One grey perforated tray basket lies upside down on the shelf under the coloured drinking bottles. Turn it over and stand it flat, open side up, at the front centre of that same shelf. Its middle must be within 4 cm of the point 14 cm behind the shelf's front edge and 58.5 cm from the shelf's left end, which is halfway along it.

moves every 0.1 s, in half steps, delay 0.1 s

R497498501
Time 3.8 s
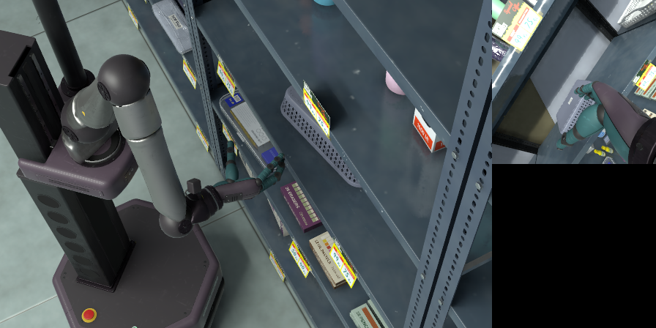C558 R476886500530501595595511470096t515488623i521606624m504606625r487607622l472604602e418807494

R502502501501500506500
R506508502503502514500
R512516501506502526500
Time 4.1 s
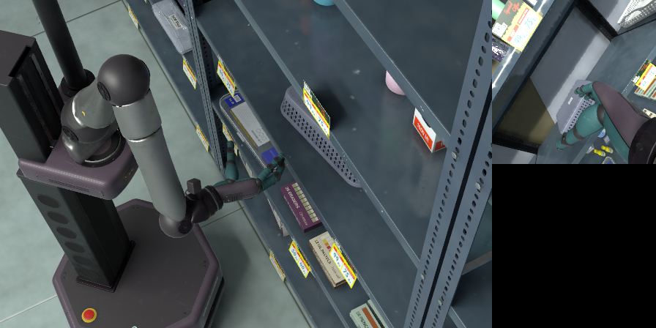C558 R476886500530501595595511470096t515488623i521606624m504606625r487607622l472604602e418807494

R517520500509504536500
R523522499512506542500
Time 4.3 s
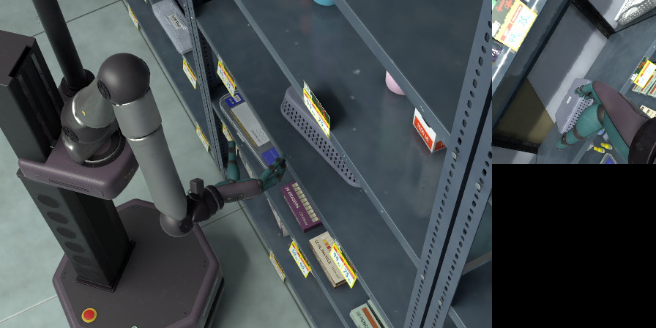C558 R477887500530502595594517470096t515488623i521606624m504606625r487607622l472604602e418806494

R524522500514506546500
R526522498515506549500
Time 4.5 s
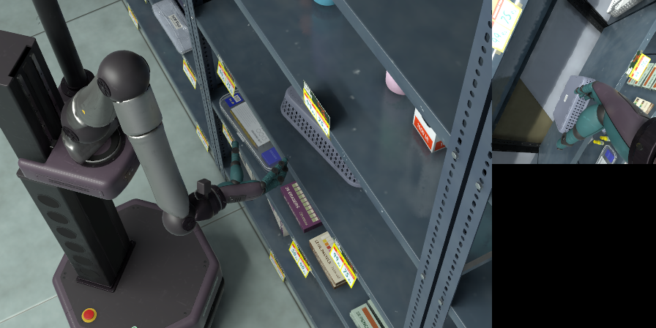C558 R479889500531502595591528470096t515488623i521606624m504606625r487607622l472604602e418806496

R526522498515508549500
R527522499515508549500
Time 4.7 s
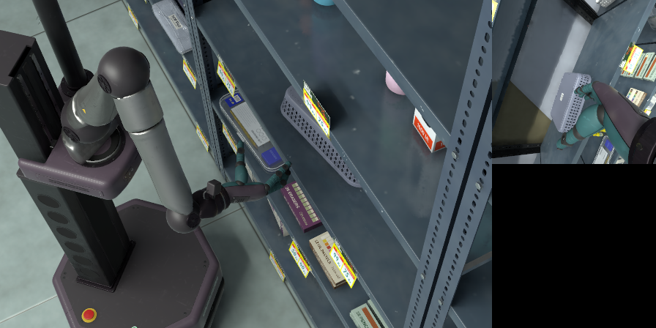C558 R481891500532502595586540470096t515488623i521606624m504606625r487607622l472604602e418805498

R528520502513510548500
R528520505513510548500
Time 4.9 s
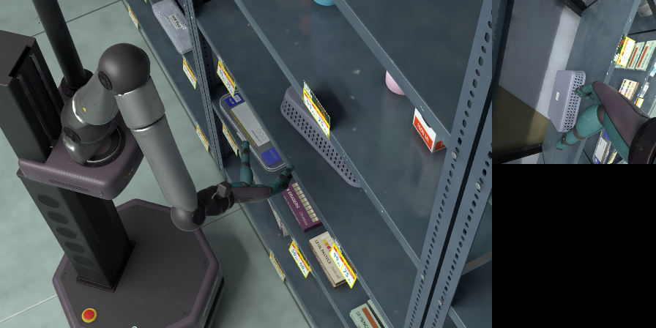C558 R483892499534502594580553470096t515488623i521606624m504606625r487607622l472604602e418805499

R529520508513512548500
R528520512513514548500
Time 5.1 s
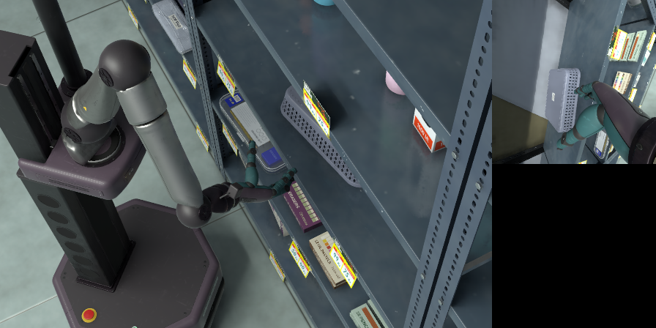C558 R486894500536503593571564471096t515488623i521606624m504606625r487607622l472604602e418804501

R530520516513516548500
R531520519513518545500
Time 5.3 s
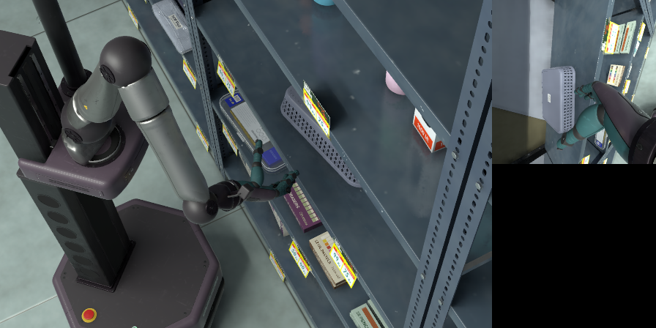C558 R488896500539504592561573471096t515488623i521606624m504606625r487607622l472604602e419804503

R530522523511520544500
R531524526511522544500
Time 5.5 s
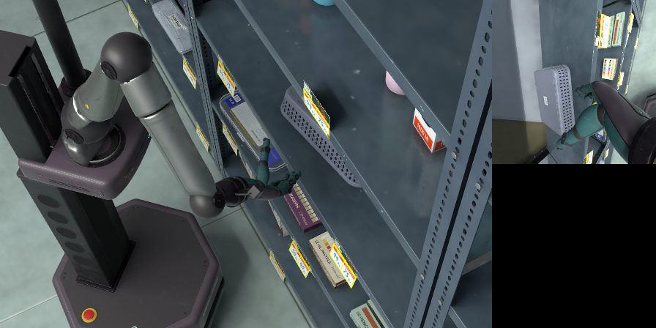C558 R491898502542506591550582472096t515488623i521606624m504606625r487607622l472604602e419804505

R530524530509526543500
R531526536509528543500e509498543
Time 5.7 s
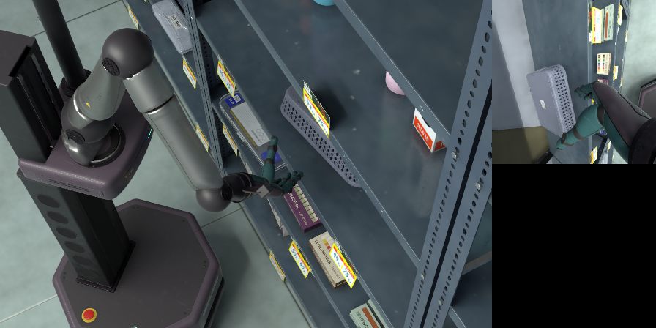C558 R494900503546508588539588472096t515488623i521606624m504606625r487607622l472604602e420803507

R530526540509530540500
R531526546509532540500
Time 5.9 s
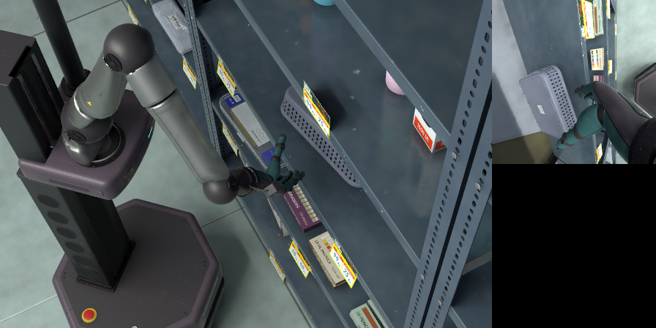C558 R497902506551511585526592472096t515488623i521606624m504606625r487607622l472604602e420803510

R529528549508534537500
R528528554507538536500
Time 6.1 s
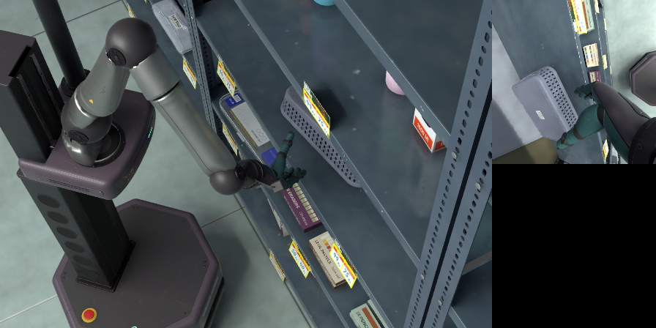C558 R499904509557515581514595473096t515488623i521606624m504606625r487607622l472604602e421803514

R528530558506540533500
R527530563506540531500
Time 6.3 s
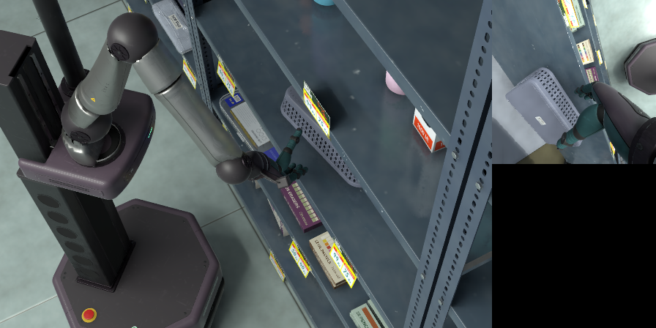C558 R502907513562519576502597474096t515488623i521606624m504606625r487607622l472604602e421803517

R526530564506540526500
R523528558504538522500
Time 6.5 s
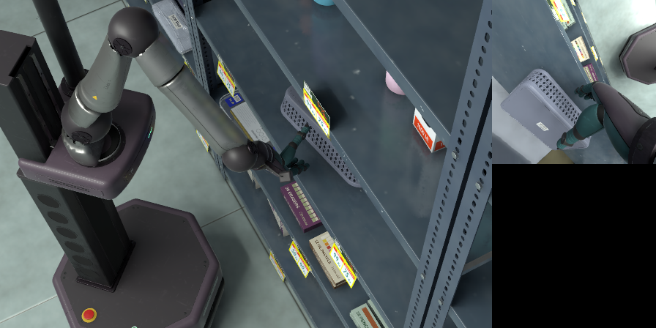C558 R505909517568524569491597476096t515488623i521606624m504606625r487607622l472604602e422803521

R519524550503534517500
R512516535501524513500
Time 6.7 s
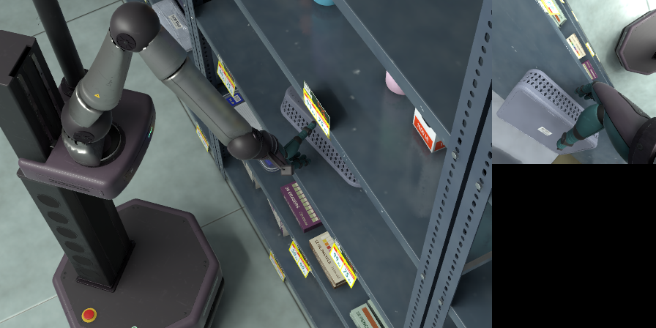C558 R507912522574527562482596479096t515488623i521606624m504606625r487607622l472604602e422803524

hold
hold
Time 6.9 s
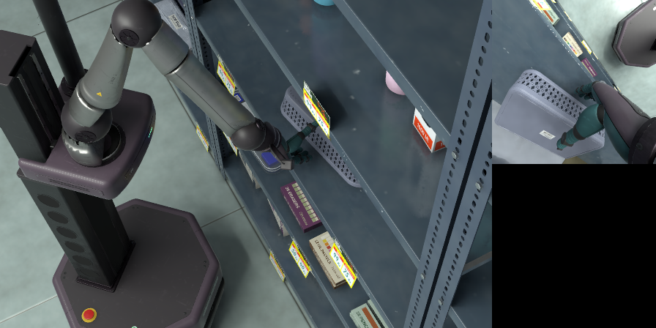C558 R509914525577530556477595481096t515488623i521606624m504606625r487607622l472604602e423803527

hold
hold
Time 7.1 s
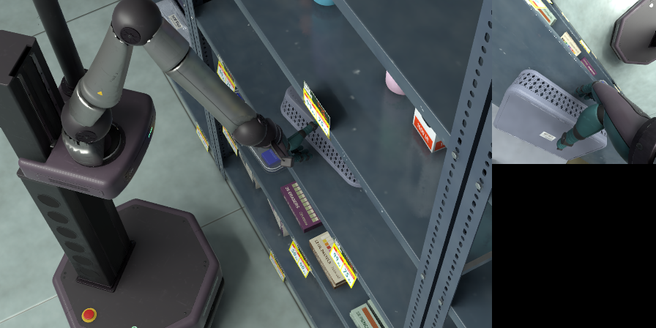C558 R509914526578531554475595482096t515488623i521606624m504606625r487607622l472604602e423803527

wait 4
R496498499
hold
hold
R497498498
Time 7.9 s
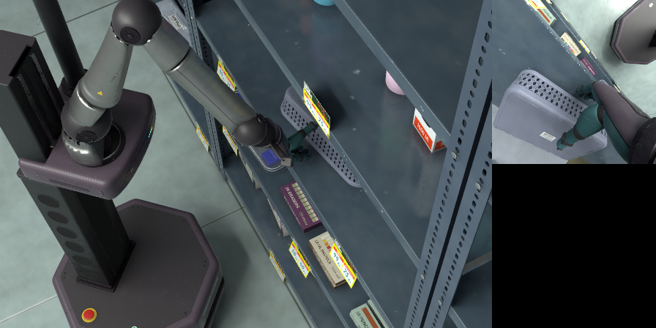C558 R509914526578531554475595482096t515488623i521606624m504606625r487607622l472604602e423803528

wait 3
R498502499
R498508499
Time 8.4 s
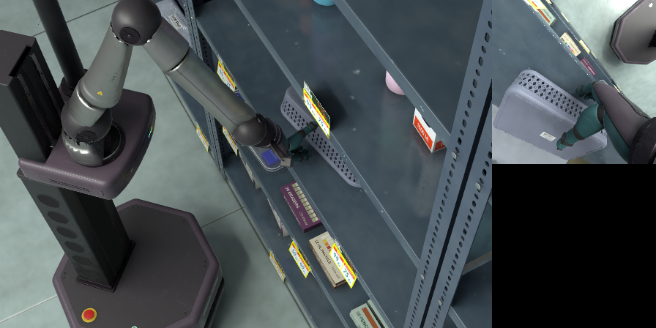C558 R509914526578531554475595482096t515488623i521606624m504606625r487607622l472604602e423803527

R498512499
R497514498
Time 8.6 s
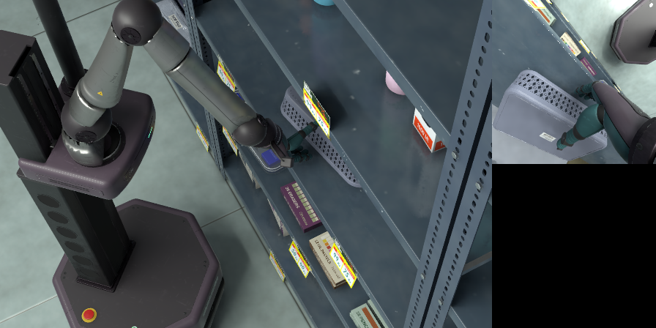C558 R509915526578531554475595482096t515488623i521606624m504606625r487607622l472604602e423803527

R496514499
R496514499
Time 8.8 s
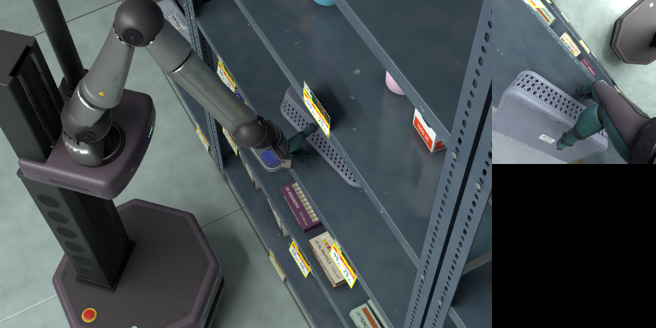C558 R509916526578531554475595482096t515488623i521606624m504606625r487607622l472604602e424804527

R497514501
R498516499
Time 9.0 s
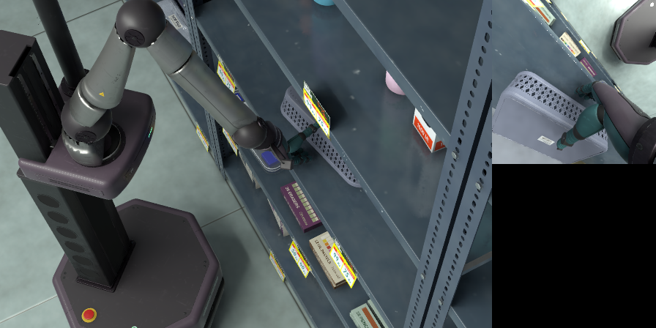C558 R509917526578531554475595482096t515488623i521606624m504606625r487607622l472604602e424804527

R497516498
R497514498
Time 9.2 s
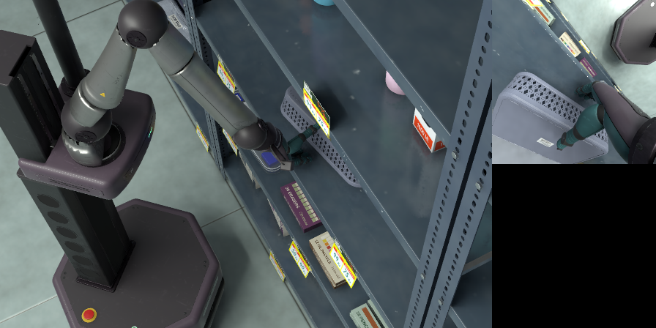C558 R509918526578531554475595482096t515488623i521606624m504606625r487607622l472604602e425805527

R498498499
hold
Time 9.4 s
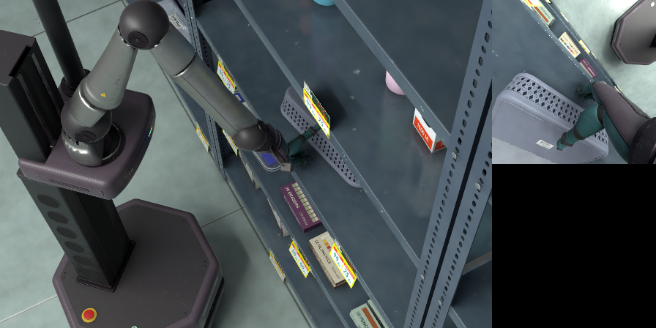C558 R509919526578531554474595482096t515488623i521605625m504603626r487607622l472604602e426805526

Rm500505499
Rm500505499
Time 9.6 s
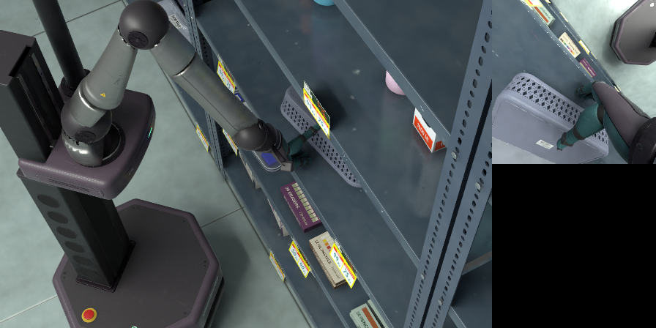C558 R509919526578532554474595482096t515488623i521605624m504604626r487607622l472604602e426805526

hold
hold
R505498506m500504499
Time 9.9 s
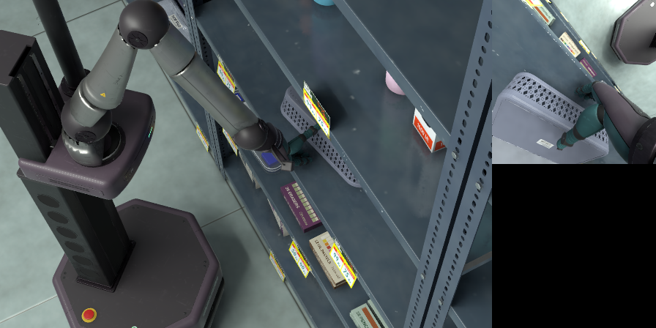C558 R509919526578531554474595482096t515488623i521606624m504606625r487607622l472604602e426805527

R515498513500500500500
R528500522499500502500
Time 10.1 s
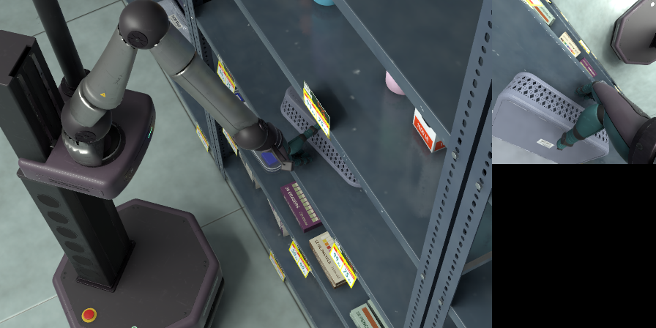C558 R510919526578531554474595482096t515488623i521606624m504607625r487607622l472604602e426805527

R537500528
R538498529501500498500m501502500
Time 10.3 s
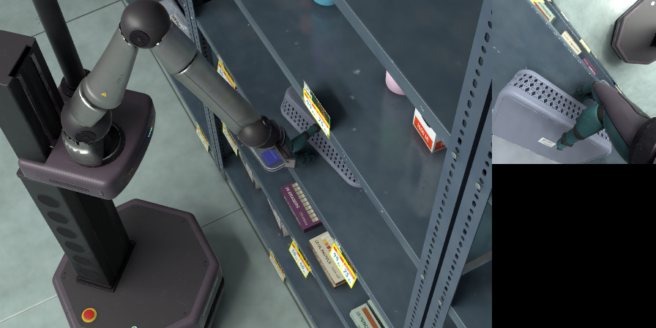C558 R512919528578532554474595482096t515488623i521606624m504607625r487607622l472604602e427806527

R534496528506498495500
R521492519513498485500
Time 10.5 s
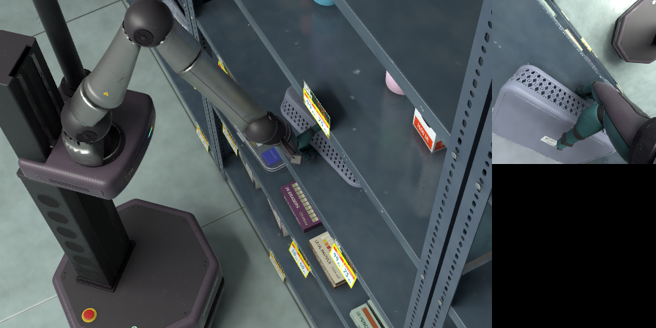C558 R515919530578532554474595482096t515488623i521606624m504607625r487607622l472604602e428807529

R510486510520498475500m500501500r500496500l500498501
R497484501526500467500t500507502i500496501m499497500r500494500l500496502
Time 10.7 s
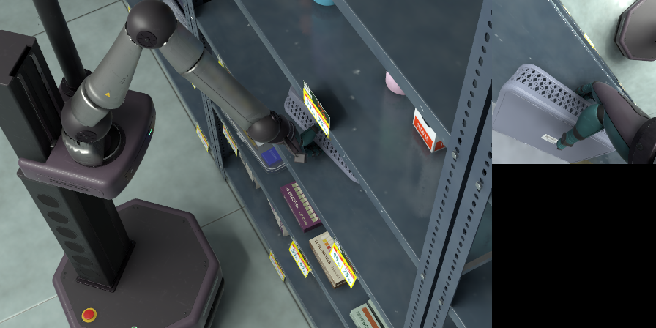C558 R517918532578528556477596484096t515488623i521606624m505608625r487606622l472604602e429807528

R490482493528500459500t500516504i500491503m499493501r500496500
R488484489530500457500t500529504i499484504m500488501l500499501
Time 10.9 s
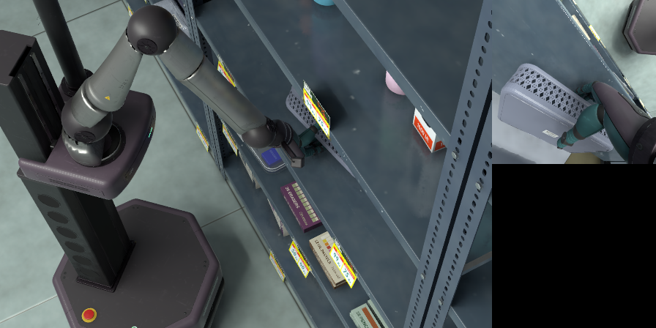C558 R517916532580517557486599491096t515492624i521603625m504606625r488602622l472601604e430807524

R486484488531502456500t501527502i499485503m500490500r500496500l500497502
R489484488531502456500t501524500i500487502m500492500r500497500l500498501e541534462
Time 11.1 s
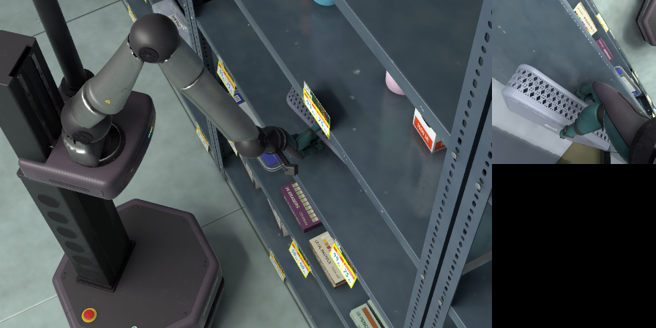C558 R516915532581503558497600499071t515510628i521594628m504598626r488601622l472601604e431808520

R488484489531502456500i500492500m500495500r500496500l500496502e547542464
R490484490531500456500t500507499e551548462
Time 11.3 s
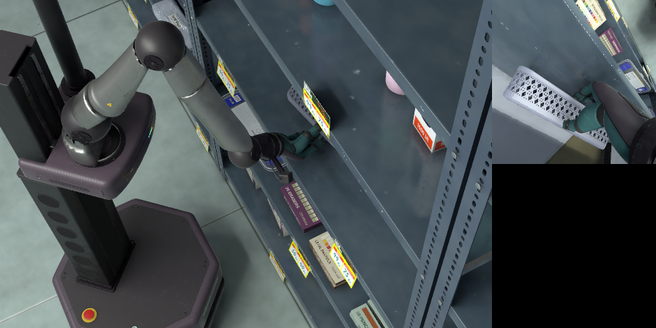C558 R516913531581489557508599507051t516524627i521587629m504594626r488599622l472598606e433811517

R490482490531500456500t499484497i501497496m500491499r500486500l500489503
R491482492531500456500t499473498i501509496m500501500r500497500l500499501
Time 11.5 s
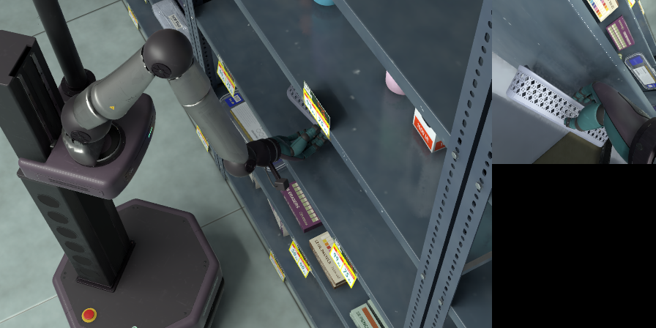C558 R515912531579475556520597515046t516527627i521584628m504592626r488596622l472596607e437814514

R493482493531502456500t499486498i501501496m500494500r500491500l500493501
R495480497531502456500t500490499i500507498m500502500r500502500l501500500
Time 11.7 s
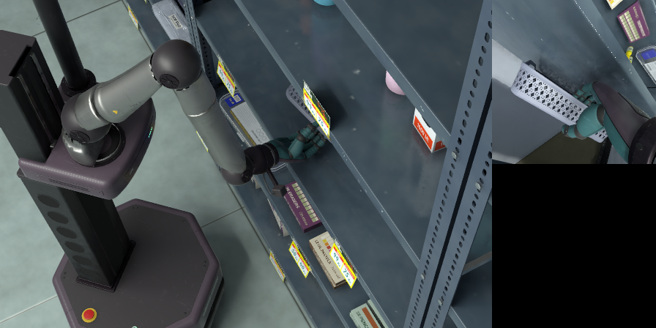C558 R514910530575462553531592523066t515508625i521589625m504590626r488590622l472592608e441818511

R499480497531502456500t500499499i500499500m500499499r500498500
R502478501532500457500l500504499
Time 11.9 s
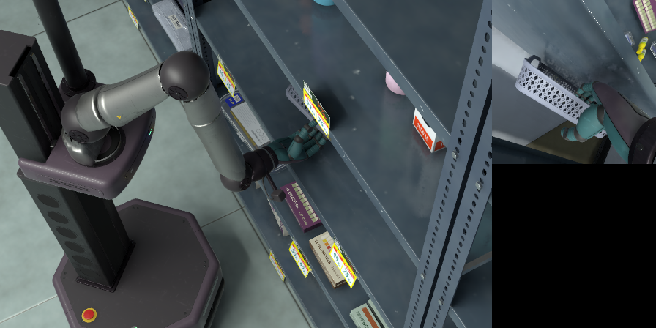C558 R514908530570449549542586530068t515506625i521590624m504588626r488589622l472590608e444823507

R507478505531500458500t500503500i500495502m500496500r500496500l500497501
R513476509528500463500t500508500i499492501m500497500
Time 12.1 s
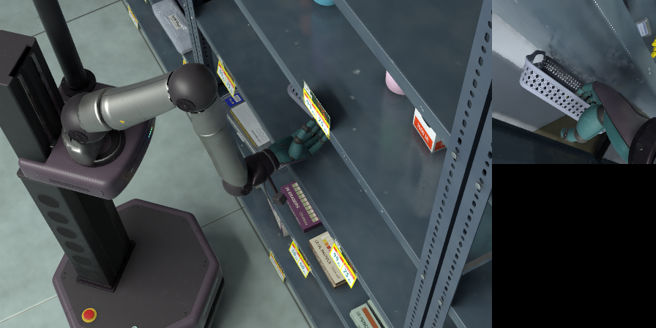C558 R514906530564437545551578536067t515506624i521589624m504588625r488588622l473592608e448829504

R519474515523500467500t501516500i499489501m500495500r500495500
R522476518518500474500t502525497i499485499m500494499r500494500l500498501e523542499
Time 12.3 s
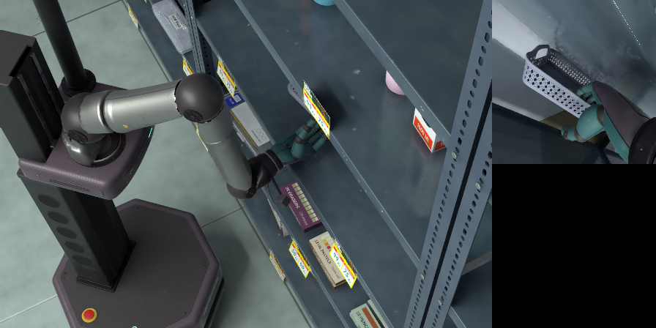C558 R515904530557428540559569542059t515511624i521584625m504585625r488586622l473588609e451834501

R522480518515500479500t502523496i500487499m500494499l500498500e519534504
R517484514t499492500i501502500m500497500r500497500l500493500e513522509
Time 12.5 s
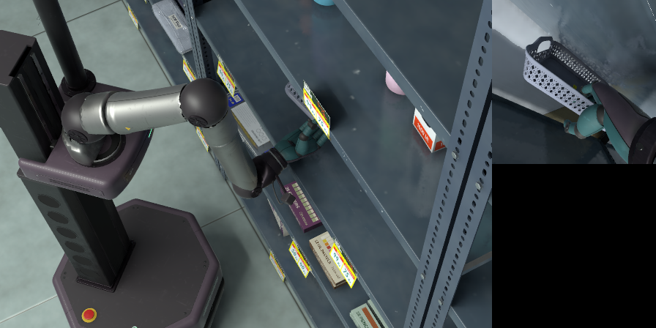C558 R517902531551422536564563545036t516527623i520574625m504581625r488582622l473588610e452837501

R512490511506500492500t498486502i501504501m500496501r500496500l500492500
R507492507l499495499
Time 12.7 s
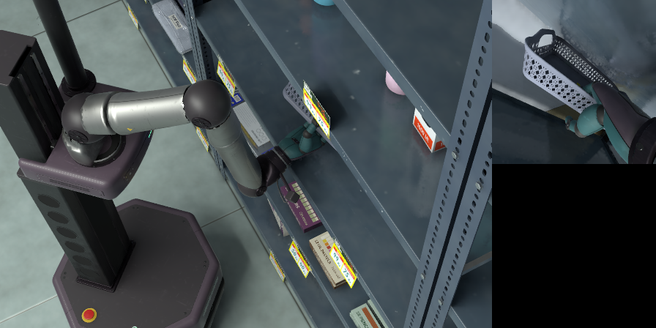C558 R519901532549419534566559546038t516525623i521575625m504579625r488580622l473583610e454839501

R505496506t500500501i500497500m500496500r500495500l500502499
R507496505t500503500m500499500l500500499
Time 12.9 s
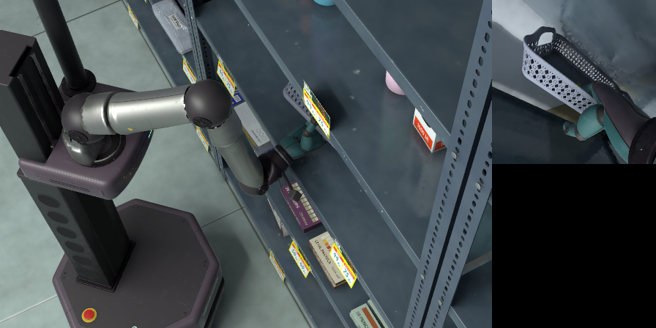C558 R519900533548419534567558547044t515518624i521576626m504577625r488577622l472579609e454840502

R505496503t501512498i499493499m500497499r500495500l500498500
R505496503t502522495i499488498m500494499
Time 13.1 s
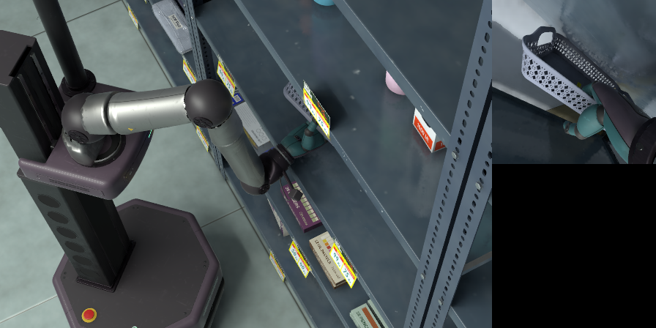C558 R520900534548419534567558547039t515521624i521574625m504576625r488575622l473580609e454840502

R505496503t502523493i500487497m500493498r500495500l500496501
R505496503t502523491i500486496m500491498r500496500
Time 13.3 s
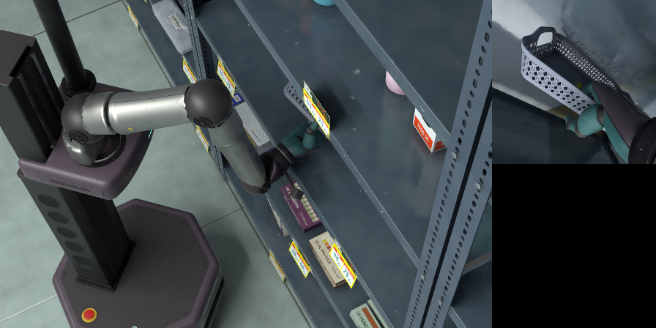C558 R520900534548419534567558547019t516535621i520566624m504572624r488572622l472578609e454840502

R505496503t501514495i500490497m500492499r500494500
R502498504499500502500i500492498r500495500
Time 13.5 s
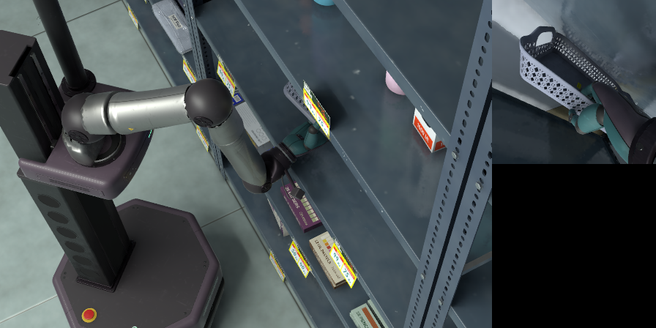C558 R521900534548419533567558547002t517546617i521560622m504566623r488569622l472576609e454840502

R502498504t501510496i500490497m500496499l500499500
R502498504498500503500t501513494i499487496m500495499r500498500
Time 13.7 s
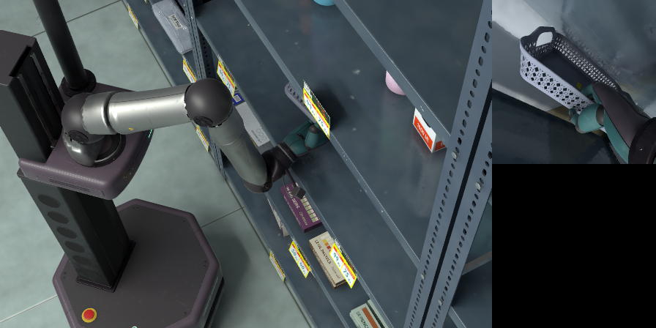C558 R521900535548419534566559547000t517547618i521560623m504563623r488565622l472576610e454840502

R503500502t501513494i499486496m500495499r500496500
R503500502498500503500t501514493i499485495r500495500l500499500
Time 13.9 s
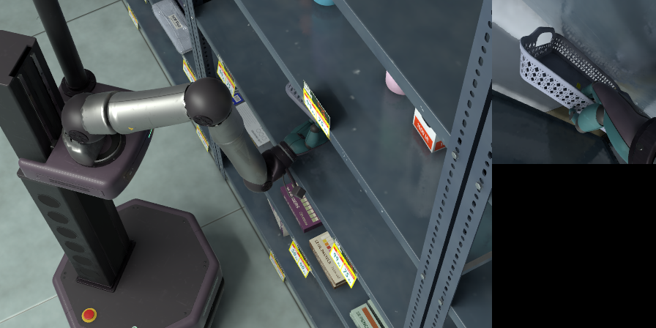C558 R522900535549420534566559546000t517548618i521560623m504561623r488564622l472575609e454840503

R503500502t502515493m500495499
R503498502498500503500t502516492i500484494r500497500
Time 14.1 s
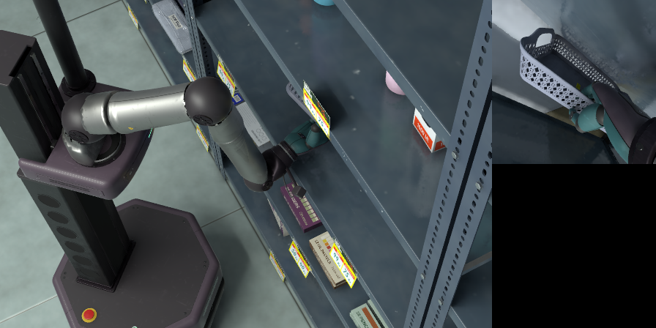C558 R522900535549420534565560546000t517547618i520559624m504560623r488561622l472575609e454839503

R502498504t502517492m500495499r500495498l500499500
R502498504498500503500i499483494r500494498
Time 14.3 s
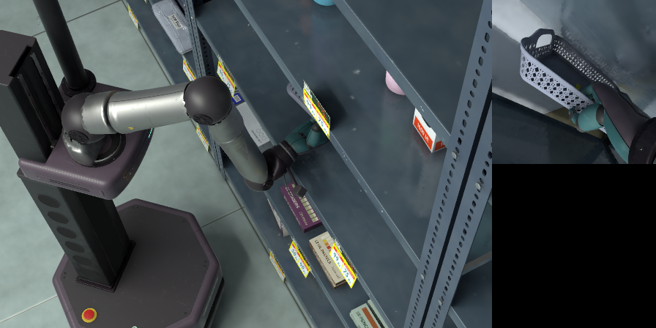C558 R523900535550421535565561546000t517547619i522559624m504560623r488560622l472574610e454839503

Rt502518491m500494499l500499500
hold
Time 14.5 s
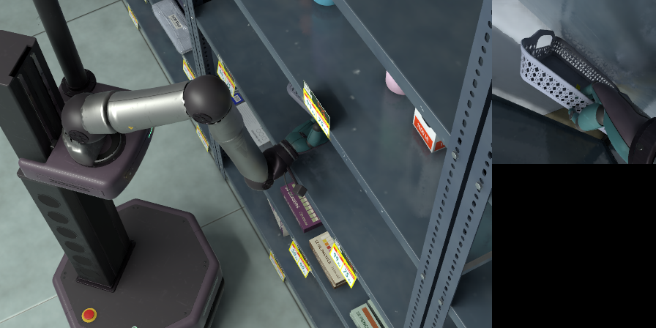C558 R523900536551422535564562545000t517547619i521559625m504559624r487559622l472574610e454839503

Rt502520490i499482493m501494498r501496499l500499500
hold
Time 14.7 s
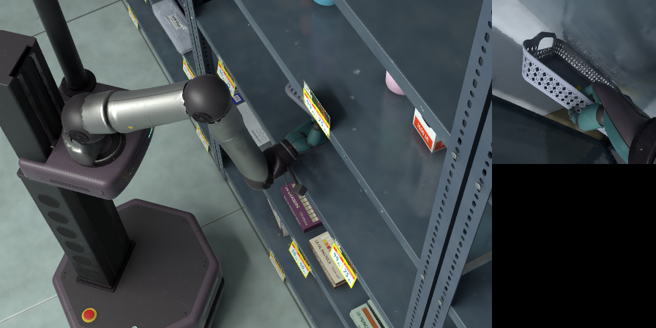C558 R523900536551422536564562545000t517547620i521559625m504559624r487558622l472573610e454838504

R498498499t502521489i499481492m501494497l500498500
hold
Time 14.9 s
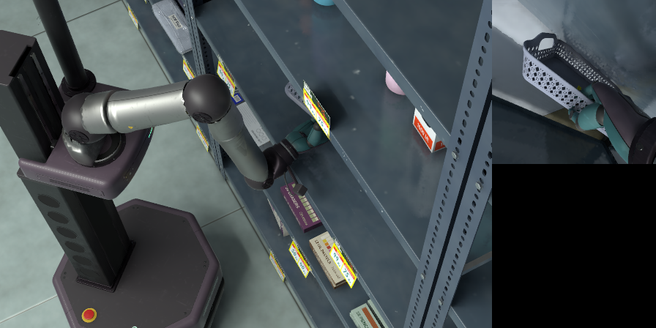C558 R523900536551422536564562545000t517547620i521559625m505559624r488558622l472573610e454838504

hold
R481476489493502503500t502521488i500480491m500493497l500498500
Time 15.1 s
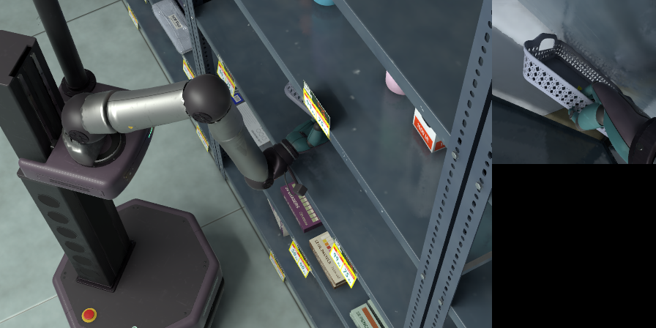C558 R523900536551422536564562545000t517547620i520559625m505559624r488558622l472571610e454838504

R462450478487506505500
R437420464478512507500r500498499l501498500
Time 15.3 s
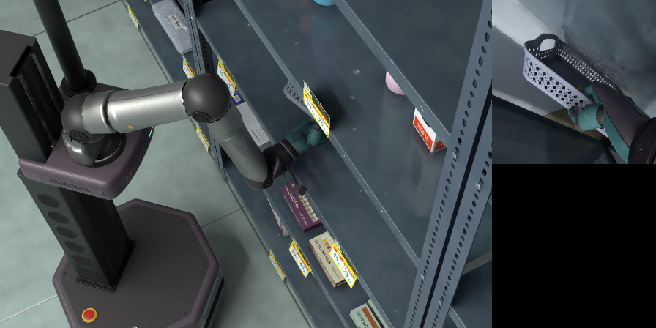C558 R523899536552423537563564544000t518547620i522559625m505558624r488557622l472570610e453838504

R418400453472516510500t501522488m500494498l501498499e397364519
R407392445467518509500e373356526
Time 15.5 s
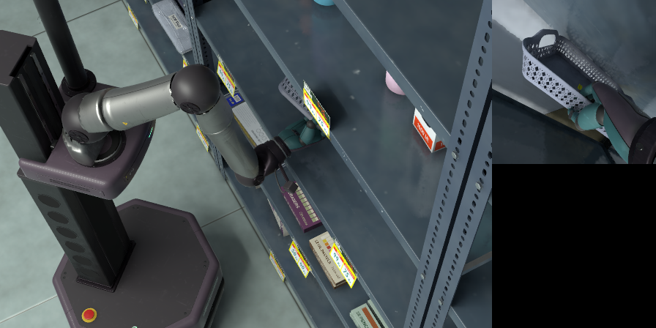C558 R518893533555426540563568538000t518547620i524559625m505558624r488558622l473569609e449830504

R398390439463518508500
R395396434462518505500
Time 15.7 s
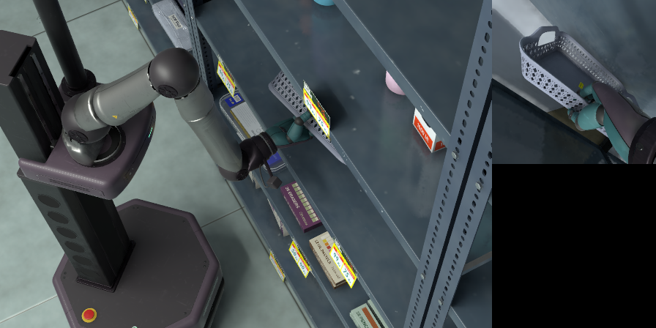C558 R511885529559432543562573528000t518546621i524558625m505558624r488558622l473568609e440818506

R391402429459516503500t501524486r500499500l500499500
R389412425456514501500
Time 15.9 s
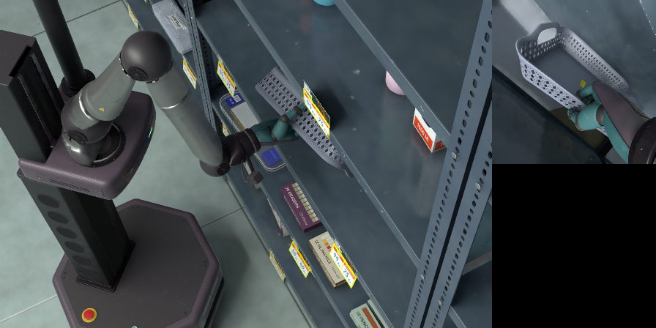C558 R503878525563438547562577517000t518546621i524558625m505558624r488558622l473568609e428808509

R388422423453512497500
R388436423452508496500
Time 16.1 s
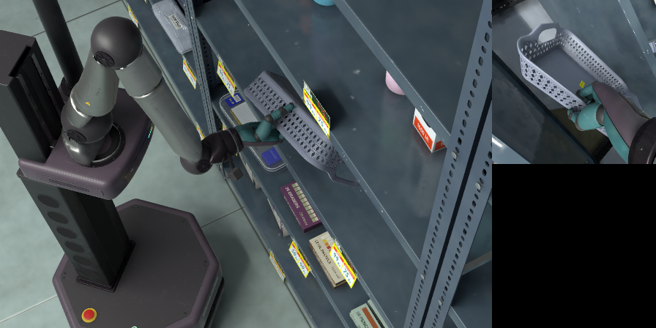C558 R495871519565445552562579506000t518546621i524558625m505558624r488558622l473567609e414800511

R393448423450506492500
R401464429448502491500
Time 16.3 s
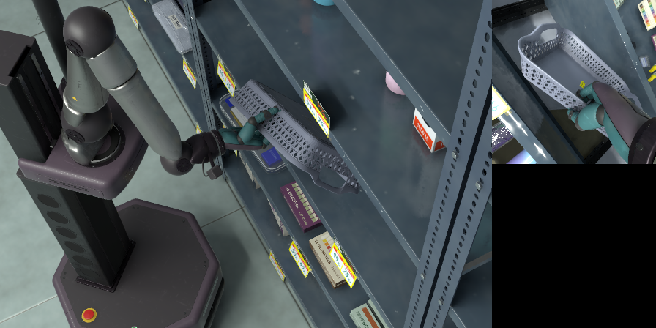C558 R486867514566452557562578494000t518546621i524558625m505558624r488558622l473567609e402795515

R410476433447498488500
R420488440447494488500
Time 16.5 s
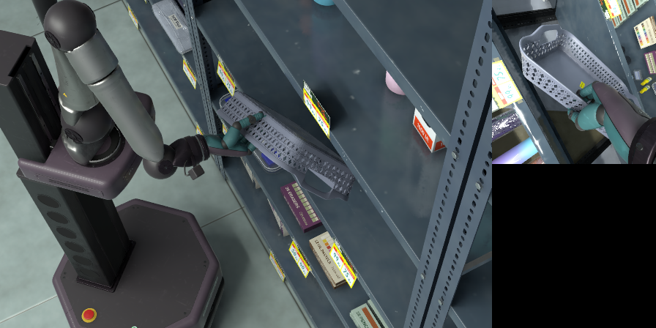C558 R478864508566459563564575483000t518546621i524558625m505558624r488558622l473567609e393793517

R429496444447492488500i496479491r500499500
R438504452447490488500
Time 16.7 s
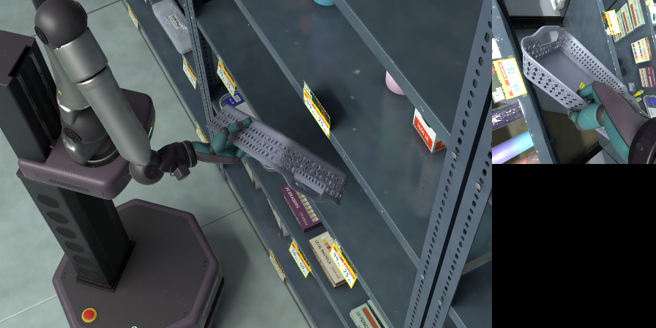C558 R472864504564466569566571474000t518546621i524558625m505558624r488557622l473567609e389792519

R445510457449490486500m500495498r500495498
R453516463449490486500
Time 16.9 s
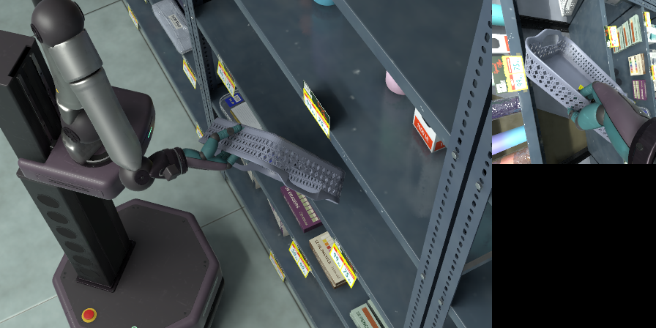C558 R467864501561475575568565466000t519547621i525559625m505558624r488557622l473567609e387792519

R458520469449488486500
R465522473449488486500
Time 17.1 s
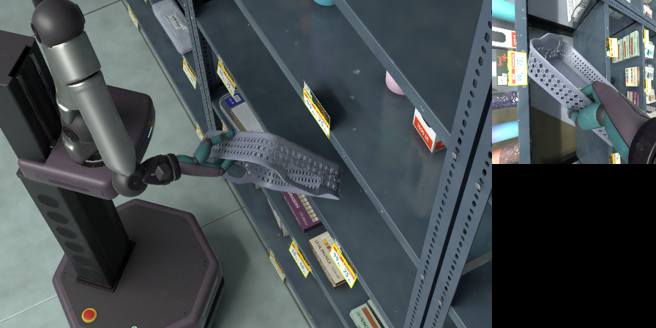C558 R464866498559483579571557459000t519547620i525559626m505557624r487554621l473567609e387792519

R469524478449486486500i495477489r500499500l500499500
R472526481449488486500
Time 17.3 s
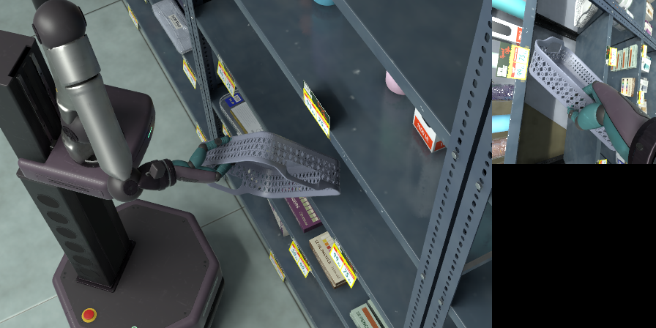C558 R461868496556493583574549454000t520547620i524559626m504557624r488554621l473567609e388792518

R476528486450488488500
R481530489450488488500i498477490m500498499r501497499l500499500
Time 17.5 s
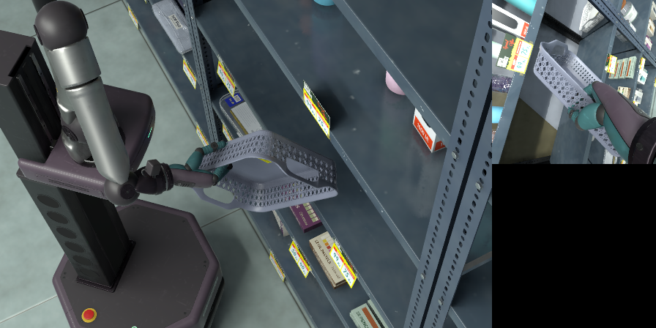C558 R459871495553503585577540451000t519548620i521560626m504556624r488553621l472566609e389792517

R486530493449486489500
R489532498447486488500
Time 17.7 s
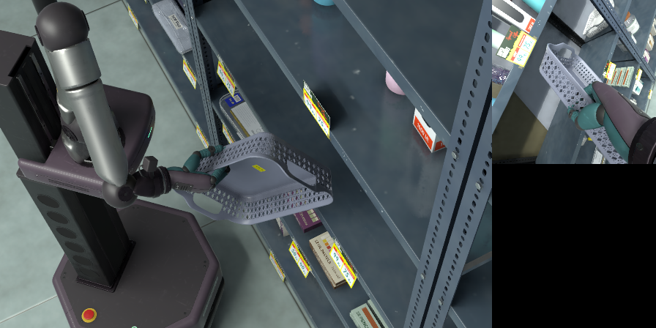C558 R457874494550513586580531448000t520547620i523560626m504555623r488552620l472566609e389793516

R493532500449486486500
R495534504449486486500i496476489r500499500l500499500
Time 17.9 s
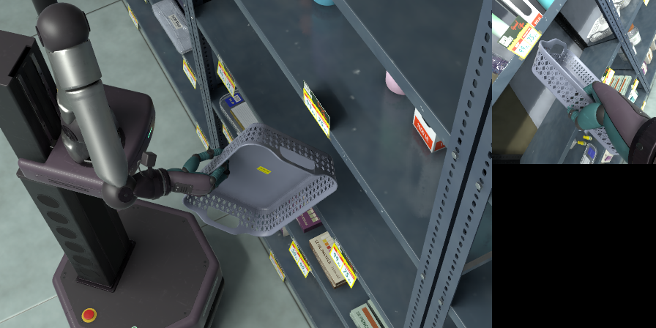C558 R456876494547524585583522448000t520547620i524559626m504556624r488552620l472565609e390793516

R499534509449486486500
R502534511449486486500
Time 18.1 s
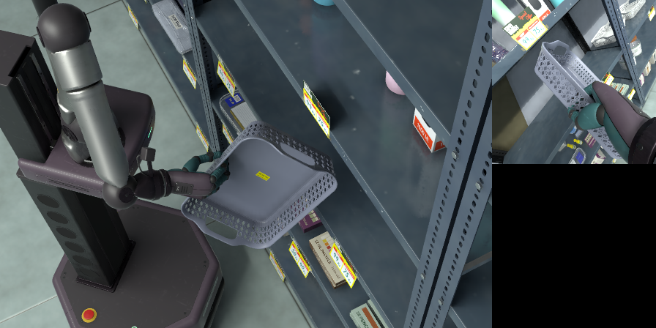C558 R456880494545533583585512449000t518548620i519560626m504556624r488551620l472565609e390793515

R506536516449488486500t501522487i503478490r500501500
R509536518450488488500t501521488i504480492m500496498l500499500
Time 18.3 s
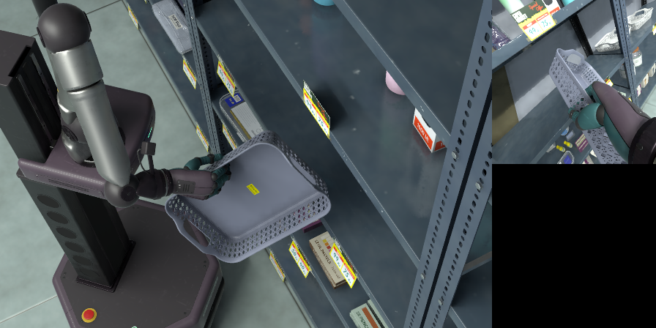C558 R456883495543543579587502451000t519548620i516560625m504555623r488551620l472565609e390793515

R513538524450486488500
R518538527449484486500i502478491r500499500
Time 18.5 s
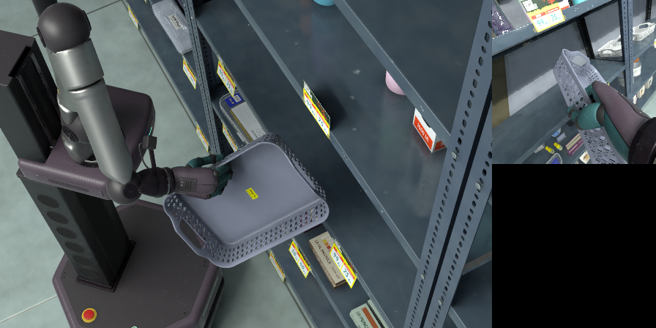C558 R457886496542552574589493454000t521548620i518561626m504553622r488552620l472564609e390793516

R520538531450484485500t497522488i501476490m500499501
R525540534450484485500
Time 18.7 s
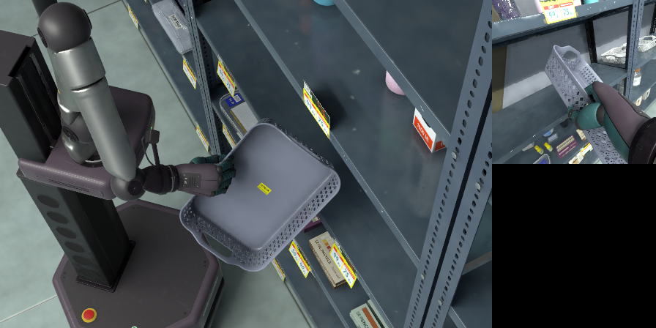C558 R459890498541561568590485460000t522548620i523560626m504553622r488551620l472564609e391793516

R529540539451482483500
R534542543453480484500t496524486m501496498
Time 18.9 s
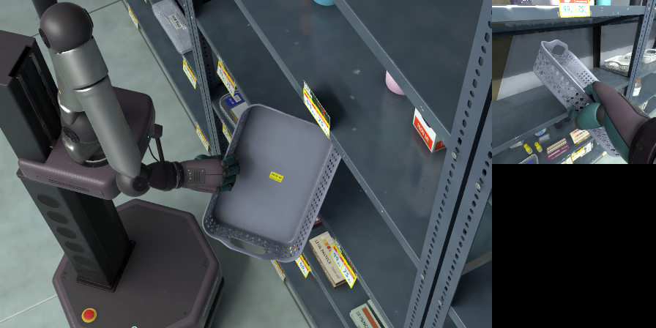C558 R461893500541568562591476466000t521547621i523559626m504555624r488551621l472564609e391793516

R539542546453478484500r500498499
R544544552454478483500
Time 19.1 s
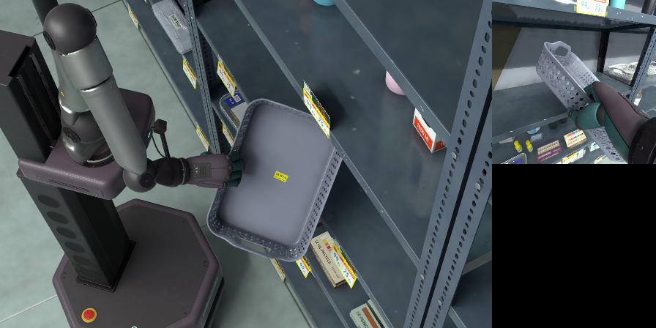C558 R464897503540574555592469475000t520547621i523559626m504554624r488551620l472564609e393793515

R551544557454476483500
R557546561456472482500t496524486i497477489r500501501
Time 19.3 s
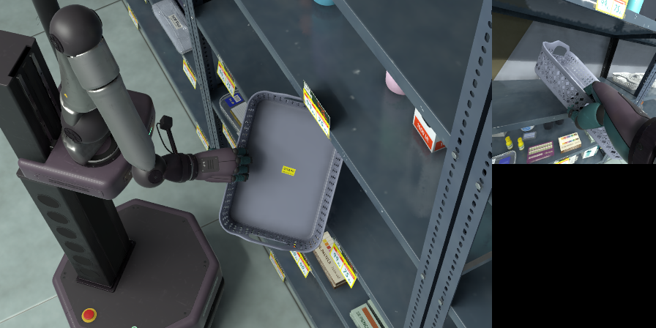C558 R467900507540578548592463485000t520547621i523559626m505554624r488550620l472564609e396794515

R562546565458470483500
R565548567460468484500
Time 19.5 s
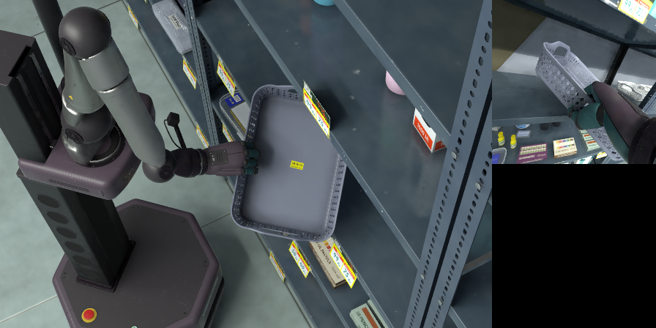C558 R472904512540582541591458496000t519547621i520559626m505555624r488550621l472564609e400795514

R572548569461466485500i501478491m500497499r500498499
R573550570463462487500
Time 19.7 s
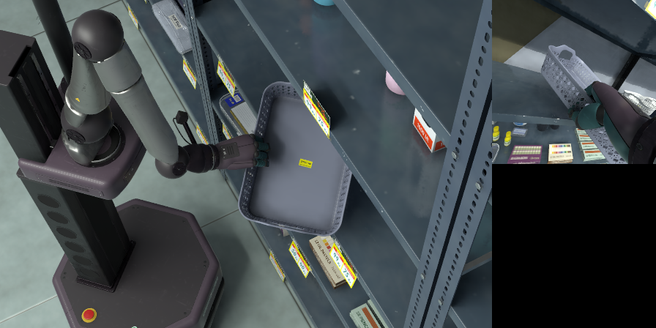C558 R477908516539585536589455509000t518548620i517559625m505554624r488551621l472564609e406796513

R576550570465460488500e587538514
R575554564468460490500t498523487
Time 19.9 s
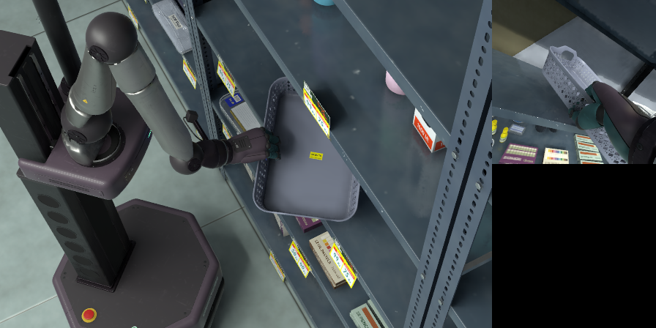C558 R483912522538587531586454522000t517548620i516559626m504554624r488549620l472564609e412799513

R571554559471460492500
R557558547477468494500
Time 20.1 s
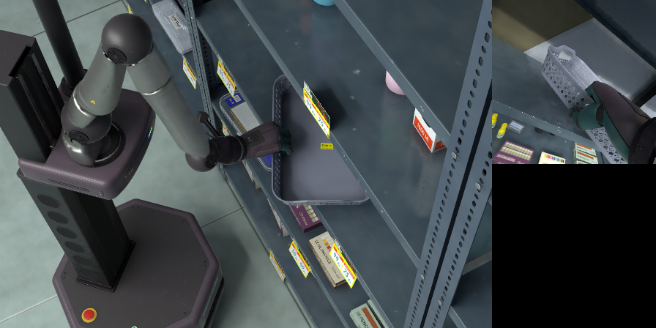C558 R490917526537589528582455535000t517548620i516559626m504555624r488549620l472564609e419802515

R542560534482474495500t498523486i504477490m500496498r500501501
R525558520
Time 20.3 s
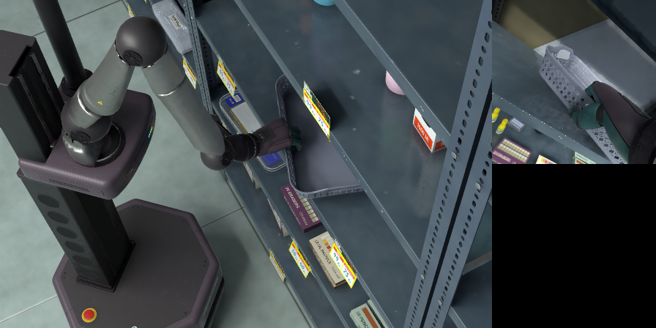C558 R494921530535590525578457546000t517547621i516559625m504555624r488549620l472564609e425805515

R512552508
R503542502t498523486r500501500
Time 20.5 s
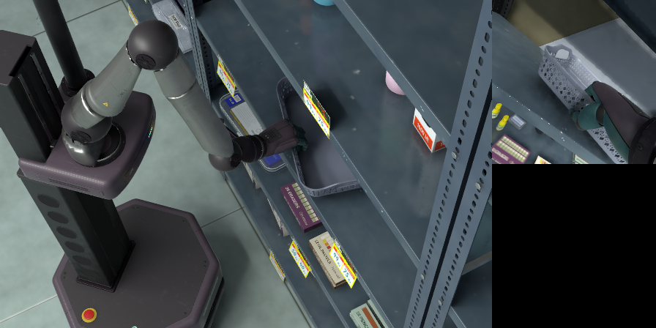C558 R497926532535591524576458550000t516548620i516559625m504555624r488550621l472564609e430808516

R498530499
R498518499
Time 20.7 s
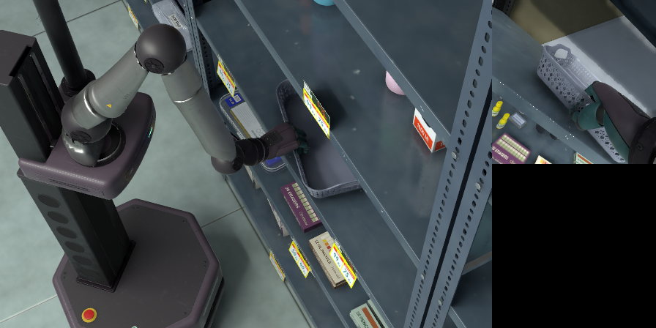C558 R497930532535591524575458551000t516548620i516559625m504555624r488551621l472564609e434811515

Rt498523487r500497499
Ri504477490r500499500
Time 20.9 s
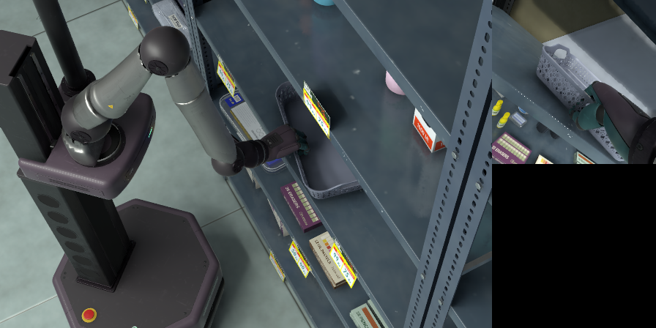C558 R497931532535591523575458551000t516548620i516559625m504556624r488551621l472564609e436813515

hold
Rt498524486r500501500
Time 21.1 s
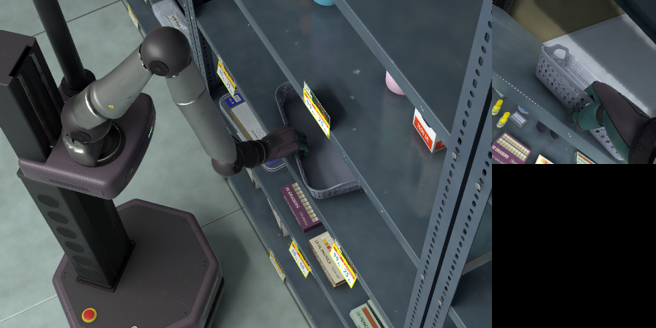C558 R497931532535591523575458551000t516547621i518559626m504556624r488551621l472564609e436813515

hold
Rt498519490i500483493m500495498
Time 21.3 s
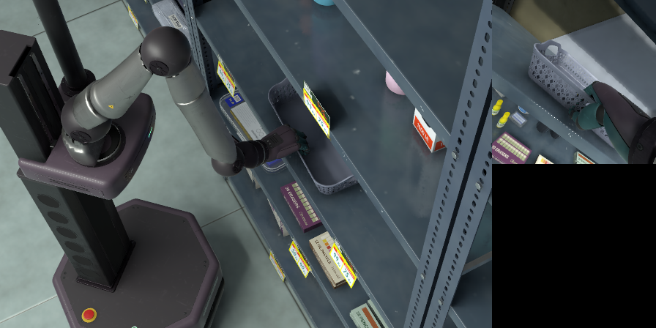C558 R497932532535591523575458551000t516547621i520558626m504557625r487554622l472564609e436813515

Rt499506497i500494498m500498499r500498500
Rt500499500i500501500m500501500r500499500l500501500
Rt500497500i500503500m500503500r500502500l500504500
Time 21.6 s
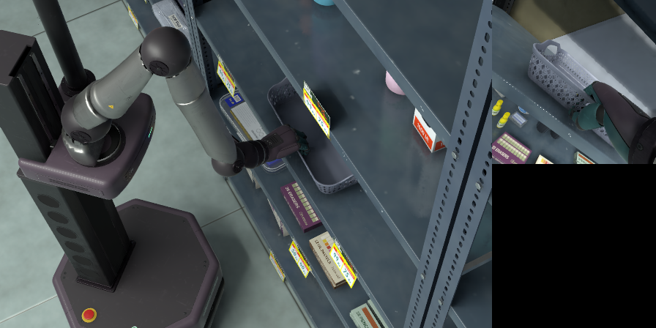C558 R497932532535591524575458551000t516546621i520559626m504557625r487554623l472564609e436813515

Rt499496500i500504500m500504500r500504500
Rl500499500
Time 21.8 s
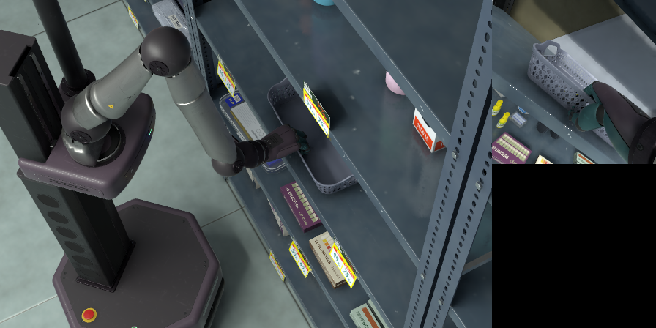C558 R497931532535591524575458551001t517544621i520561626m504559625r487556623l472566609e436813515

Rm500501500r500502500l500496500
Rt500498501r500503499
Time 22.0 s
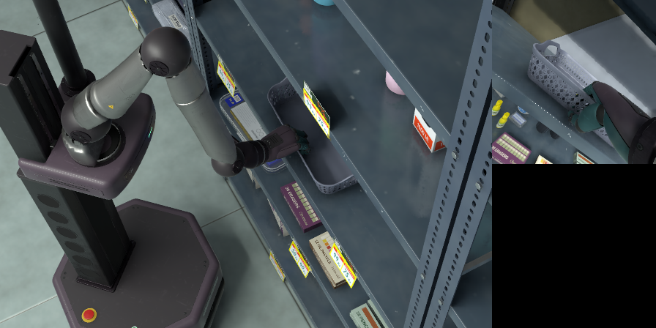C558 R497931532535591524575458551005t516542621i520563626m504561625r487558623l472565609e436813515

Rt500492502i500501500m500503500r500507499l500502500
R497496501t499490502i501501499
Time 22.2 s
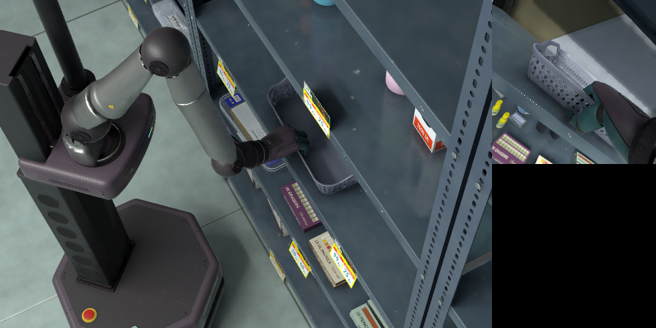C558 R497931532535591524575458551007t516541622i520564626m504561625r487560622l472563609e436813515

R497494501t499487502i501503499m500505500r500506500l500505500
R496494499t499486503i501503500
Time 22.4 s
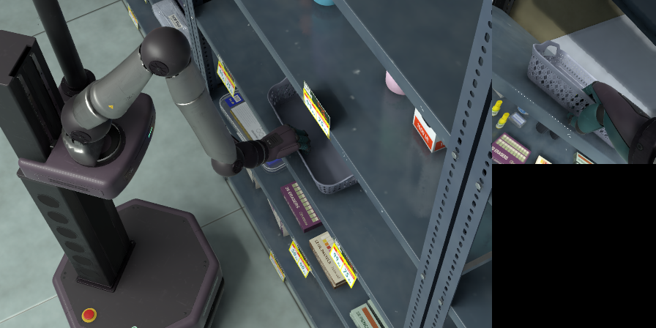C558 R497931532535590524575457551012t516537622i520564625m504564625r487565622l472566609e436813515

R497494498t499483502i500506500m500506500r500505500l501506500
R495492497t500469501i500516500m500515500r500515500l500516501
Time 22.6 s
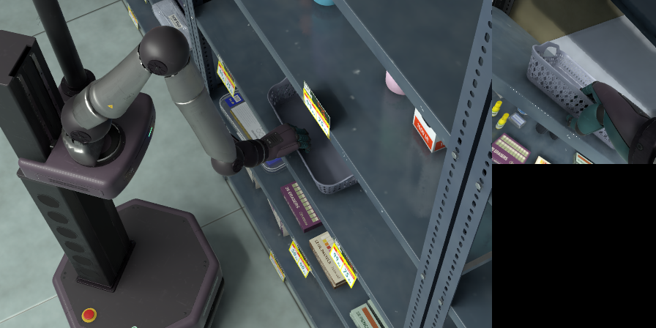C558 R497930532536590524575457551019t515532623i521567625m504566625r487567622l472569609e436813515

R495486497t501456498i500526500m500525500r501522501l499524499
R493474495t501445493i500529500m500531501r500533500l498528494
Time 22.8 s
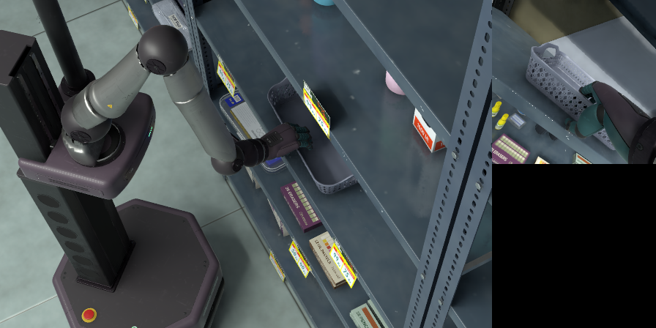C558 R497929532536590524575457551040t516522623i521577625m504576625r487577622l472580610e435812515

R489464495t501449489i500521499m500523500r500524500l501517494
R488444492t500477493m500514499r500515498l501509495
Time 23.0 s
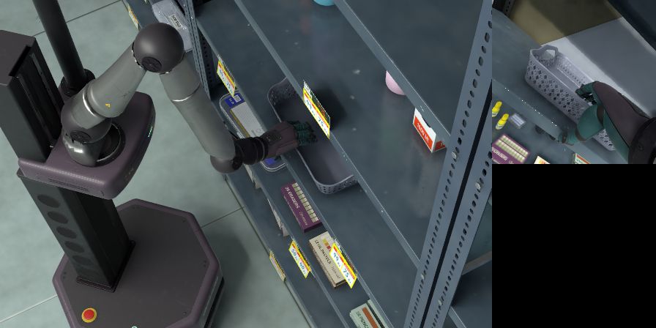C558 R497928532535591524575458551096t516485622i521598626m504598626r487599623l471598606e433810515

R484420489t499506503i500505499l501504497
R477404484501500498500t498513506
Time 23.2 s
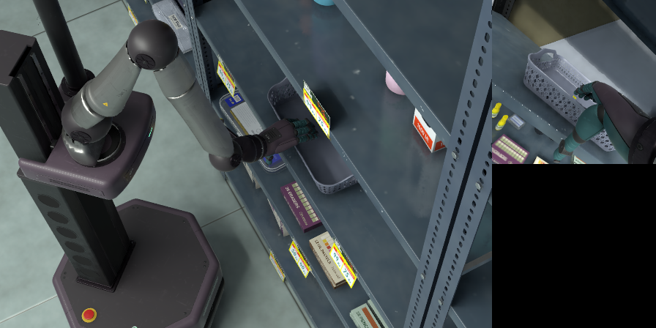C558 R496923531535591524575458551096t516474617i521603625m504605625r487606622l472602603e430808516

R471398482502502497500t499512505l500500501
R463400479507506490500
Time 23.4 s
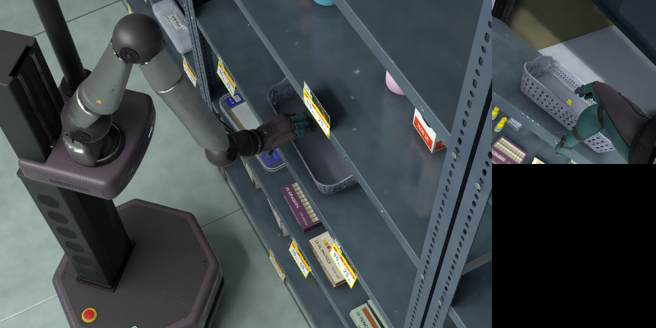C558 R495916530536590524575457551096t515484622i521606624m504606625r488607621l472604602e424804516

R454404478513510482500
R445412474517514473500l500501500
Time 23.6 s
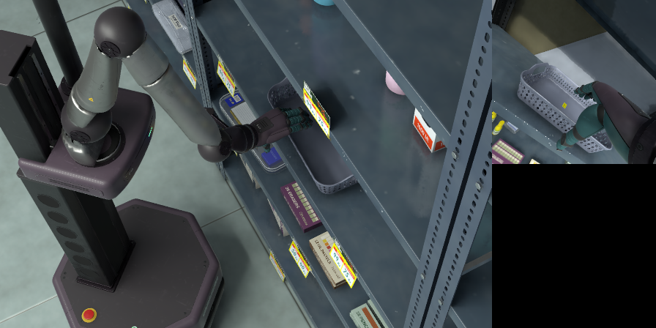C558 R492908529538589524575455549096t515487623i521606624m504606625r488607621l472603603e416800517

R439420472520516468500
R441430473520516468500
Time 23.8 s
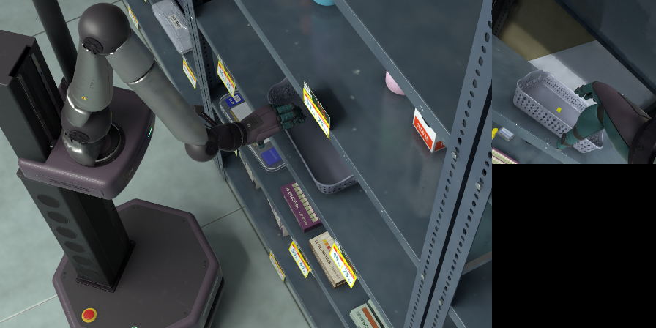C558 R488901527545585527573447544096t515487623i521606624m504606625r488607621l472604602e409797518

R448442476518516471500
R464462485514510480500l500501499
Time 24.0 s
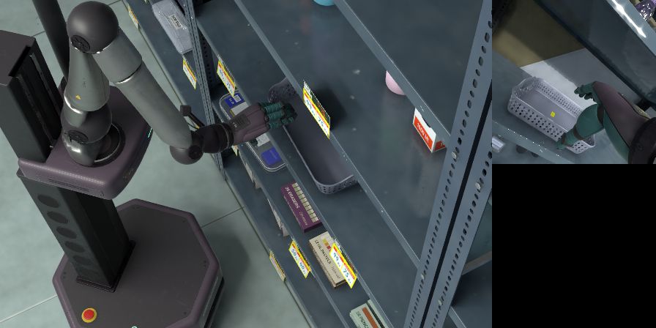C558 R484895525554579529569439538096t515487623i521606624m504606625r488607621l472603603e403795518

hold
R492492497
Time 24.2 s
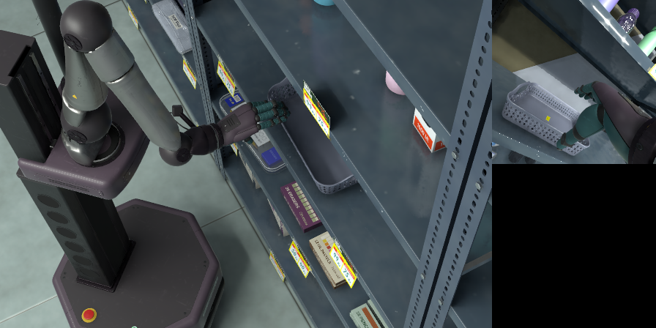C558 R481892524559575530567434533096t515487623i521606624m504606625r488607621l472602603e401794518

hold
hold
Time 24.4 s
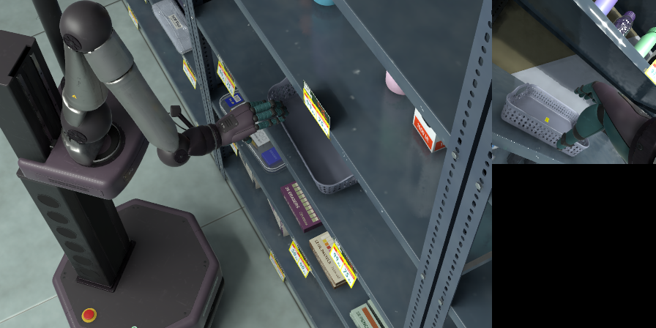C558 R481892524560574530566433533096t515487623i521606624m504606625r488607621l473601604e400794518

hold
hold
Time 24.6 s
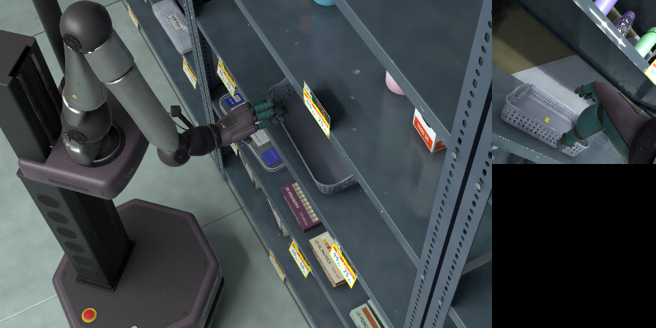C558 R481892524560574530566433533096t515487623i521606624m504606625r488607621l473601604e400794518

hold
hold
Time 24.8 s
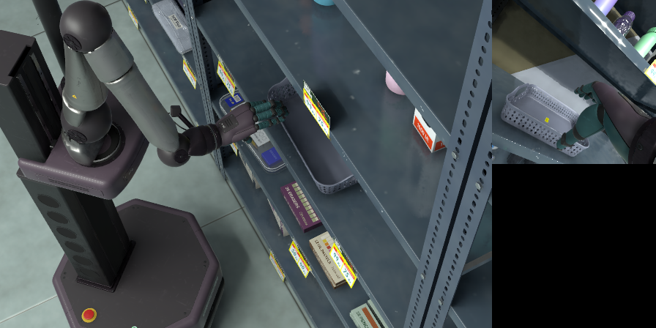C558 R481892524560574530566433533096t515487623i521606624m504606625r488607621l473601604e400794518

hold
hold
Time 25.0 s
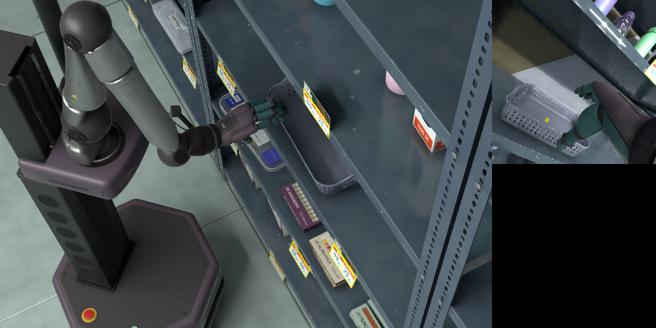C558 R481892524560574530566433533096t515487623i521606624m504606625r488607621l473601604e400794518

done
